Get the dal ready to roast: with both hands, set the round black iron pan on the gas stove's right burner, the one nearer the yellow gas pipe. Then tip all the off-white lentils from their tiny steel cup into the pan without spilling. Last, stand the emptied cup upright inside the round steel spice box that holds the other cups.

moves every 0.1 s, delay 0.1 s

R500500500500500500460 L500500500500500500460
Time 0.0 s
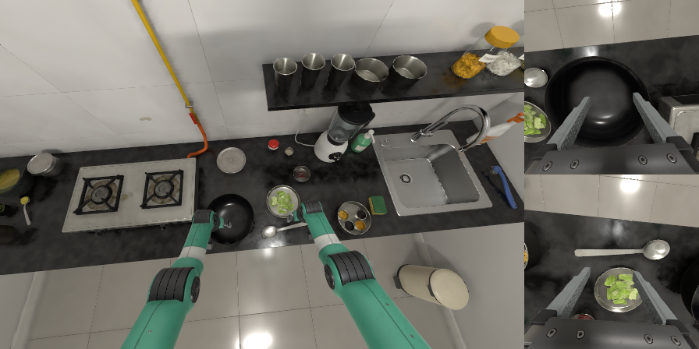C569 R546719276500600500400500490080e552614234 L456719268500600500400500490080e458614225

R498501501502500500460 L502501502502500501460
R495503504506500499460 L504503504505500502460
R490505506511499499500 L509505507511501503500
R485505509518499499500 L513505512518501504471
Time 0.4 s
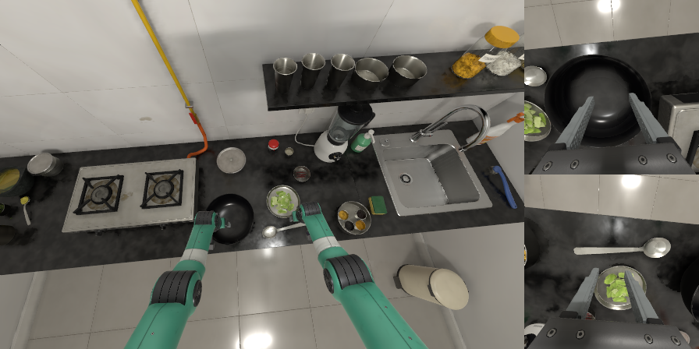C569 R545719277501600505401501490041e552616231 L457719269498600504400499490058e459615224

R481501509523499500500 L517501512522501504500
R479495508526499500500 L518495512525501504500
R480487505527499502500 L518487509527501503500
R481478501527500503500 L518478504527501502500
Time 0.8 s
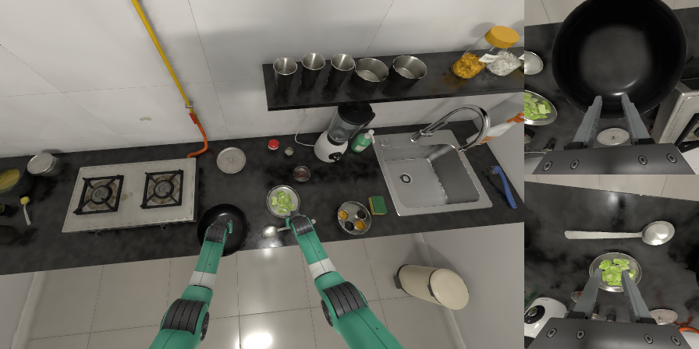C569 R538719281501594533401505490037e551624215 L463719274493594532401496491036e462624207

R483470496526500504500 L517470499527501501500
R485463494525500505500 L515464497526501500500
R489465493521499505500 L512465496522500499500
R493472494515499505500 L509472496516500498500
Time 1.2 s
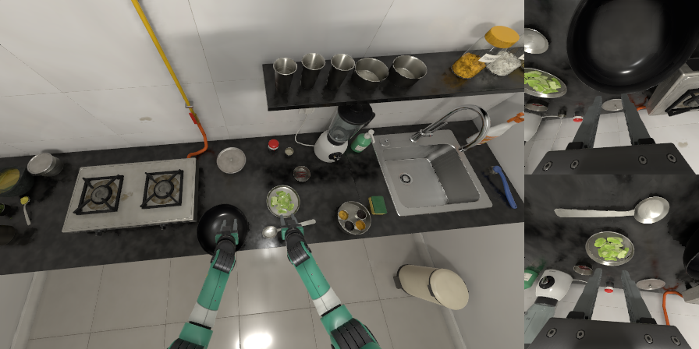C569 R532707279496578562400503491037e556629195 L469707273492578562400497491036e461629186

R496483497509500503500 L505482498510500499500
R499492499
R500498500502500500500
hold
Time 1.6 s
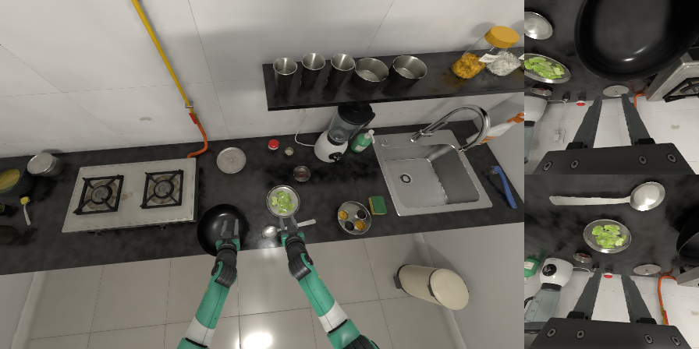C569 R530701278494571570400500491037e560629187 L471701272493571570400500490036e459629177

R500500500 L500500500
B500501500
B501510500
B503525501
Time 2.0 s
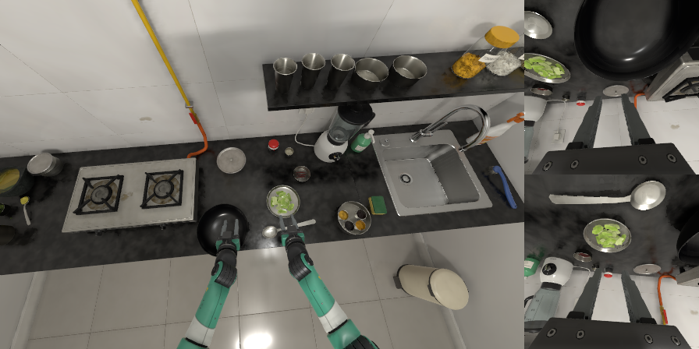C569 R531701278493571570400500490037e561629187 L471701272493571570400500490036e459629177

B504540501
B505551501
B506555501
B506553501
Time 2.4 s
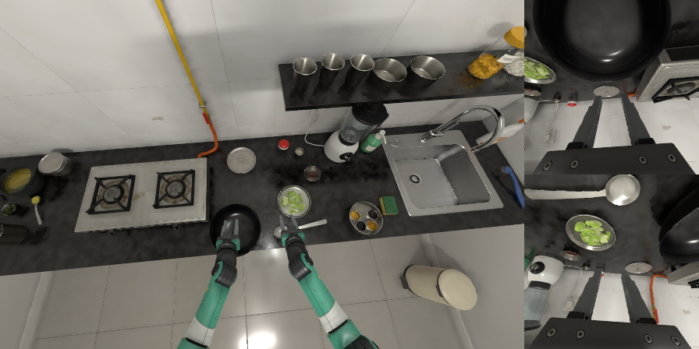C569 R530701278493571570400500490037e560629187 L471701272493571570400500490036e459629177

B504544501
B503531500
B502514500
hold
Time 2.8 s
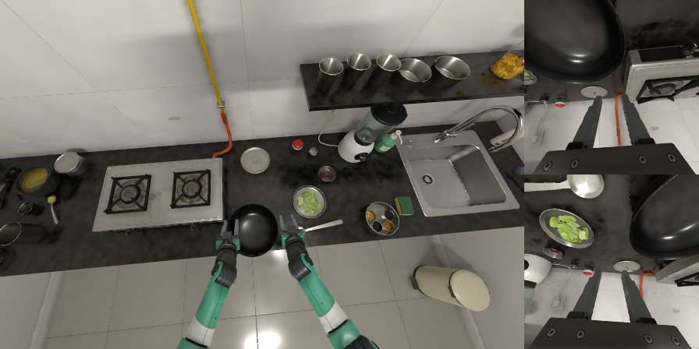C569 R530701278493571570400500491037e560629187 L471701272493571570400500490036e459629177

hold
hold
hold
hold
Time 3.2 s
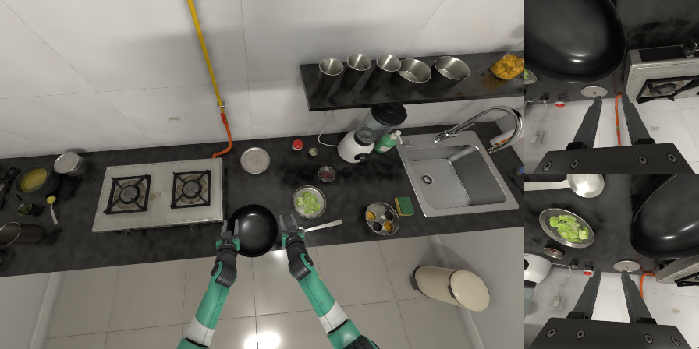C569 R530701278493571570400500490037e560629187 L471701272493571570400500490036e459629177

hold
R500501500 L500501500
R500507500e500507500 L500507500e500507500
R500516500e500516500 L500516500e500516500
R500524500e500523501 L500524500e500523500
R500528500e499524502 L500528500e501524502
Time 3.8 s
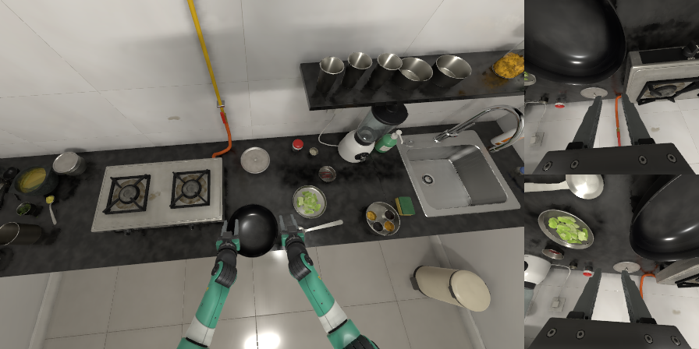C569 R530702278493571570400500490037e560629187 L471702272493571570400500490036e459629178

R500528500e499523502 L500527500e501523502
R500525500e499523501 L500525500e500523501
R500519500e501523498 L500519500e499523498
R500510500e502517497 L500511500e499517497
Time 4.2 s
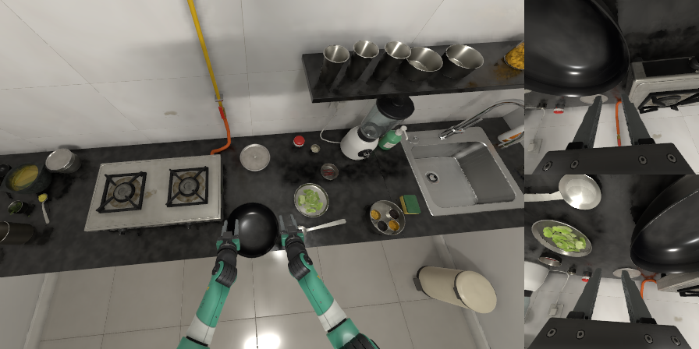C569 R530703278493571570400500490037e560629188 L471703272493571570400500490036e459629178

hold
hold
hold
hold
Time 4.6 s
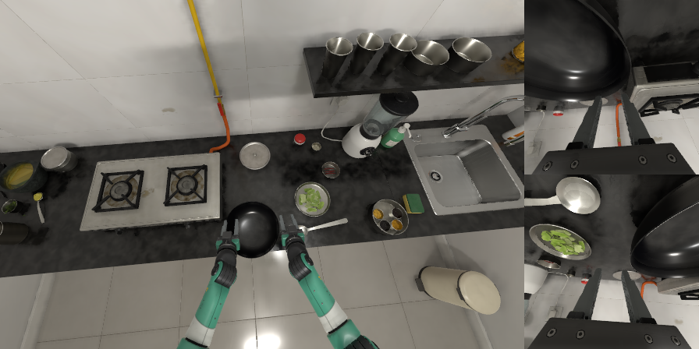C569 R530701278493571570400500490037e560629187 L471701272493571570400500490036e459629177

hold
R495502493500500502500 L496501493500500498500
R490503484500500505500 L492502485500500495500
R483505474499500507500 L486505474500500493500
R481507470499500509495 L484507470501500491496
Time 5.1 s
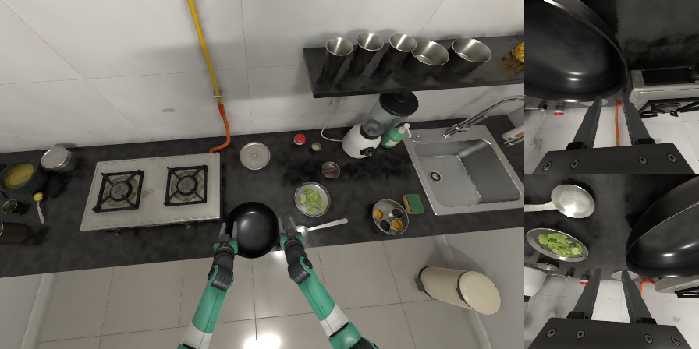C569 R528702274491570570401497490037e561629186 L469702269496571570401504490036e458629175

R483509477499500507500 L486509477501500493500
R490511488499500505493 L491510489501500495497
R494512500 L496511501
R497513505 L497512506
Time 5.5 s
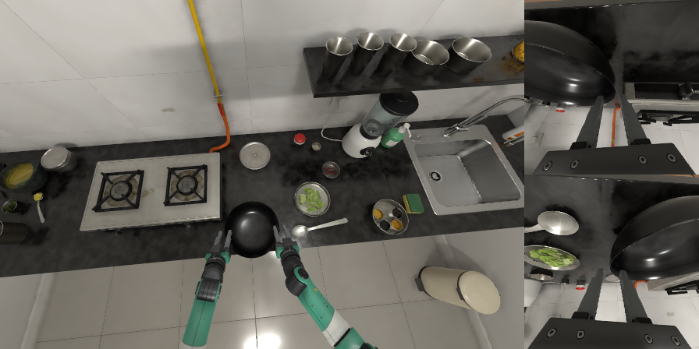C569 R523705267485570570401488491030e564629183 L465705261502570571401512491030e458628167

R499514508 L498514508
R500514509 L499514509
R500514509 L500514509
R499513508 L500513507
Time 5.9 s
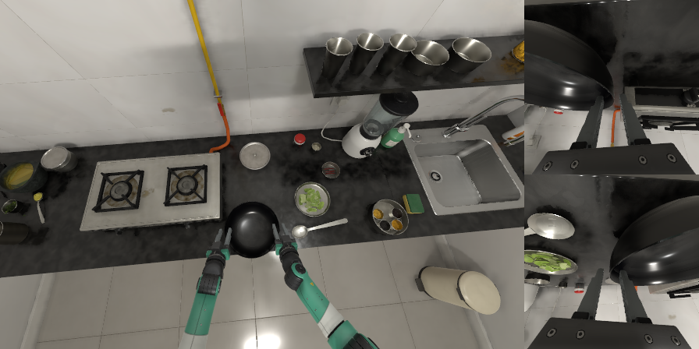C569 R522711270485570570401488491030e560629188 L464711264502570571401512491030e459629172

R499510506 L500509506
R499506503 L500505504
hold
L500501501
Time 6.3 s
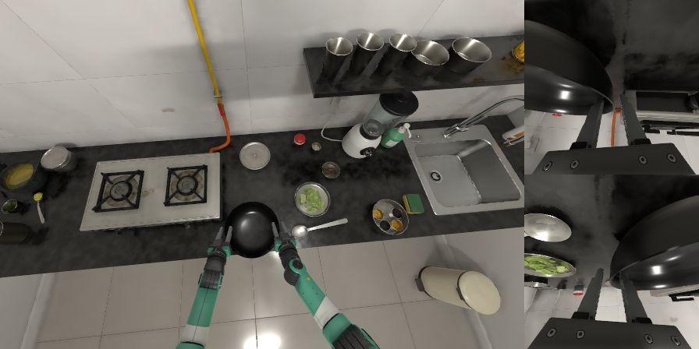C569 R522714272485570570401488491030e557629192 L464714266502570571401512491030e460629177

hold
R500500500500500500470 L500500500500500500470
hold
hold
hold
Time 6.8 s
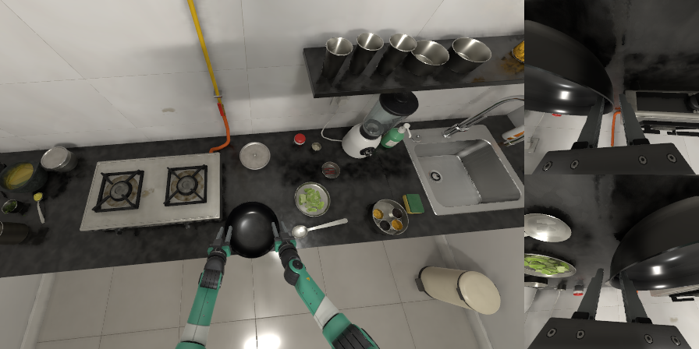C569 R522714272485570569401488491019e557629192 L464714267502570571401512491013e460629177

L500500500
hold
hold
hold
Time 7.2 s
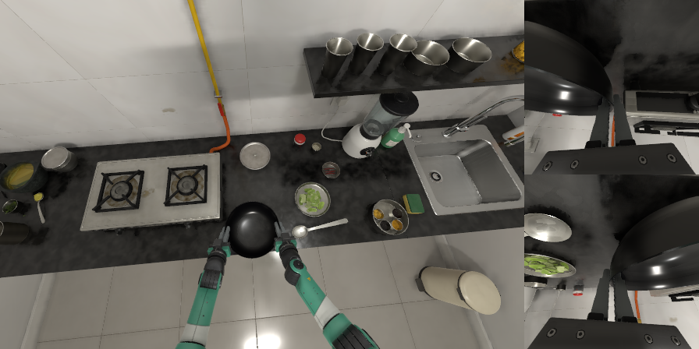C569 R522714272484570569401488490007e557629192 L464714266502570571401513491007e460629177

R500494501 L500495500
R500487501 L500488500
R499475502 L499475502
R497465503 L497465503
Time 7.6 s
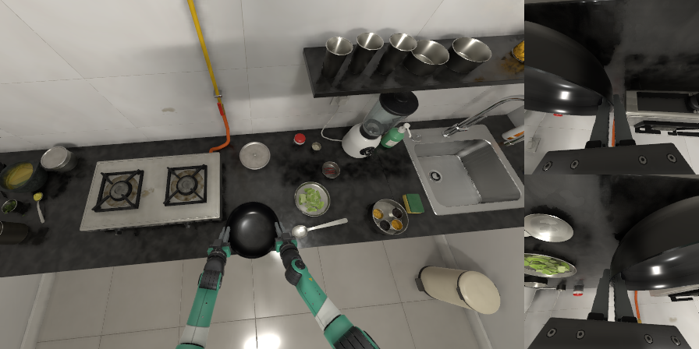C569 R522713271484571569401488490007e558629190 L465713266503571571401513491007e460629176

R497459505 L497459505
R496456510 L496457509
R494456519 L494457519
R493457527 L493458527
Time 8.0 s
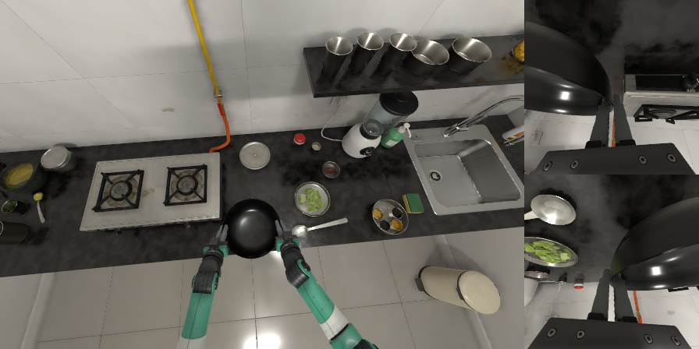C569 R522700273484571569401488490007e562629185 L464699267503571570401513492007e459628169

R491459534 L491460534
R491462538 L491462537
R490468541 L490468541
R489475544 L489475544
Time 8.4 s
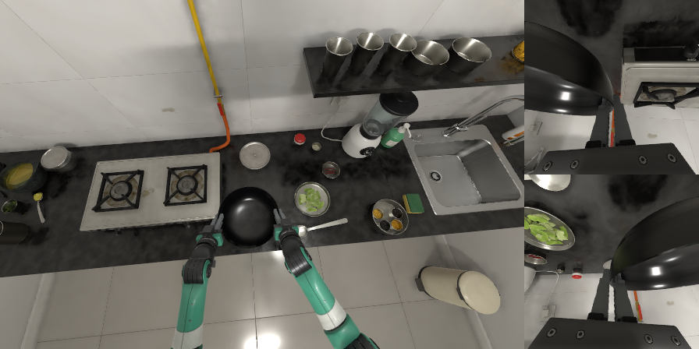C569 R519684285484571569401487490007e558629192 L461684280504571570401513492007e460629178

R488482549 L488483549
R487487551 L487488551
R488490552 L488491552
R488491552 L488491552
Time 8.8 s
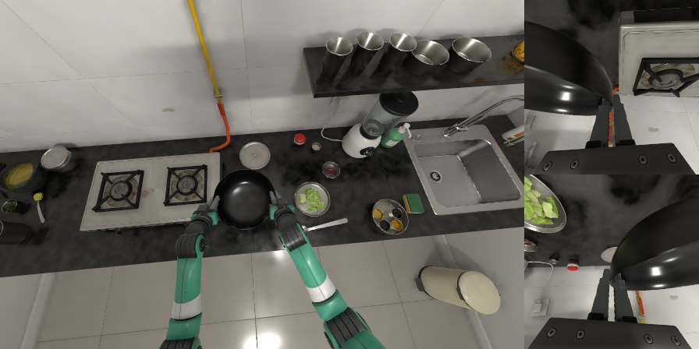C569 R515679300484571569401487490007e552627204 L457679295504571571401513492007e459628191

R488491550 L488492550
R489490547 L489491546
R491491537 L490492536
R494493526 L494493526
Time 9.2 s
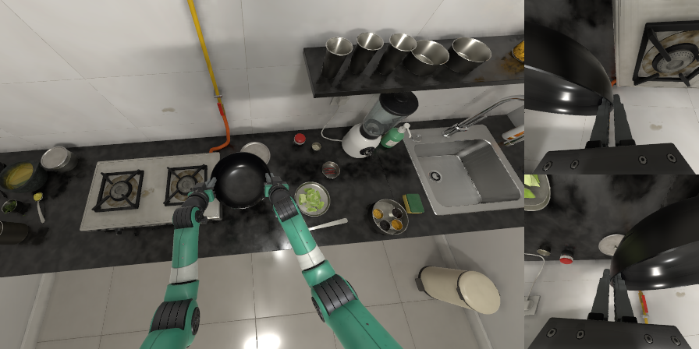C569 R511677319484570569401487490007e545620221 L453677313504571571401513492007e457623210

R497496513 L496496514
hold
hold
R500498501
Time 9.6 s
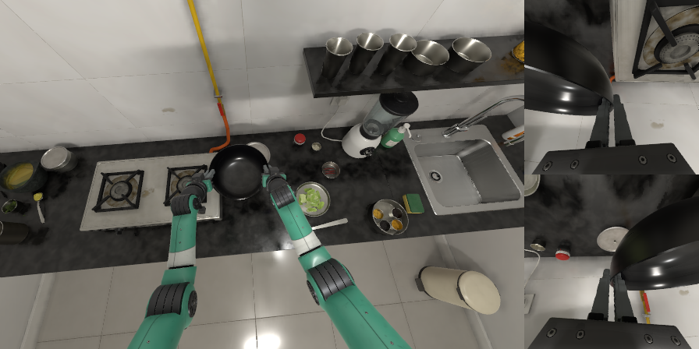C569 R509675325484570569401487490007e542616228 L451675320504570571401513492007e456619217

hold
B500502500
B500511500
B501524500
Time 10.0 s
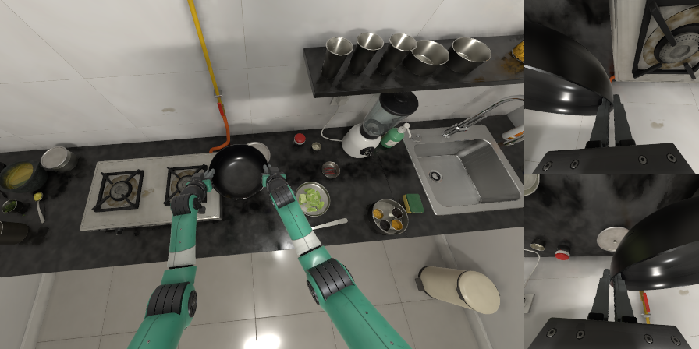C569 R509675325483570569401487490007e543616228 L452675320504570571401513492007e456619217

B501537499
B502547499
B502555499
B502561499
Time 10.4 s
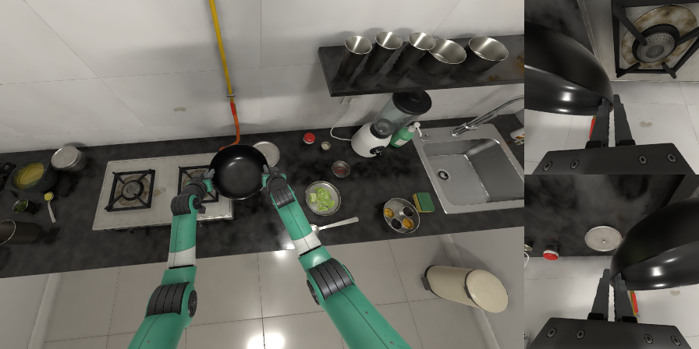C569 R509675325483570569401487490007e545616229 L451675320504570571401513492007e458619217

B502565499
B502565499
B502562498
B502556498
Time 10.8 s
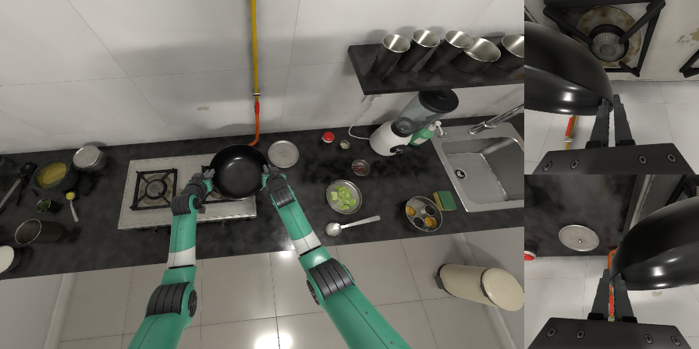C569 R509675325483570569401487490007e546616229 L451675320504570571401513492007e459619217

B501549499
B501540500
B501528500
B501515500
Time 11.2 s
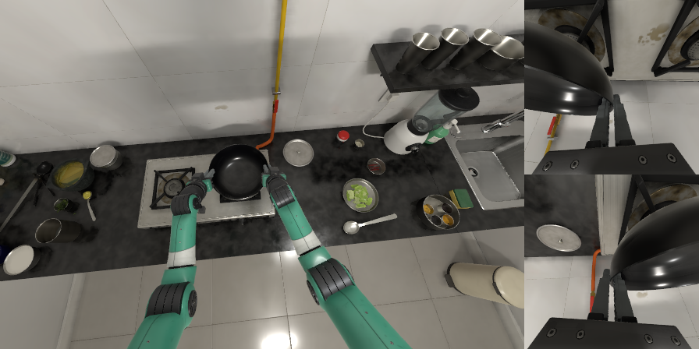C569 R509675325483570569401487490007e544616229 L451675320504570571401513492007e457619217

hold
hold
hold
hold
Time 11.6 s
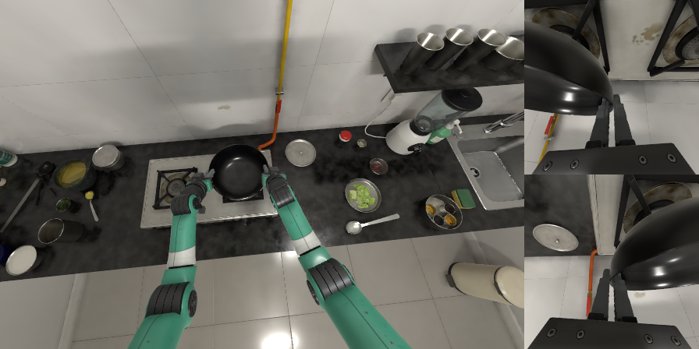C569 R509675325483570569401487490007e542616228 L451675320504570571401513492007e455619217

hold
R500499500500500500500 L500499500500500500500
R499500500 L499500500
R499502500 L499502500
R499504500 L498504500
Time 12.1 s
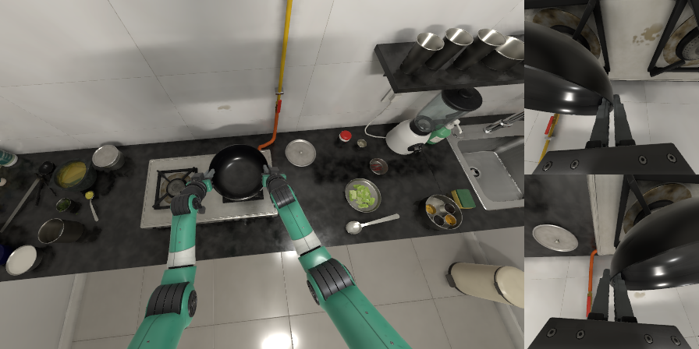C569 R509676325483570569401487489007e542616228 L451675320504570571401513492007e455619217

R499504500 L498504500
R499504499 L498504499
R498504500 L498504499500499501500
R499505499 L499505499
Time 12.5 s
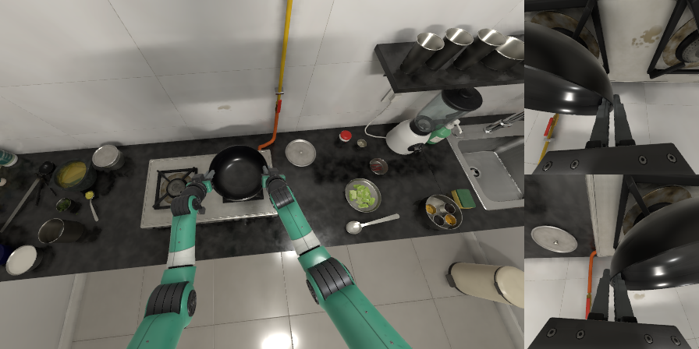C569 R508678325483570569401487489007e542616229 L451677319504570571401514492007e455619217

R500505500 L499505500
R500505500 L500505501
R500505501 L500505501
R500505501 L500505501
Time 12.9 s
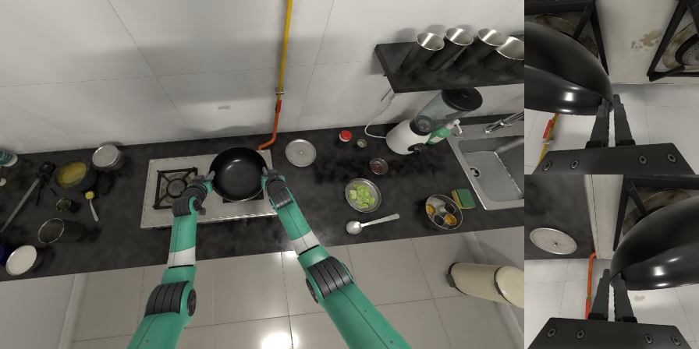C569 R508680325483570569402486489007e542615230 L451679319504570571401513492007e455619217

R500504501 L500505501
R500499500 L500499500
L500498499
hold
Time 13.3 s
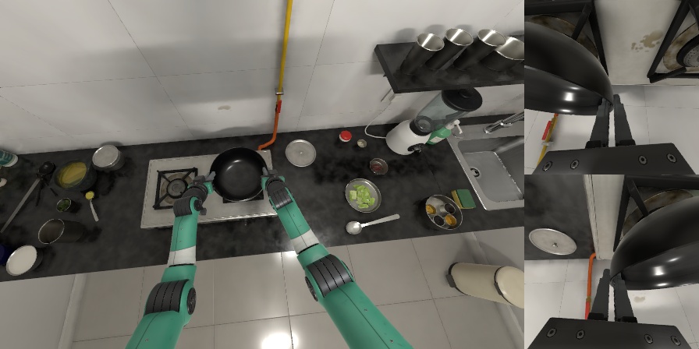C569 R508681325483570569402486489007e541615230 L451681319504570571401513492007e455619218

hold
hold
L500499501
R500499501500501499540 L500499501500499500540
R500500501500500499540 L500500501500500500540
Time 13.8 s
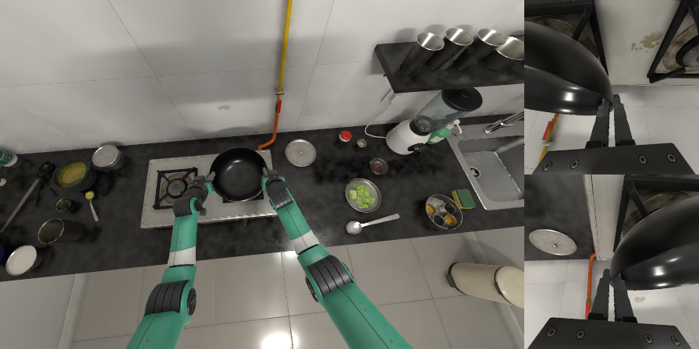C569 R508681325483570569402486489007e541615230 L451681319504570571401513492007e455619218

R500500501500500499540 L500500501500500500540
R501501500500501499538 L500502500500500500527
hold
R501500500500500500500 L500500500
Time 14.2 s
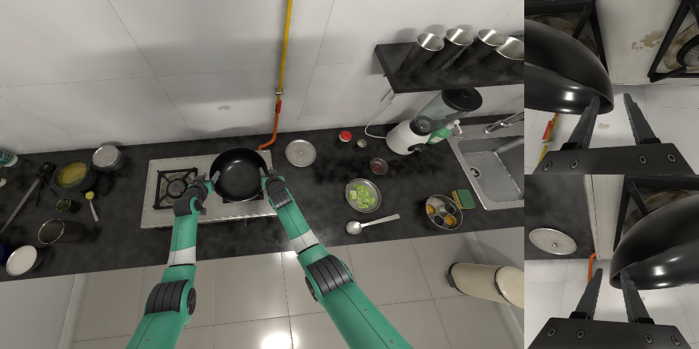C569 R508681325483570569401487489040e541614230 L451681320504570571401513492050e455618218

R501500500500500500506 L499499500500500500505
R501498497501500499500 L500497496501500501500
R501494491502500498505 L500494491502499503505
R502488482504501496500 L501489482503499505500
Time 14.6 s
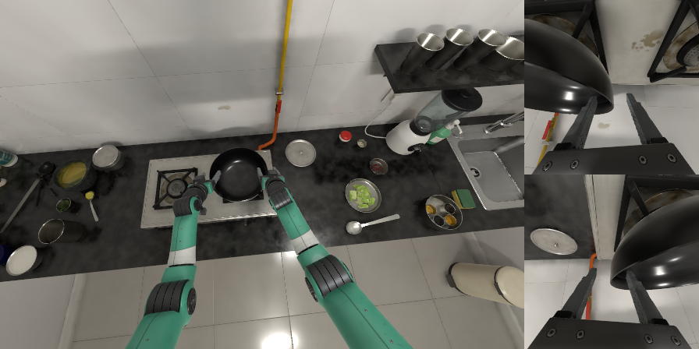C569 R508681325484570570401487490056e541615230 L451680319504570571401513492055e455619217

R505481473506502493500 L501481474505499508500
R512479468507503492500 L501479466505499508500
R524482466506504493504 L501481461505499508500
R540491468504507495500 L501488460503499505500
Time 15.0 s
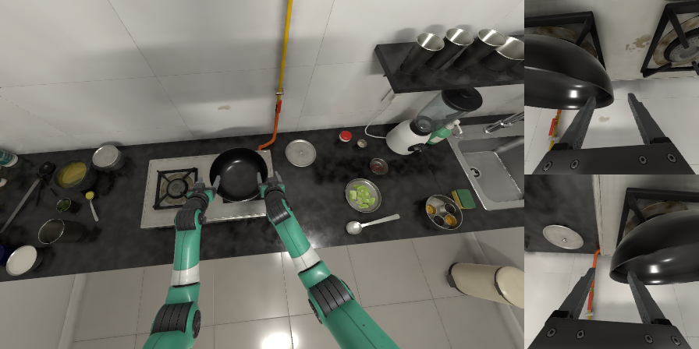C569 R511674314491566575400497491065e546624213 L451673308496566575400504491060e458626199

R555500469501509497500 L501496460501499503500
R565506471499511498500 L501502460499500501500
R571509472498512499500 L501505460498500500500
R572511474498513499500 L500506459497500500500
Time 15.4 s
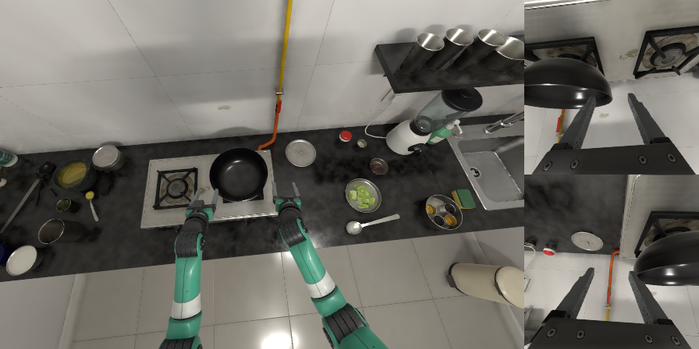C569 R532673303502565576400500503065e555628198 L452672293493565576400500491060e459629184

R573512475498514499500 L500506457497500500500
R574512477497515500500 L500507453497500500500
R575513478497516500500 L500507450497500500500
R575513479497517500500 L501507452497499500500
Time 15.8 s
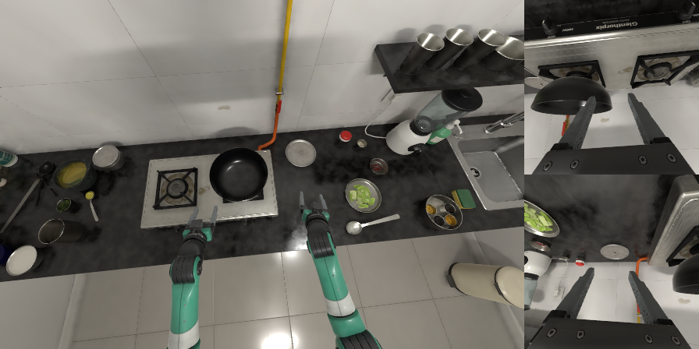C569 R556677295514567573402501518065e559629190 L452674278493567574400500491060e460629172

R574514479497517500500 L500506457497499500500
R574514477497517501500 L500504468
R574514475497517501500 L500503480499500500500
R573514472497517501500 L500501491499500500500
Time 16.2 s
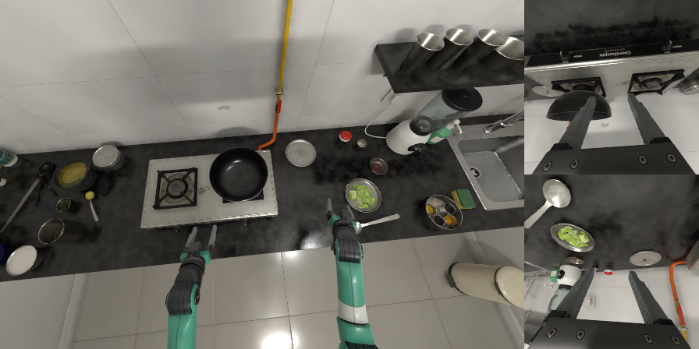C569 R587683285529570565409500540065e558629186 L452676261493570571401500490060e462626156

R573514471497517501500
R572514469497517501500
R571514467497518501500
R568514465497517502500
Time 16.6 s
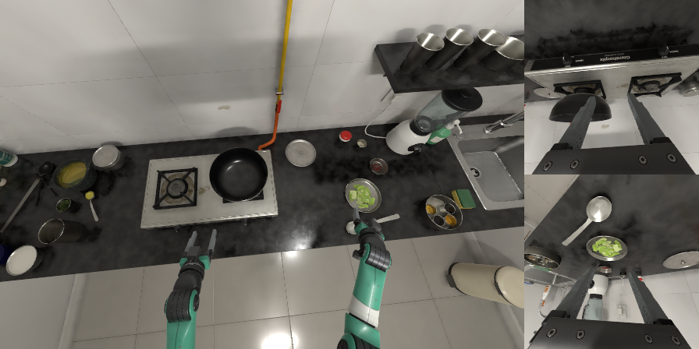C569 R611687276539573556418500557065e559629189 L452676259493571570401500490060e462625156

R564513465497517502500
R554511470498514501500
R540508477498511501500
R524505486
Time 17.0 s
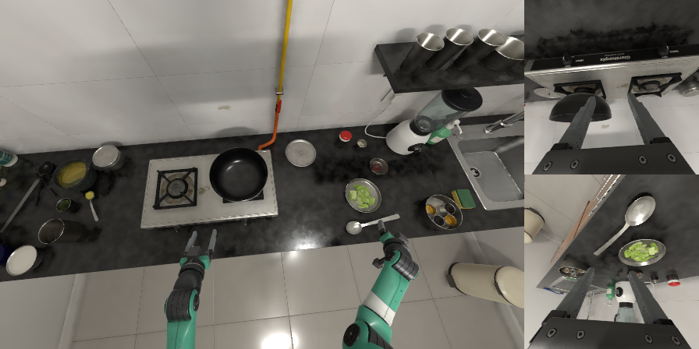C569 R635692263547576545431500572065e564629194 L452676260493571570401500490060e462625156

R511502494499503500500
hold
R501500500
hold
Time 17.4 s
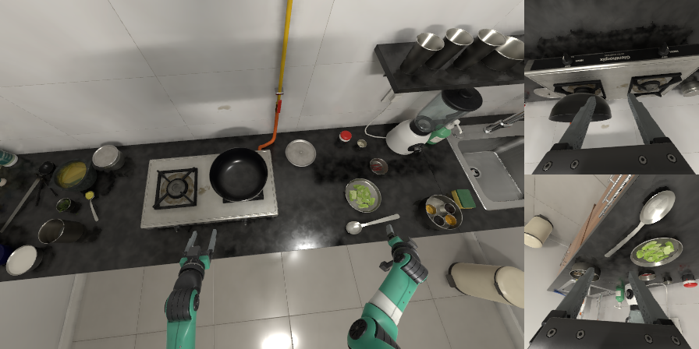C569 R641693260549577542435501576065e566628196 L452676260493571570401500490060e462625156

hold
B499496505
B497488512
B495480521
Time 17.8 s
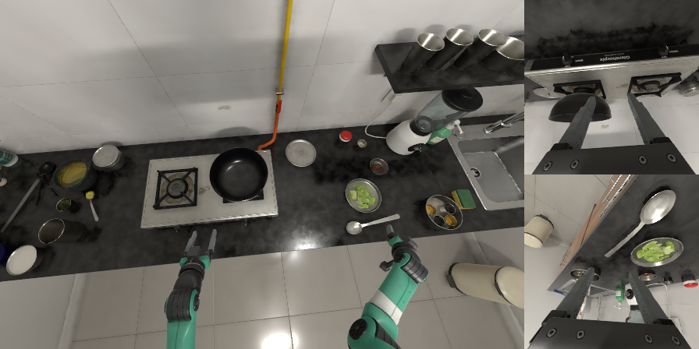C569 R641694260549577541435501576065e567628196 L452676260493571570401500490060e462625156

B493472529
B492465537
B491458544
B489452550
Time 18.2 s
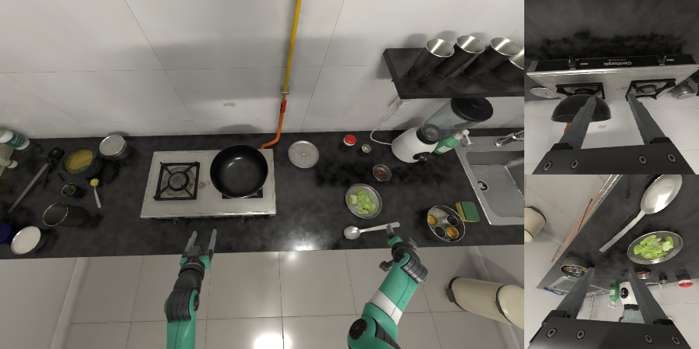C569 R641693260549576541435501576065e567628196 L452676260493571570401500490060e462625156

B488446556
B488441561
B487437566
B487434569
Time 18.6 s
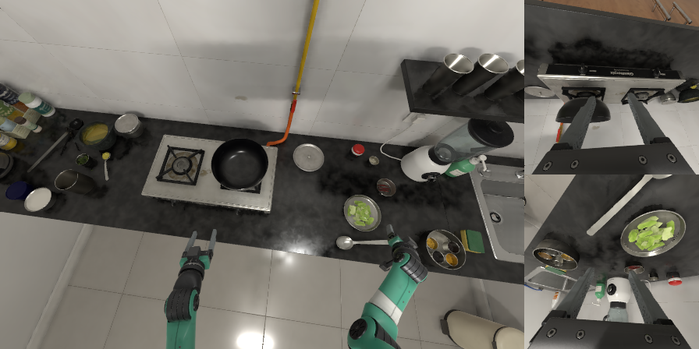C569 R641693260549576541435501576065e567628196 L452676259493571570401500490060e462625156

R500500500 B486432571
B486430573
B486429574
B487429573
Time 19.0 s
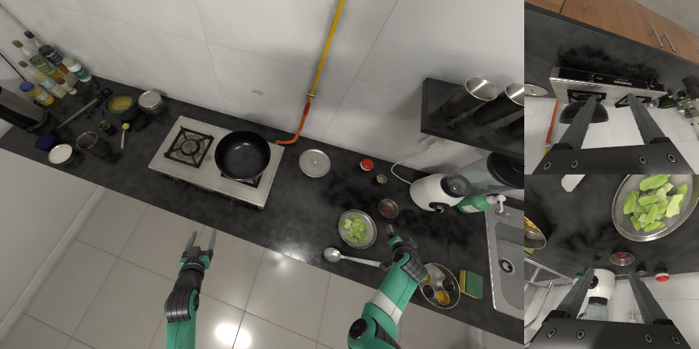C569 R641693260550577541435501576065e570628197 L452676259493571570401500490060e467625154

B487431572
B487434570
B487437567
B488440562
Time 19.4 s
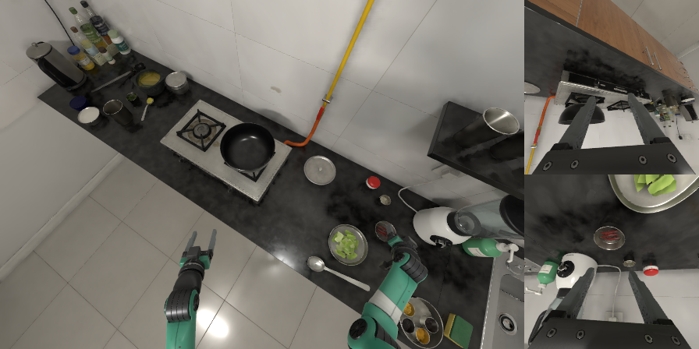C569 R641693260550576541435501576065e567628196 L452676259493571570401500490060e462625156

B488445557
B489451551
B491457545
B492464538
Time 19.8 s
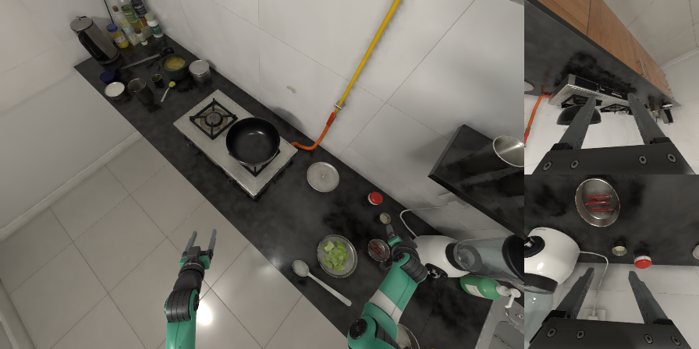C569 R641693260549577541435501576065e569628196 L452676259493571570401500490060e465625155

B493471531
B495479523
B497487514
L499500500 B498494506
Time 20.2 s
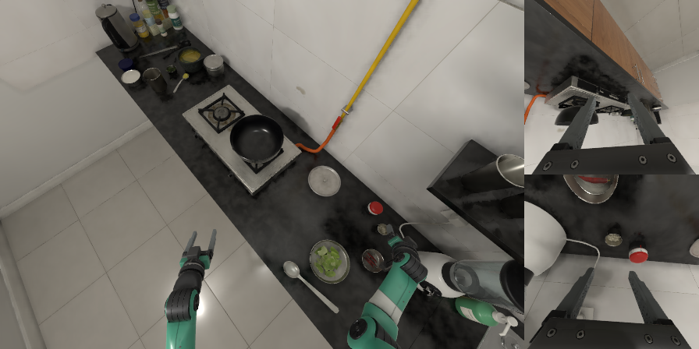C569 R641693260549576541435501576065e567628196 L452676260493571570401500490060e462625156

hold
hold
hold
hold
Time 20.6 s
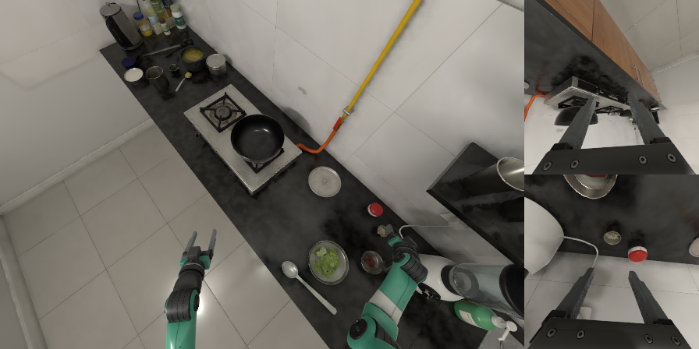C569 R641693260549577541435501576065e567628196 L452676259493571570401500490060e462625156

hold
R500504500e500504500 L500504500e500504500
R500512500e500512500 L500512500e500512500
R500521500e500520500 L500521500e500520500
R500527500e501524501 L500527500e500524500
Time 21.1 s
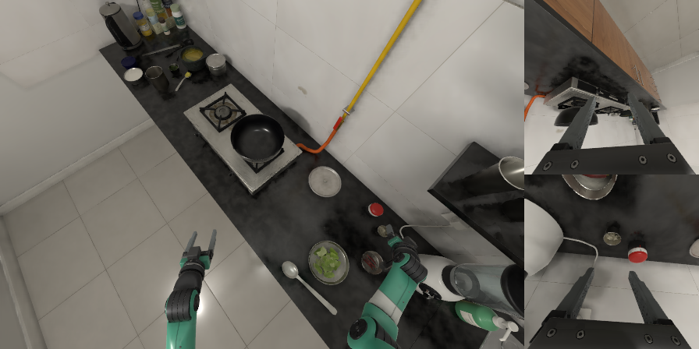C569 R641694260549576541435501576065e567628196 L452677259493571570401500490060e462625156

R500529500e501524501 L500529500e500525501
R500527500e501524501 L500527500e500524500
R500524500e500524500 L500524500e500524500
R500522500e500524500 L500522500e500524500
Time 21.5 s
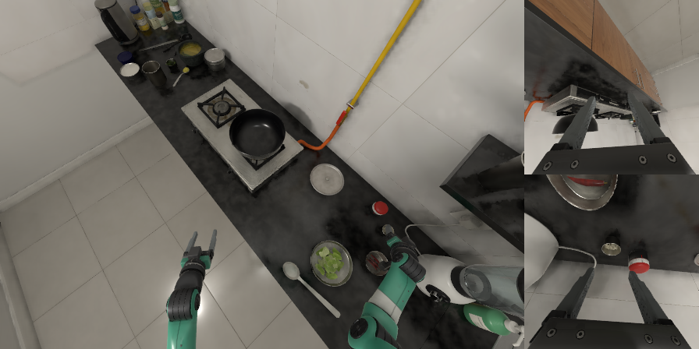C569 R641695260549576541435501576065e567628196 L452678259493571570401500490060e462625156

R500518500e499524499 L500518500e500524499
R500511500e498517499 L500511500e500517499
hold
hold
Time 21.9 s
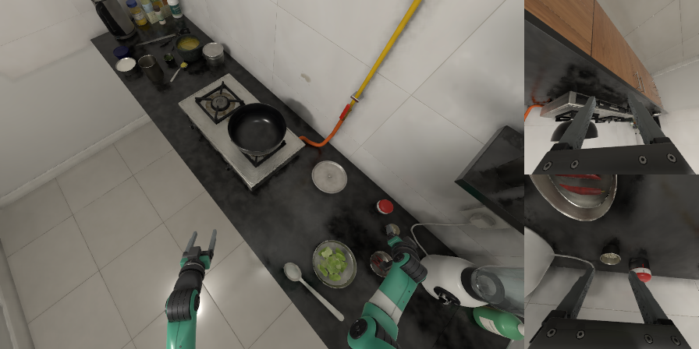C569 R641693260549577541435501576065e567628196 L452676259493571570401500490060e462625156

hold
hold
R502505500
R505511502 L500500500
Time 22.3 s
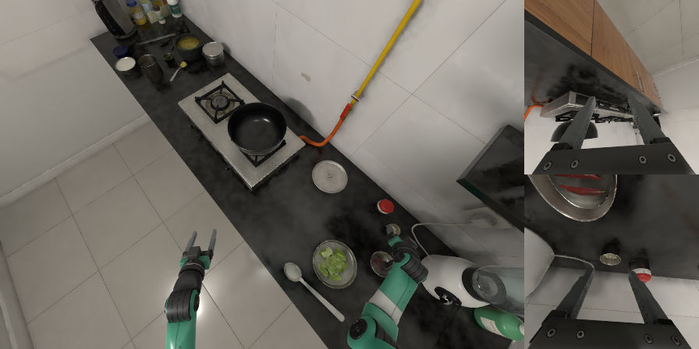C569 R641694260549576541435501576065e567628196 L452676259493571570401500490060e462625156

R509518505501500501500
R512522507
R513522509
R513520510
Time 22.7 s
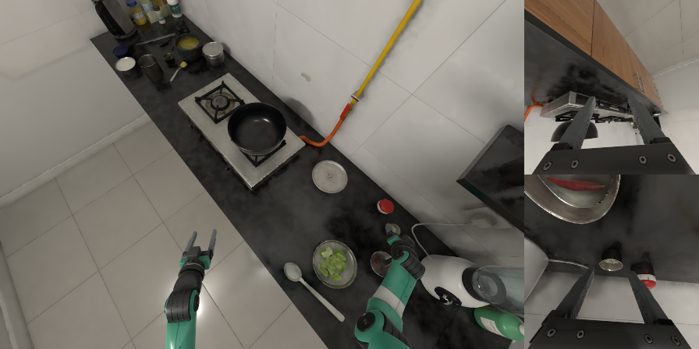C569 R645701262549576542435500576065e573627201 L452676259493571570401500490060e462625156

R510516509
R508512506
R505508504
R503505503
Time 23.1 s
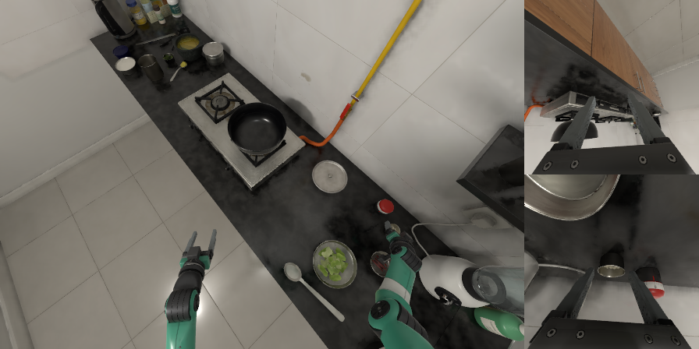C569 R648706265549576542435500576065e579625206 L452676259493571570401500490060e462625156

R501503501
hold
hold
R500500500500500500475
hold
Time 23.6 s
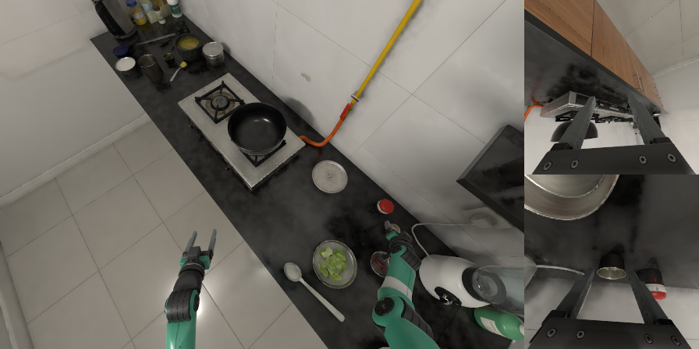C569 R649707266549577542435500576065e581623208 L452676259493571570401500490060e462625156

hold
hold
hold
hold
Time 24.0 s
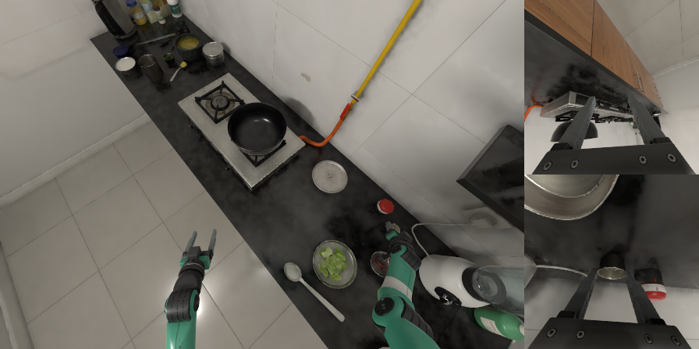C569 R649707266549577542435500576051e581623208 L452676259493571570401500490060e462625156

hold
hold
R500496500
R499491500
R498482499
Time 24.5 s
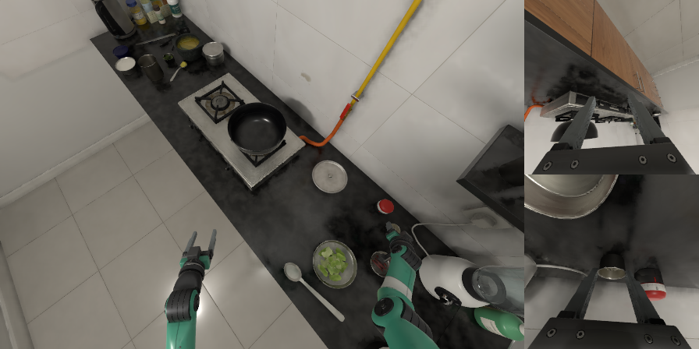C569 R649706266549577542435500576051e581624207 L452676259493571570401500490060e462625156

R496475500500499500500
R489469505500497500500
R481465513500495499500
R471465525501491499500
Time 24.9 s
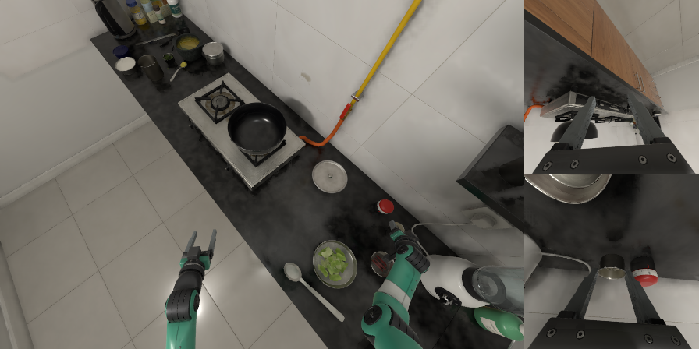C569 R646696266548577543433500574051e575626203 L452676259493571570401500490060e462625156

R463467535501487499500
R455469543502484499500
R451470547503483498500
R447472548504483498500
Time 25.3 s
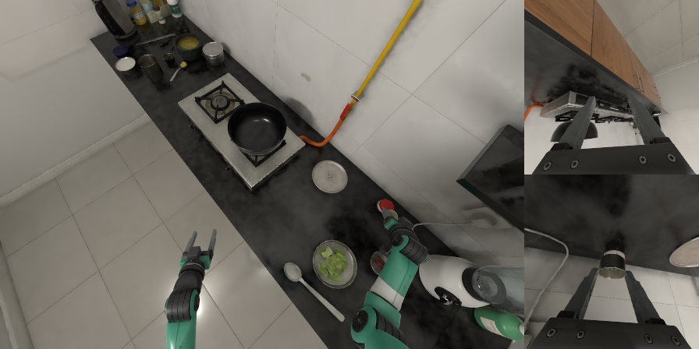C569 R629682282540575553420500560051e568628201 L452676259493571570401500490060e462625156

R446472548505482498500
R445472548506482498500
R444472548507482497500
R443473547507483498500
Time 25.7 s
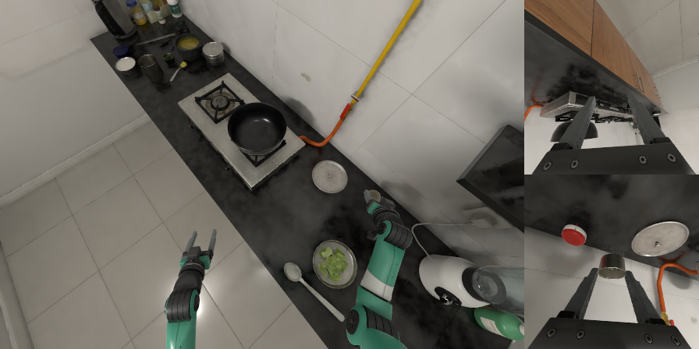C569 R611673297531571564410500544051e566628202 L452676259493571570401500490060e462625156

R442474546507483498500
R441474545506482499500
R440475544506482499500
R438476543505482499500
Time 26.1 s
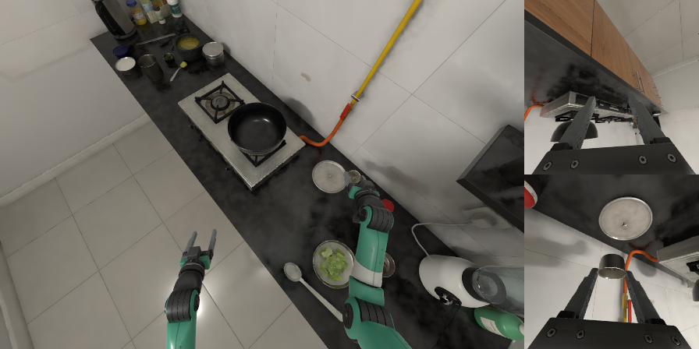C569 R590663314518564575403500523051e564627208 L452676259493571570401500490060e462625156

R437478542504483499500
R436478540503483500500
R436479539502483500500
R435481537500482500500
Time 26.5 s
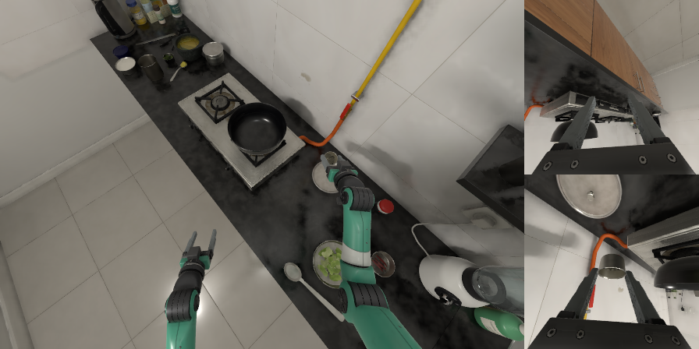C569 R563654331499560580400501499051e561622221 L452676259493571570401500490060e462625156

R434482536498482500500
R433484534496483500500
R434486533494483499500
R439488528493484498500
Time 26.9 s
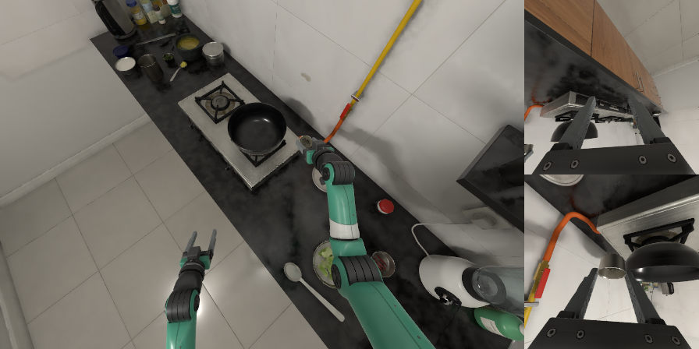C569 R542648342484563576402501479051e557615233 L452676259493571570401500490060e462625156

R447490523493486498500
R461493516494490498500
R474496511495493499500
R486498506
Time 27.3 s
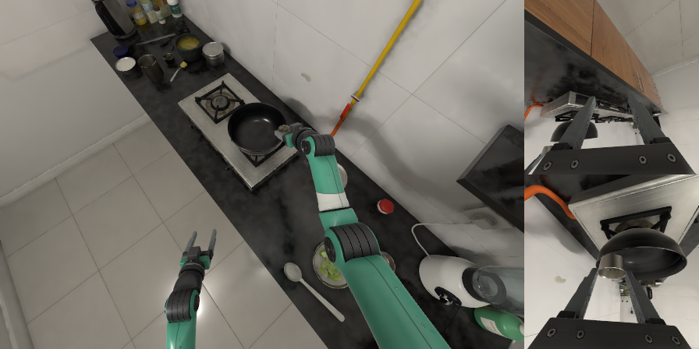C569 R523645350474570567407501464051e550600248 L452676259493571570401500490060e462625156

hold
hold
hold
hold
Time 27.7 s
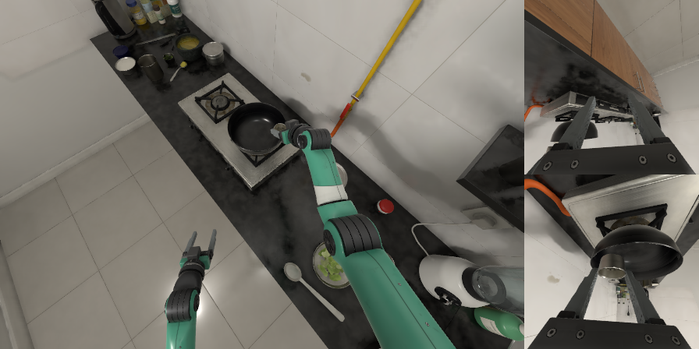C569 R521645351473571565408500462051e548595251 L452676259493571570401500490060e462625156

hold
hold
B503502500
B511509500
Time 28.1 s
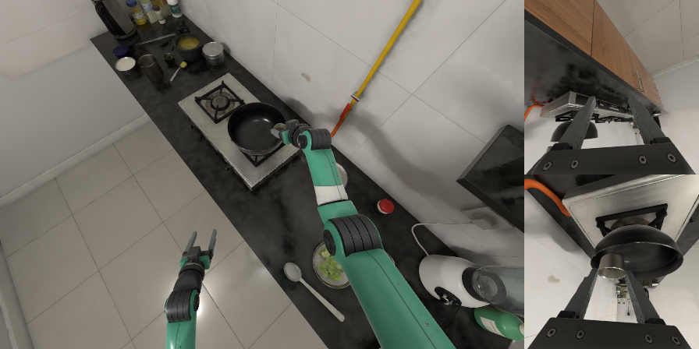C569 R521645351473571565408500462051e548595251 L452676259493571570401500490060e462625156

B522519500
B533529501
B540534501
B543536501
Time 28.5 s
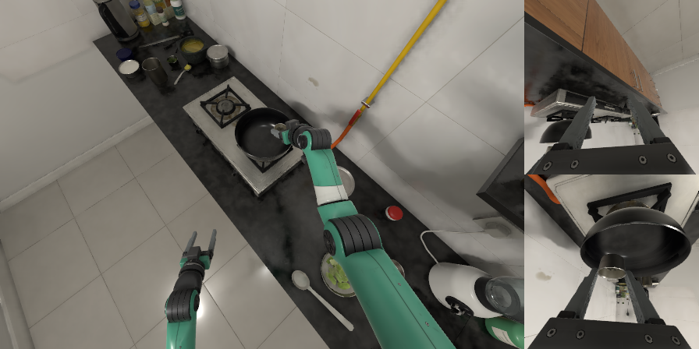C569 R521645351473571565408500462051e550596249 L452676259493571570401500490060e464625154

B540534501
B533528501
B522519500
B510508500
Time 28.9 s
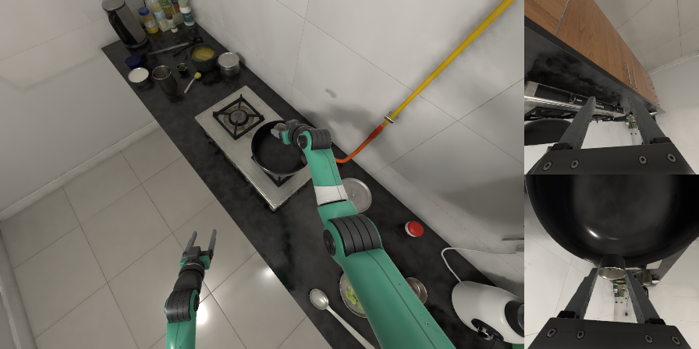C569 R521645351473571565408500462051e550595250 L452676260493571570401500490060e463625154

hold
hold
hold
hold
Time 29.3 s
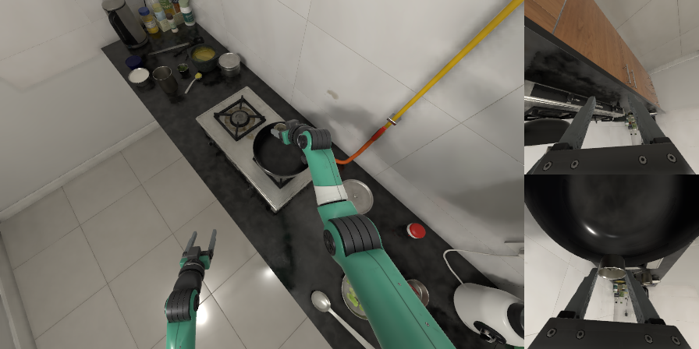C569 R521645351473571565408500462051e548595251 L452676259493571570401500490060e462625156

hold
R500500500498504504500
R500501500496510509500
R500502500493519517500
R500502500491526524500
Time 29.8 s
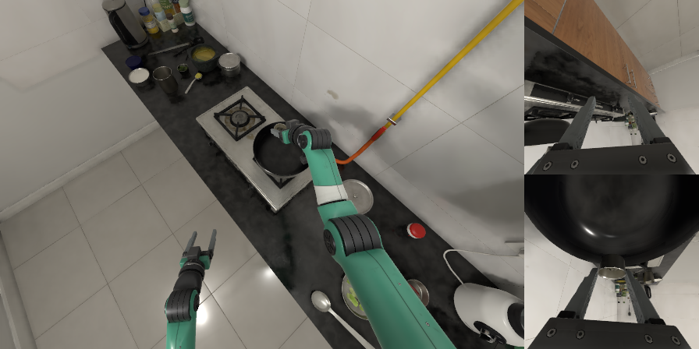C569 R521645351473571565406495467051e548595251 L452676259493571570401500490060e462625156

R500503500489530529500
R500503500488532531500
R500503500487534531500
R500502500487534531500
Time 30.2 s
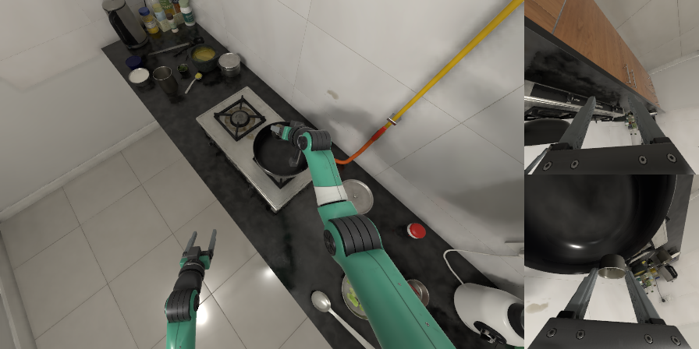C569 R521646351473571565409460505051e548596251 L452676259493571570401500490060e462625156

R500503500487534531500
R500503500487534532500
R500503500487534531500
R500502500488533530500
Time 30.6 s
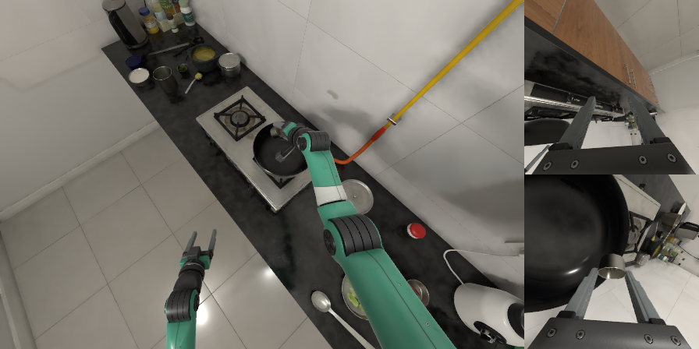C569 R521647351473571565444433549051e548595251 L452676259493571570401500490060e462625156

R500502500488531529500
R500502500489529528500
R500501500490527526500
R500501500491526525500
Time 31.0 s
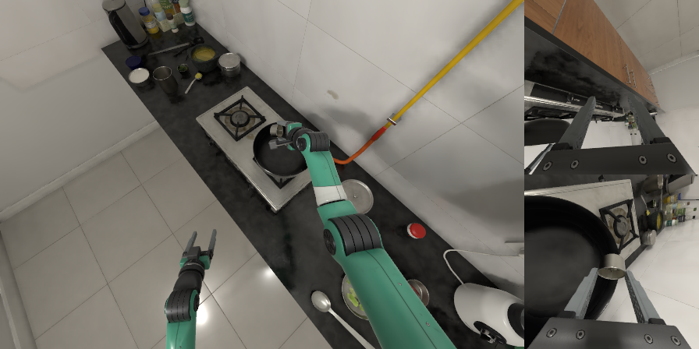C569 R521648351473571565497432573051e548595252 L452676259493571570401500490060e462625156

R500501500493523523500
R500501500494521522500
R500500499496519520500
R501500499497518519500
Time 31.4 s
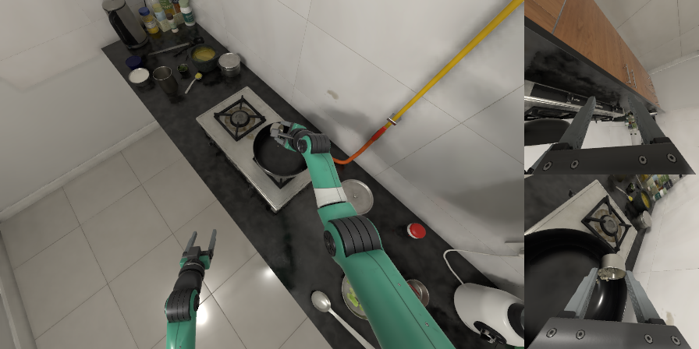C569 R521648351472569567540445574051e549596251 L452676259493571570401500490060e462625156

R501499498499515519500
R501499498501513518500
R501498498503511518500
R501498497505510517500
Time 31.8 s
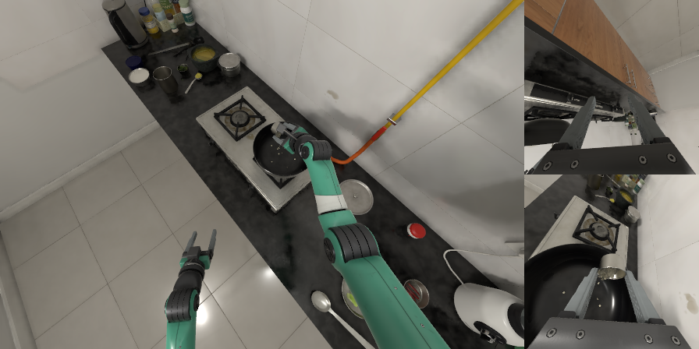C569 R521648351470563571566460563051e550602247 L452676259493571570401500490060e462625156

R501497496507509516500
R502496494509507514500
R502494493511505513500
R503493492513503512500
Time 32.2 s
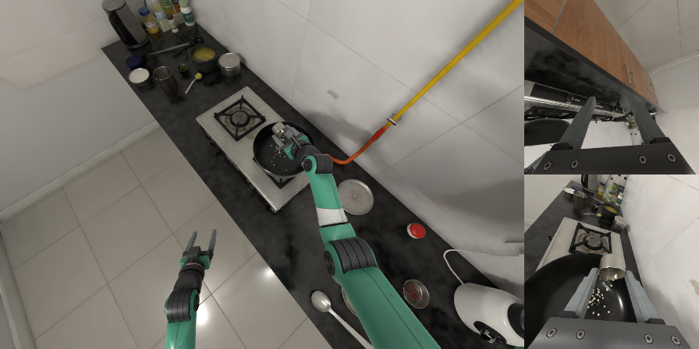C569 R522647349467550580581471552051e552609240 L452676259493571570401500490060e462625156

R504492491514502511500
R504492490515501511500
R504492489515501510500
R505492488514501509500
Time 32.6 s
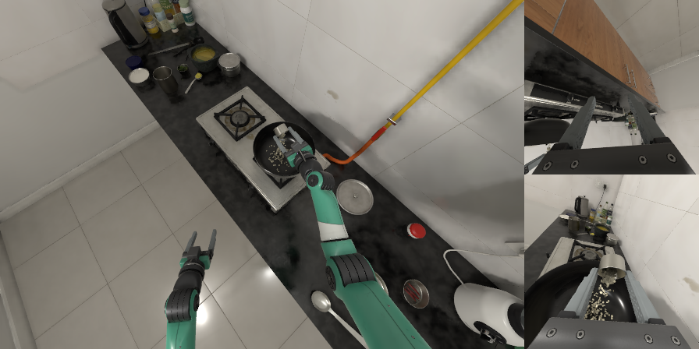C569 R523644345462527589586476544051e554617230 L452676259493571570401500490060e462625156

R505493490511501507500
R504495494508501504500
R502497497
R501499499502500501500
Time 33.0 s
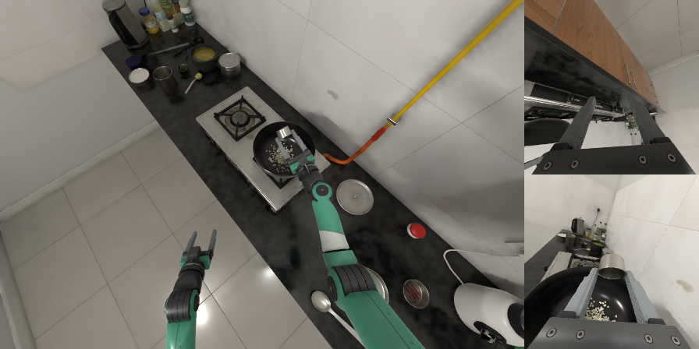C569 R525642342462513592589477540051e555619227 L452676259493571570401500490060e462625156

hold
hold
hold
hold
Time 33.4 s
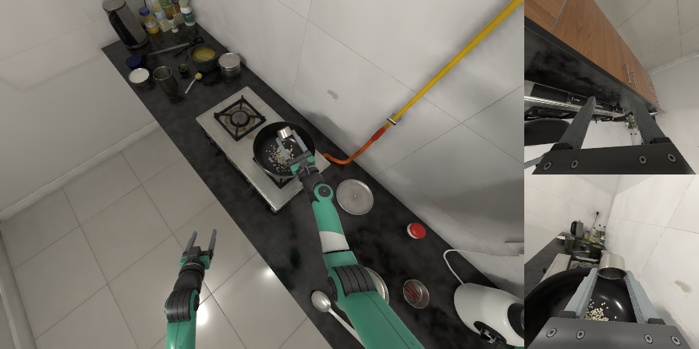C569 R525642342462511592589478540051e555619226 L452676259493571570401500490060e462625156

hold
R499500499499498494500
R499501498498496486500
R500502498497495477500
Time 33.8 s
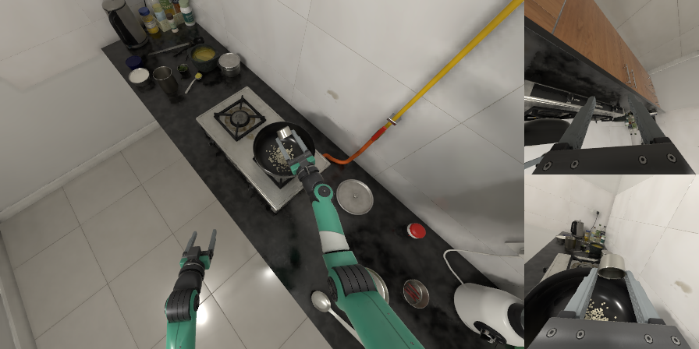C569 R525642342462512592588476540051e555619226 L452676259493571570401500490060e462625156

R501503497497494472500
R502503496498492467500
R504503494500489461500
R505502492503486456500
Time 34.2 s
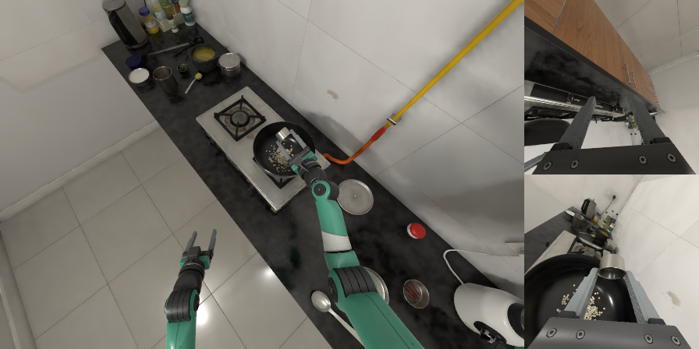C569 R525643340461531587568445549051e555619226 L452676259493571570401500490060e462625156

R506501489508483454500
R506500486512480454500
R507500485514478455500
R507499484515478456500
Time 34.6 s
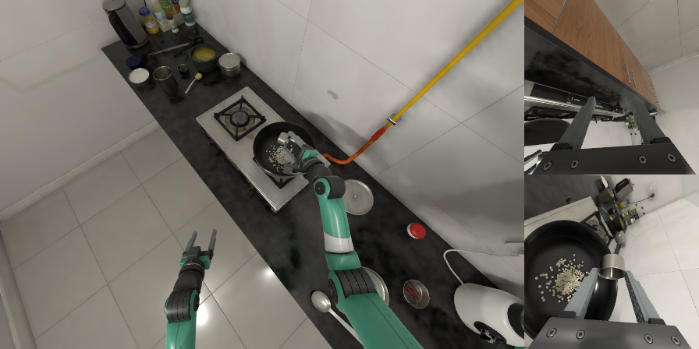C569 R527643337464543583520417551051e555620225 L452676259493571570401500490060e462625156

R507499482516478456500
R509499478517477456500
R511499473518477457500
R513499469519477457500
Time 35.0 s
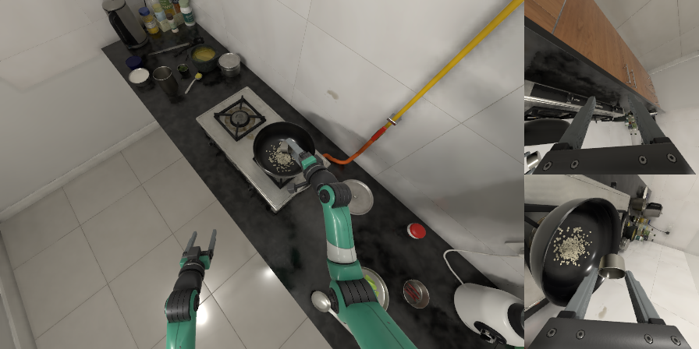C569 R530642328466546582449417525051e557624216 L452676259493571570401500490060e462625156

R514499466519477458500
R515500462519478459500
R518505457518479461500
R521511452515481465500
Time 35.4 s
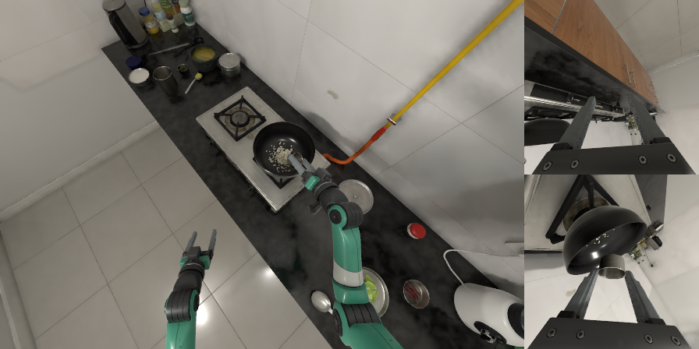C569 R536642315466543583411455487051e559628201 L452676259493571570401500490060e462625156

R526517448511486470500
R533521447507492475500
R543523451502502482500
R552523457498511489500
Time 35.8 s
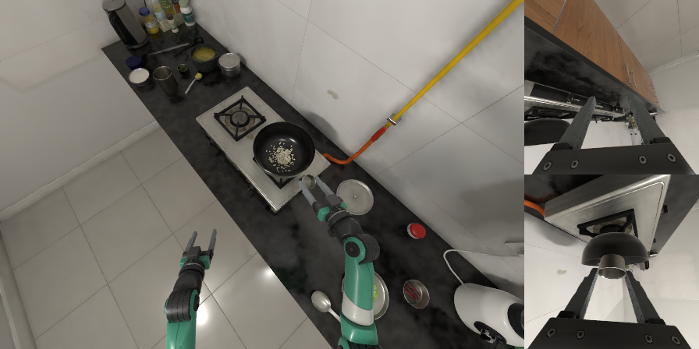C569 R545647298468544584405490469051e559629186 L452676259493571570401500490060e462625156

R559524461495518495500
R563524462494522497500
R564524461493524499500
R564524460492525500500
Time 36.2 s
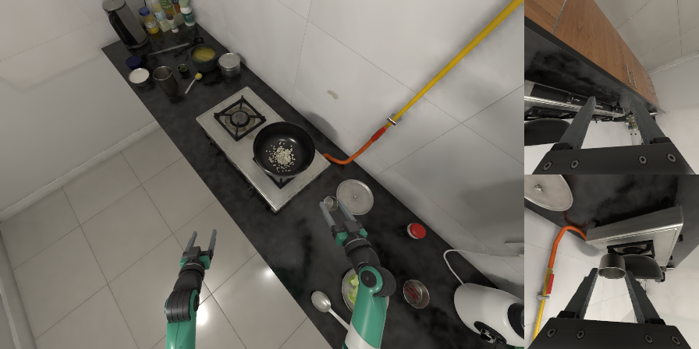C569 R566656282488550586401499486051e553627172 L452676259493571570401500490060e462625156

R563524458492525501500
R561524456493525501500
R560524453493525501500
R558524451493526502500
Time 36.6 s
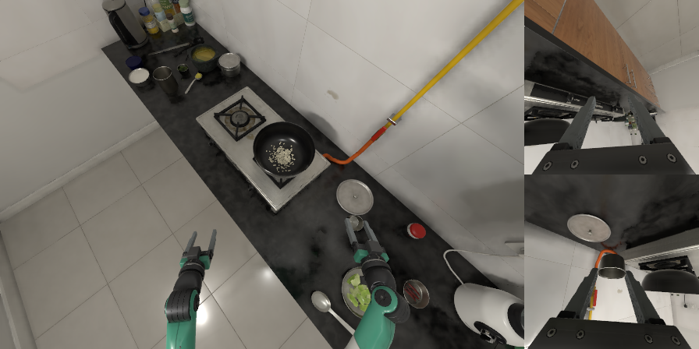C569 R589664266513558580401499517051e543625169 L452676259493571570401500490060e462625156

R557524449492526502500
R555525447492526503500
R554525446493525504500
R552525445494525504500
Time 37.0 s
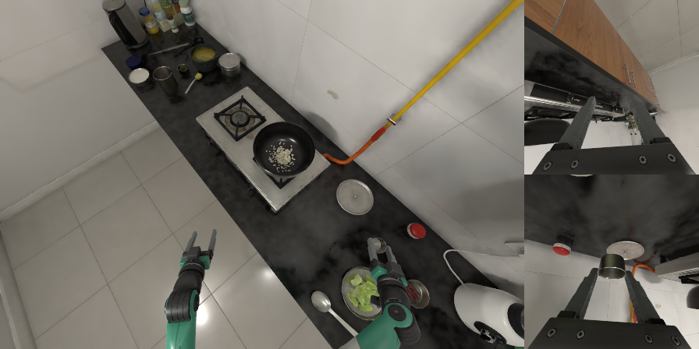C569 R610673248536565567412500547051e536624176 L452676259493571570401500490060e462625156

R549523446494525505500
R543521450494523504500
R533517461495518504500
R523512473497513502500
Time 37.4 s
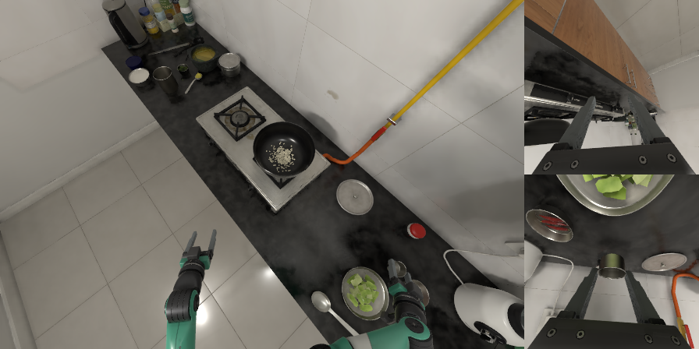C569 R628682228549572549430499571051e539626185 L452676259493571570401500490060e462625156

R512506486
R505502495499503501500
hold
hold
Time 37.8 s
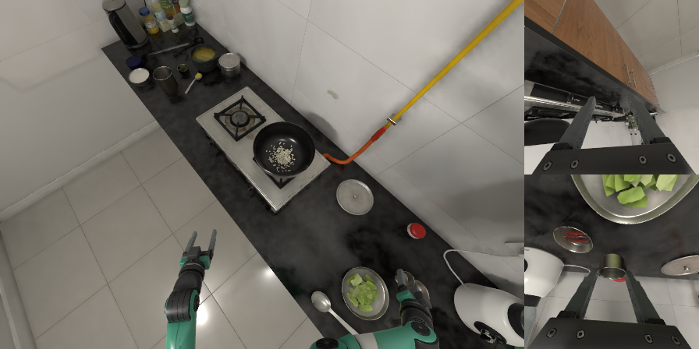C569 R634685221553574541438500579051e542627187 L452676259493571570401500490060e462625156

hold
B496499500
B488499500
B478498500
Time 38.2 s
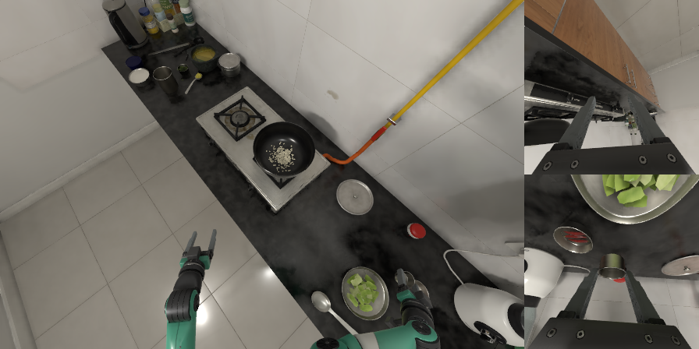C569 R634685222553574541439500579051e542627186 L452676260493571571401500490060e462625156

B468497499
B458497499
B450496499
B443495500
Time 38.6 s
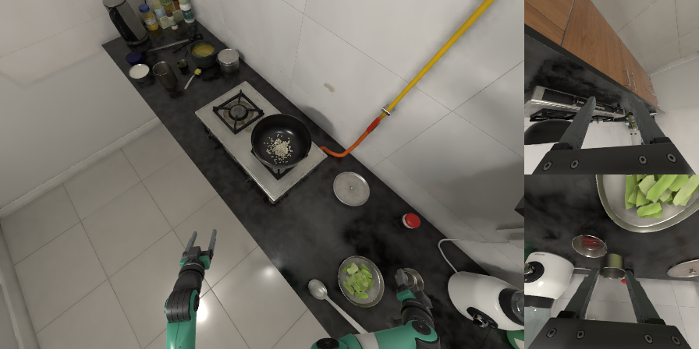C569 R634685222553574541439500579051e542627186 L452676260493571570401500490060e462625156

B438495500
B434495499
B432495499
B431494499
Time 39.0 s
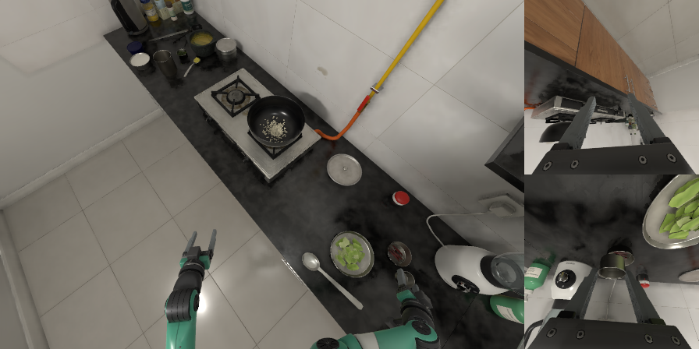C569 R634685221553574541439500579051e542627187 L452676259493571570401500490060e462625156

B433494499
B436495499
B440495499
B446496499
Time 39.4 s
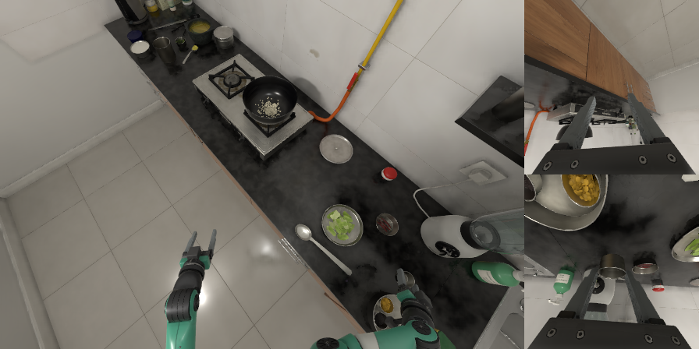C569 R634685221553574541439500579051e542627187 L452676259493571570401500490060e462625156

B454496500
R499500501 B463497500
B472498500
B482499499
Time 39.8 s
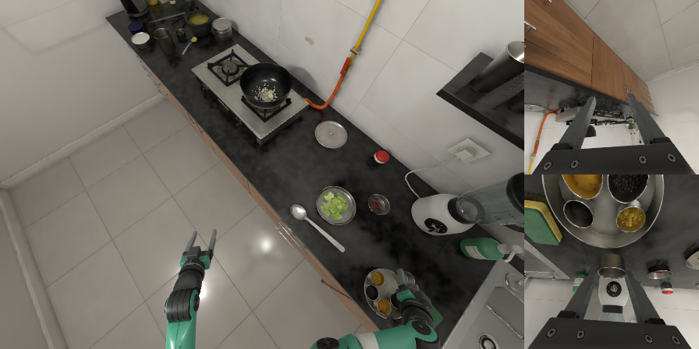C569 R634684221553574541439500579051e542627186 L452676259493571570401500490060e462625155

B492499500
hold
hold
hold
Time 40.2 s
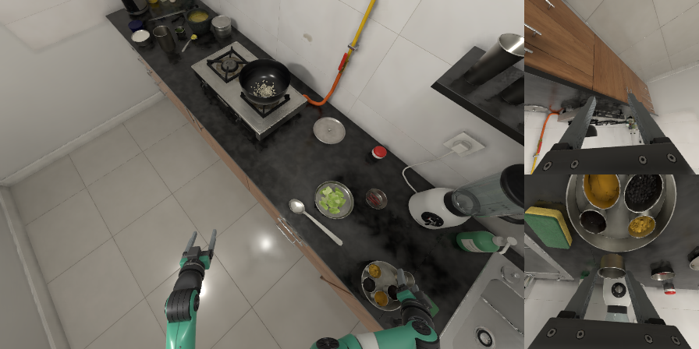C569 R634685221553574541439500579051e542627187 L452676259493571570401500490060e462625156

hold
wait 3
R498506499
R497512499499500501500
R495520498498500502500
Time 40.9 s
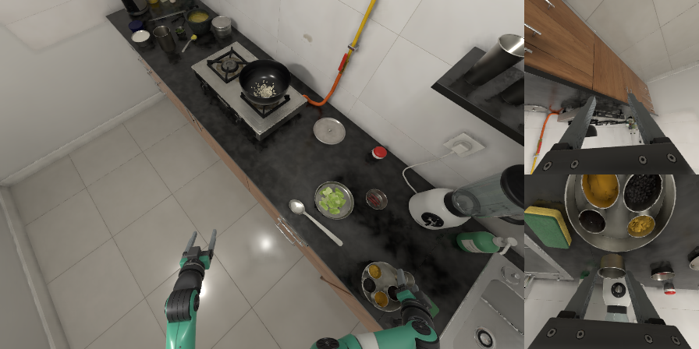C569 R633686221552575541439500579051e542627187 L452676259493571570401500490060e462625156

R495524498498499502500
R496525498
R498523499
R499521499
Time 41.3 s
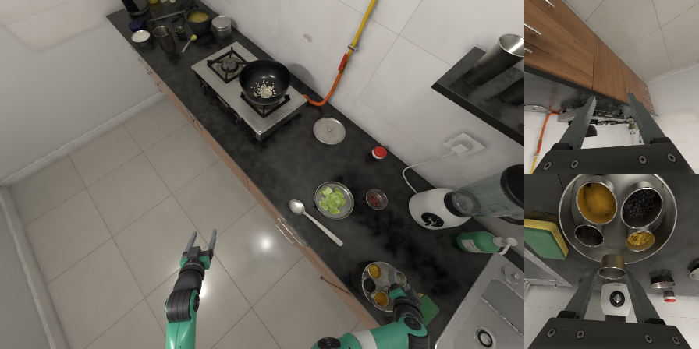C569 R632694221551576540438500578051e543627187 L452676259493571570401500490060e462625156

R500520500
R500518500
R501516501
R501513501
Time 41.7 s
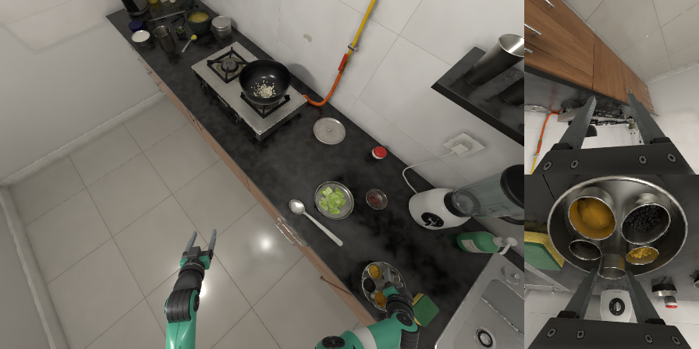C569 R632701221551576540438500578051e546628187 L452676259493571570401500490060e462625156

R502510501
R502507501
R501505501
hold
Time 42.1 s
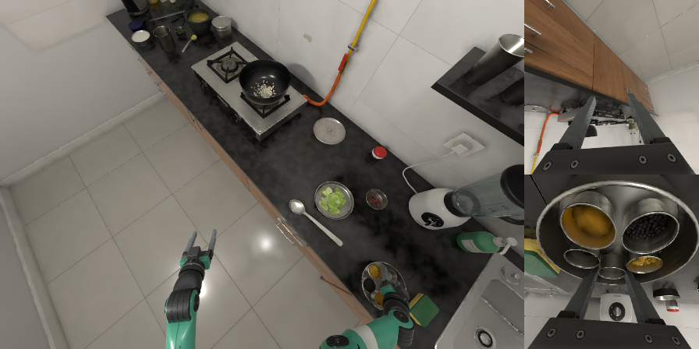C569 R633706221551576540438500578051e549628188 L452676259493571570401500490060e462625156

hold
hold
R500500500500500501510
R500500500500500501505
hold
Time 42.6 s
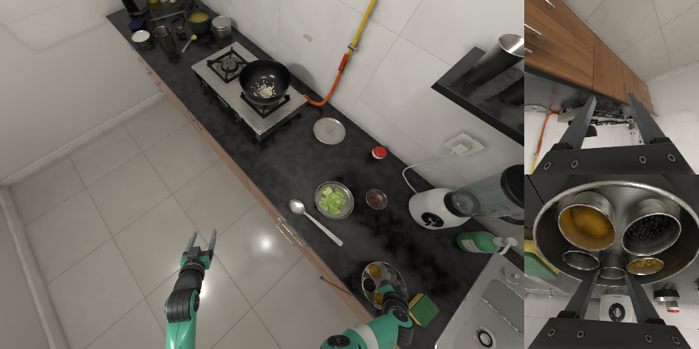C569 R632706221550576540438500578054e549628188 L452676259493571570401500490060e462625156

hold
hold
hold
R500497500
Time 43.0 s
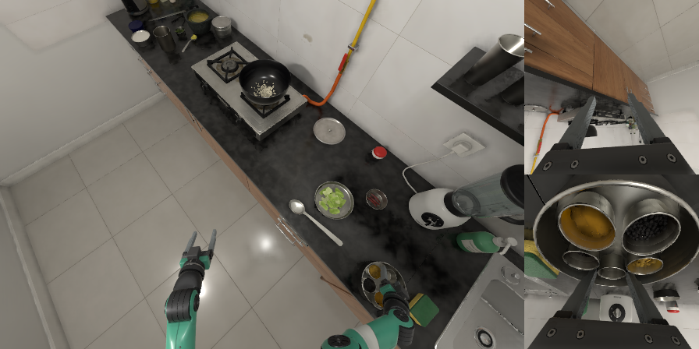C569 R633706221550577540438500578056e549628188 L452676259493571570401500490060e462625156

R500492500
R499484499
R498476498500501500503
R494468495500503499513
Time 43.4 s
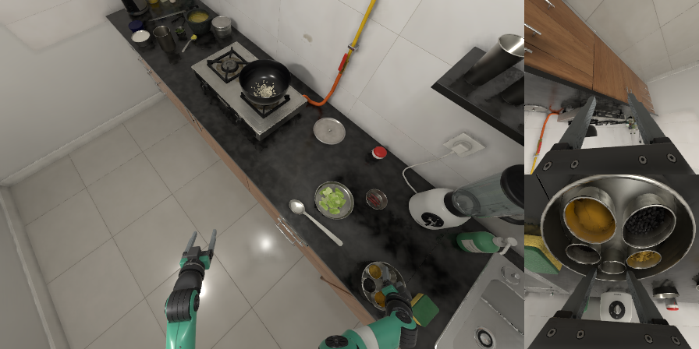C569 R632701221550577540438500579056e546628187 L452676259493571570401500490060e462625156

R489461491501505499500
R482457487501508498518
R478454483502511498500
R477458482502511497500
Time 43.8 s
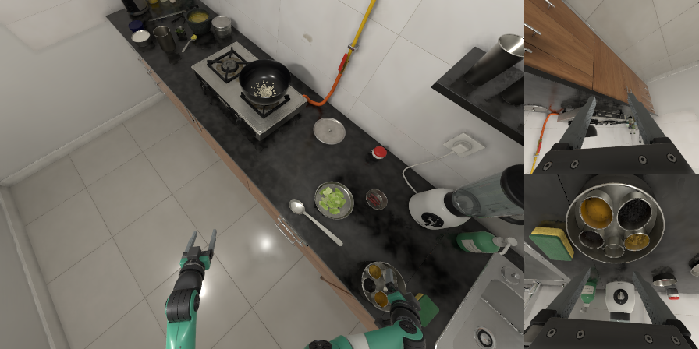C569 R627687217554576536444500583080e538626186 L452676259493571570401500490060e462625156

R481465485502509498500
R488477490501506498500
R495489495
hold
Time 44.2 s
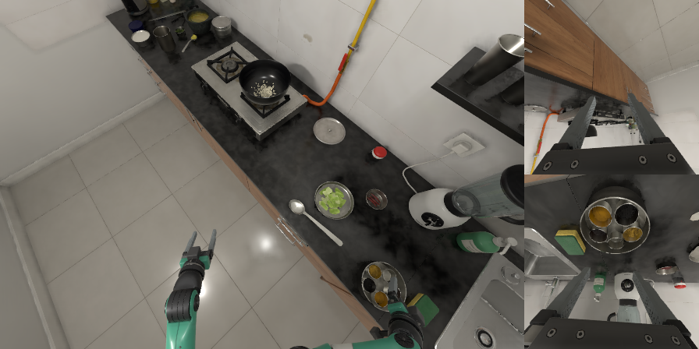C569 R621675212560574532453500589080e525621185 L452676259493571570401500490060e462625156

hold
hold
hold
hold
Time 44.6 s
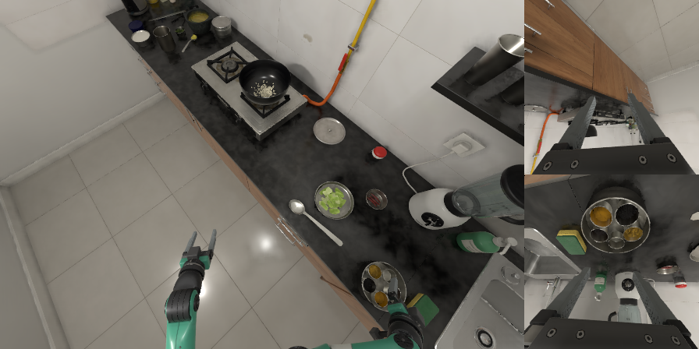C569 R621675212560573531454500589080e524621185 L452676259493571570401500490060e462625156

hold
hold
hold
hold
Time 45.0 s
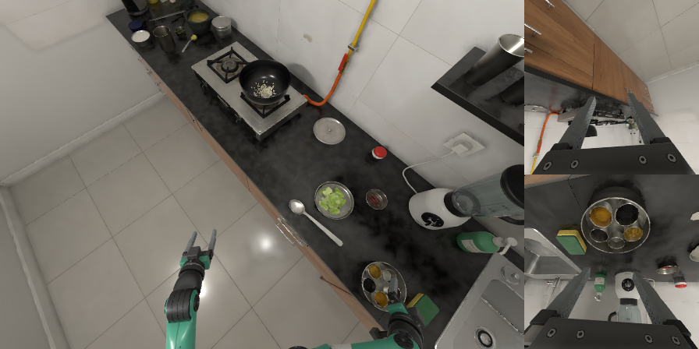C569 R621675212560573531454500589080e524621185 L452676259493571570401500490060e462625156

done
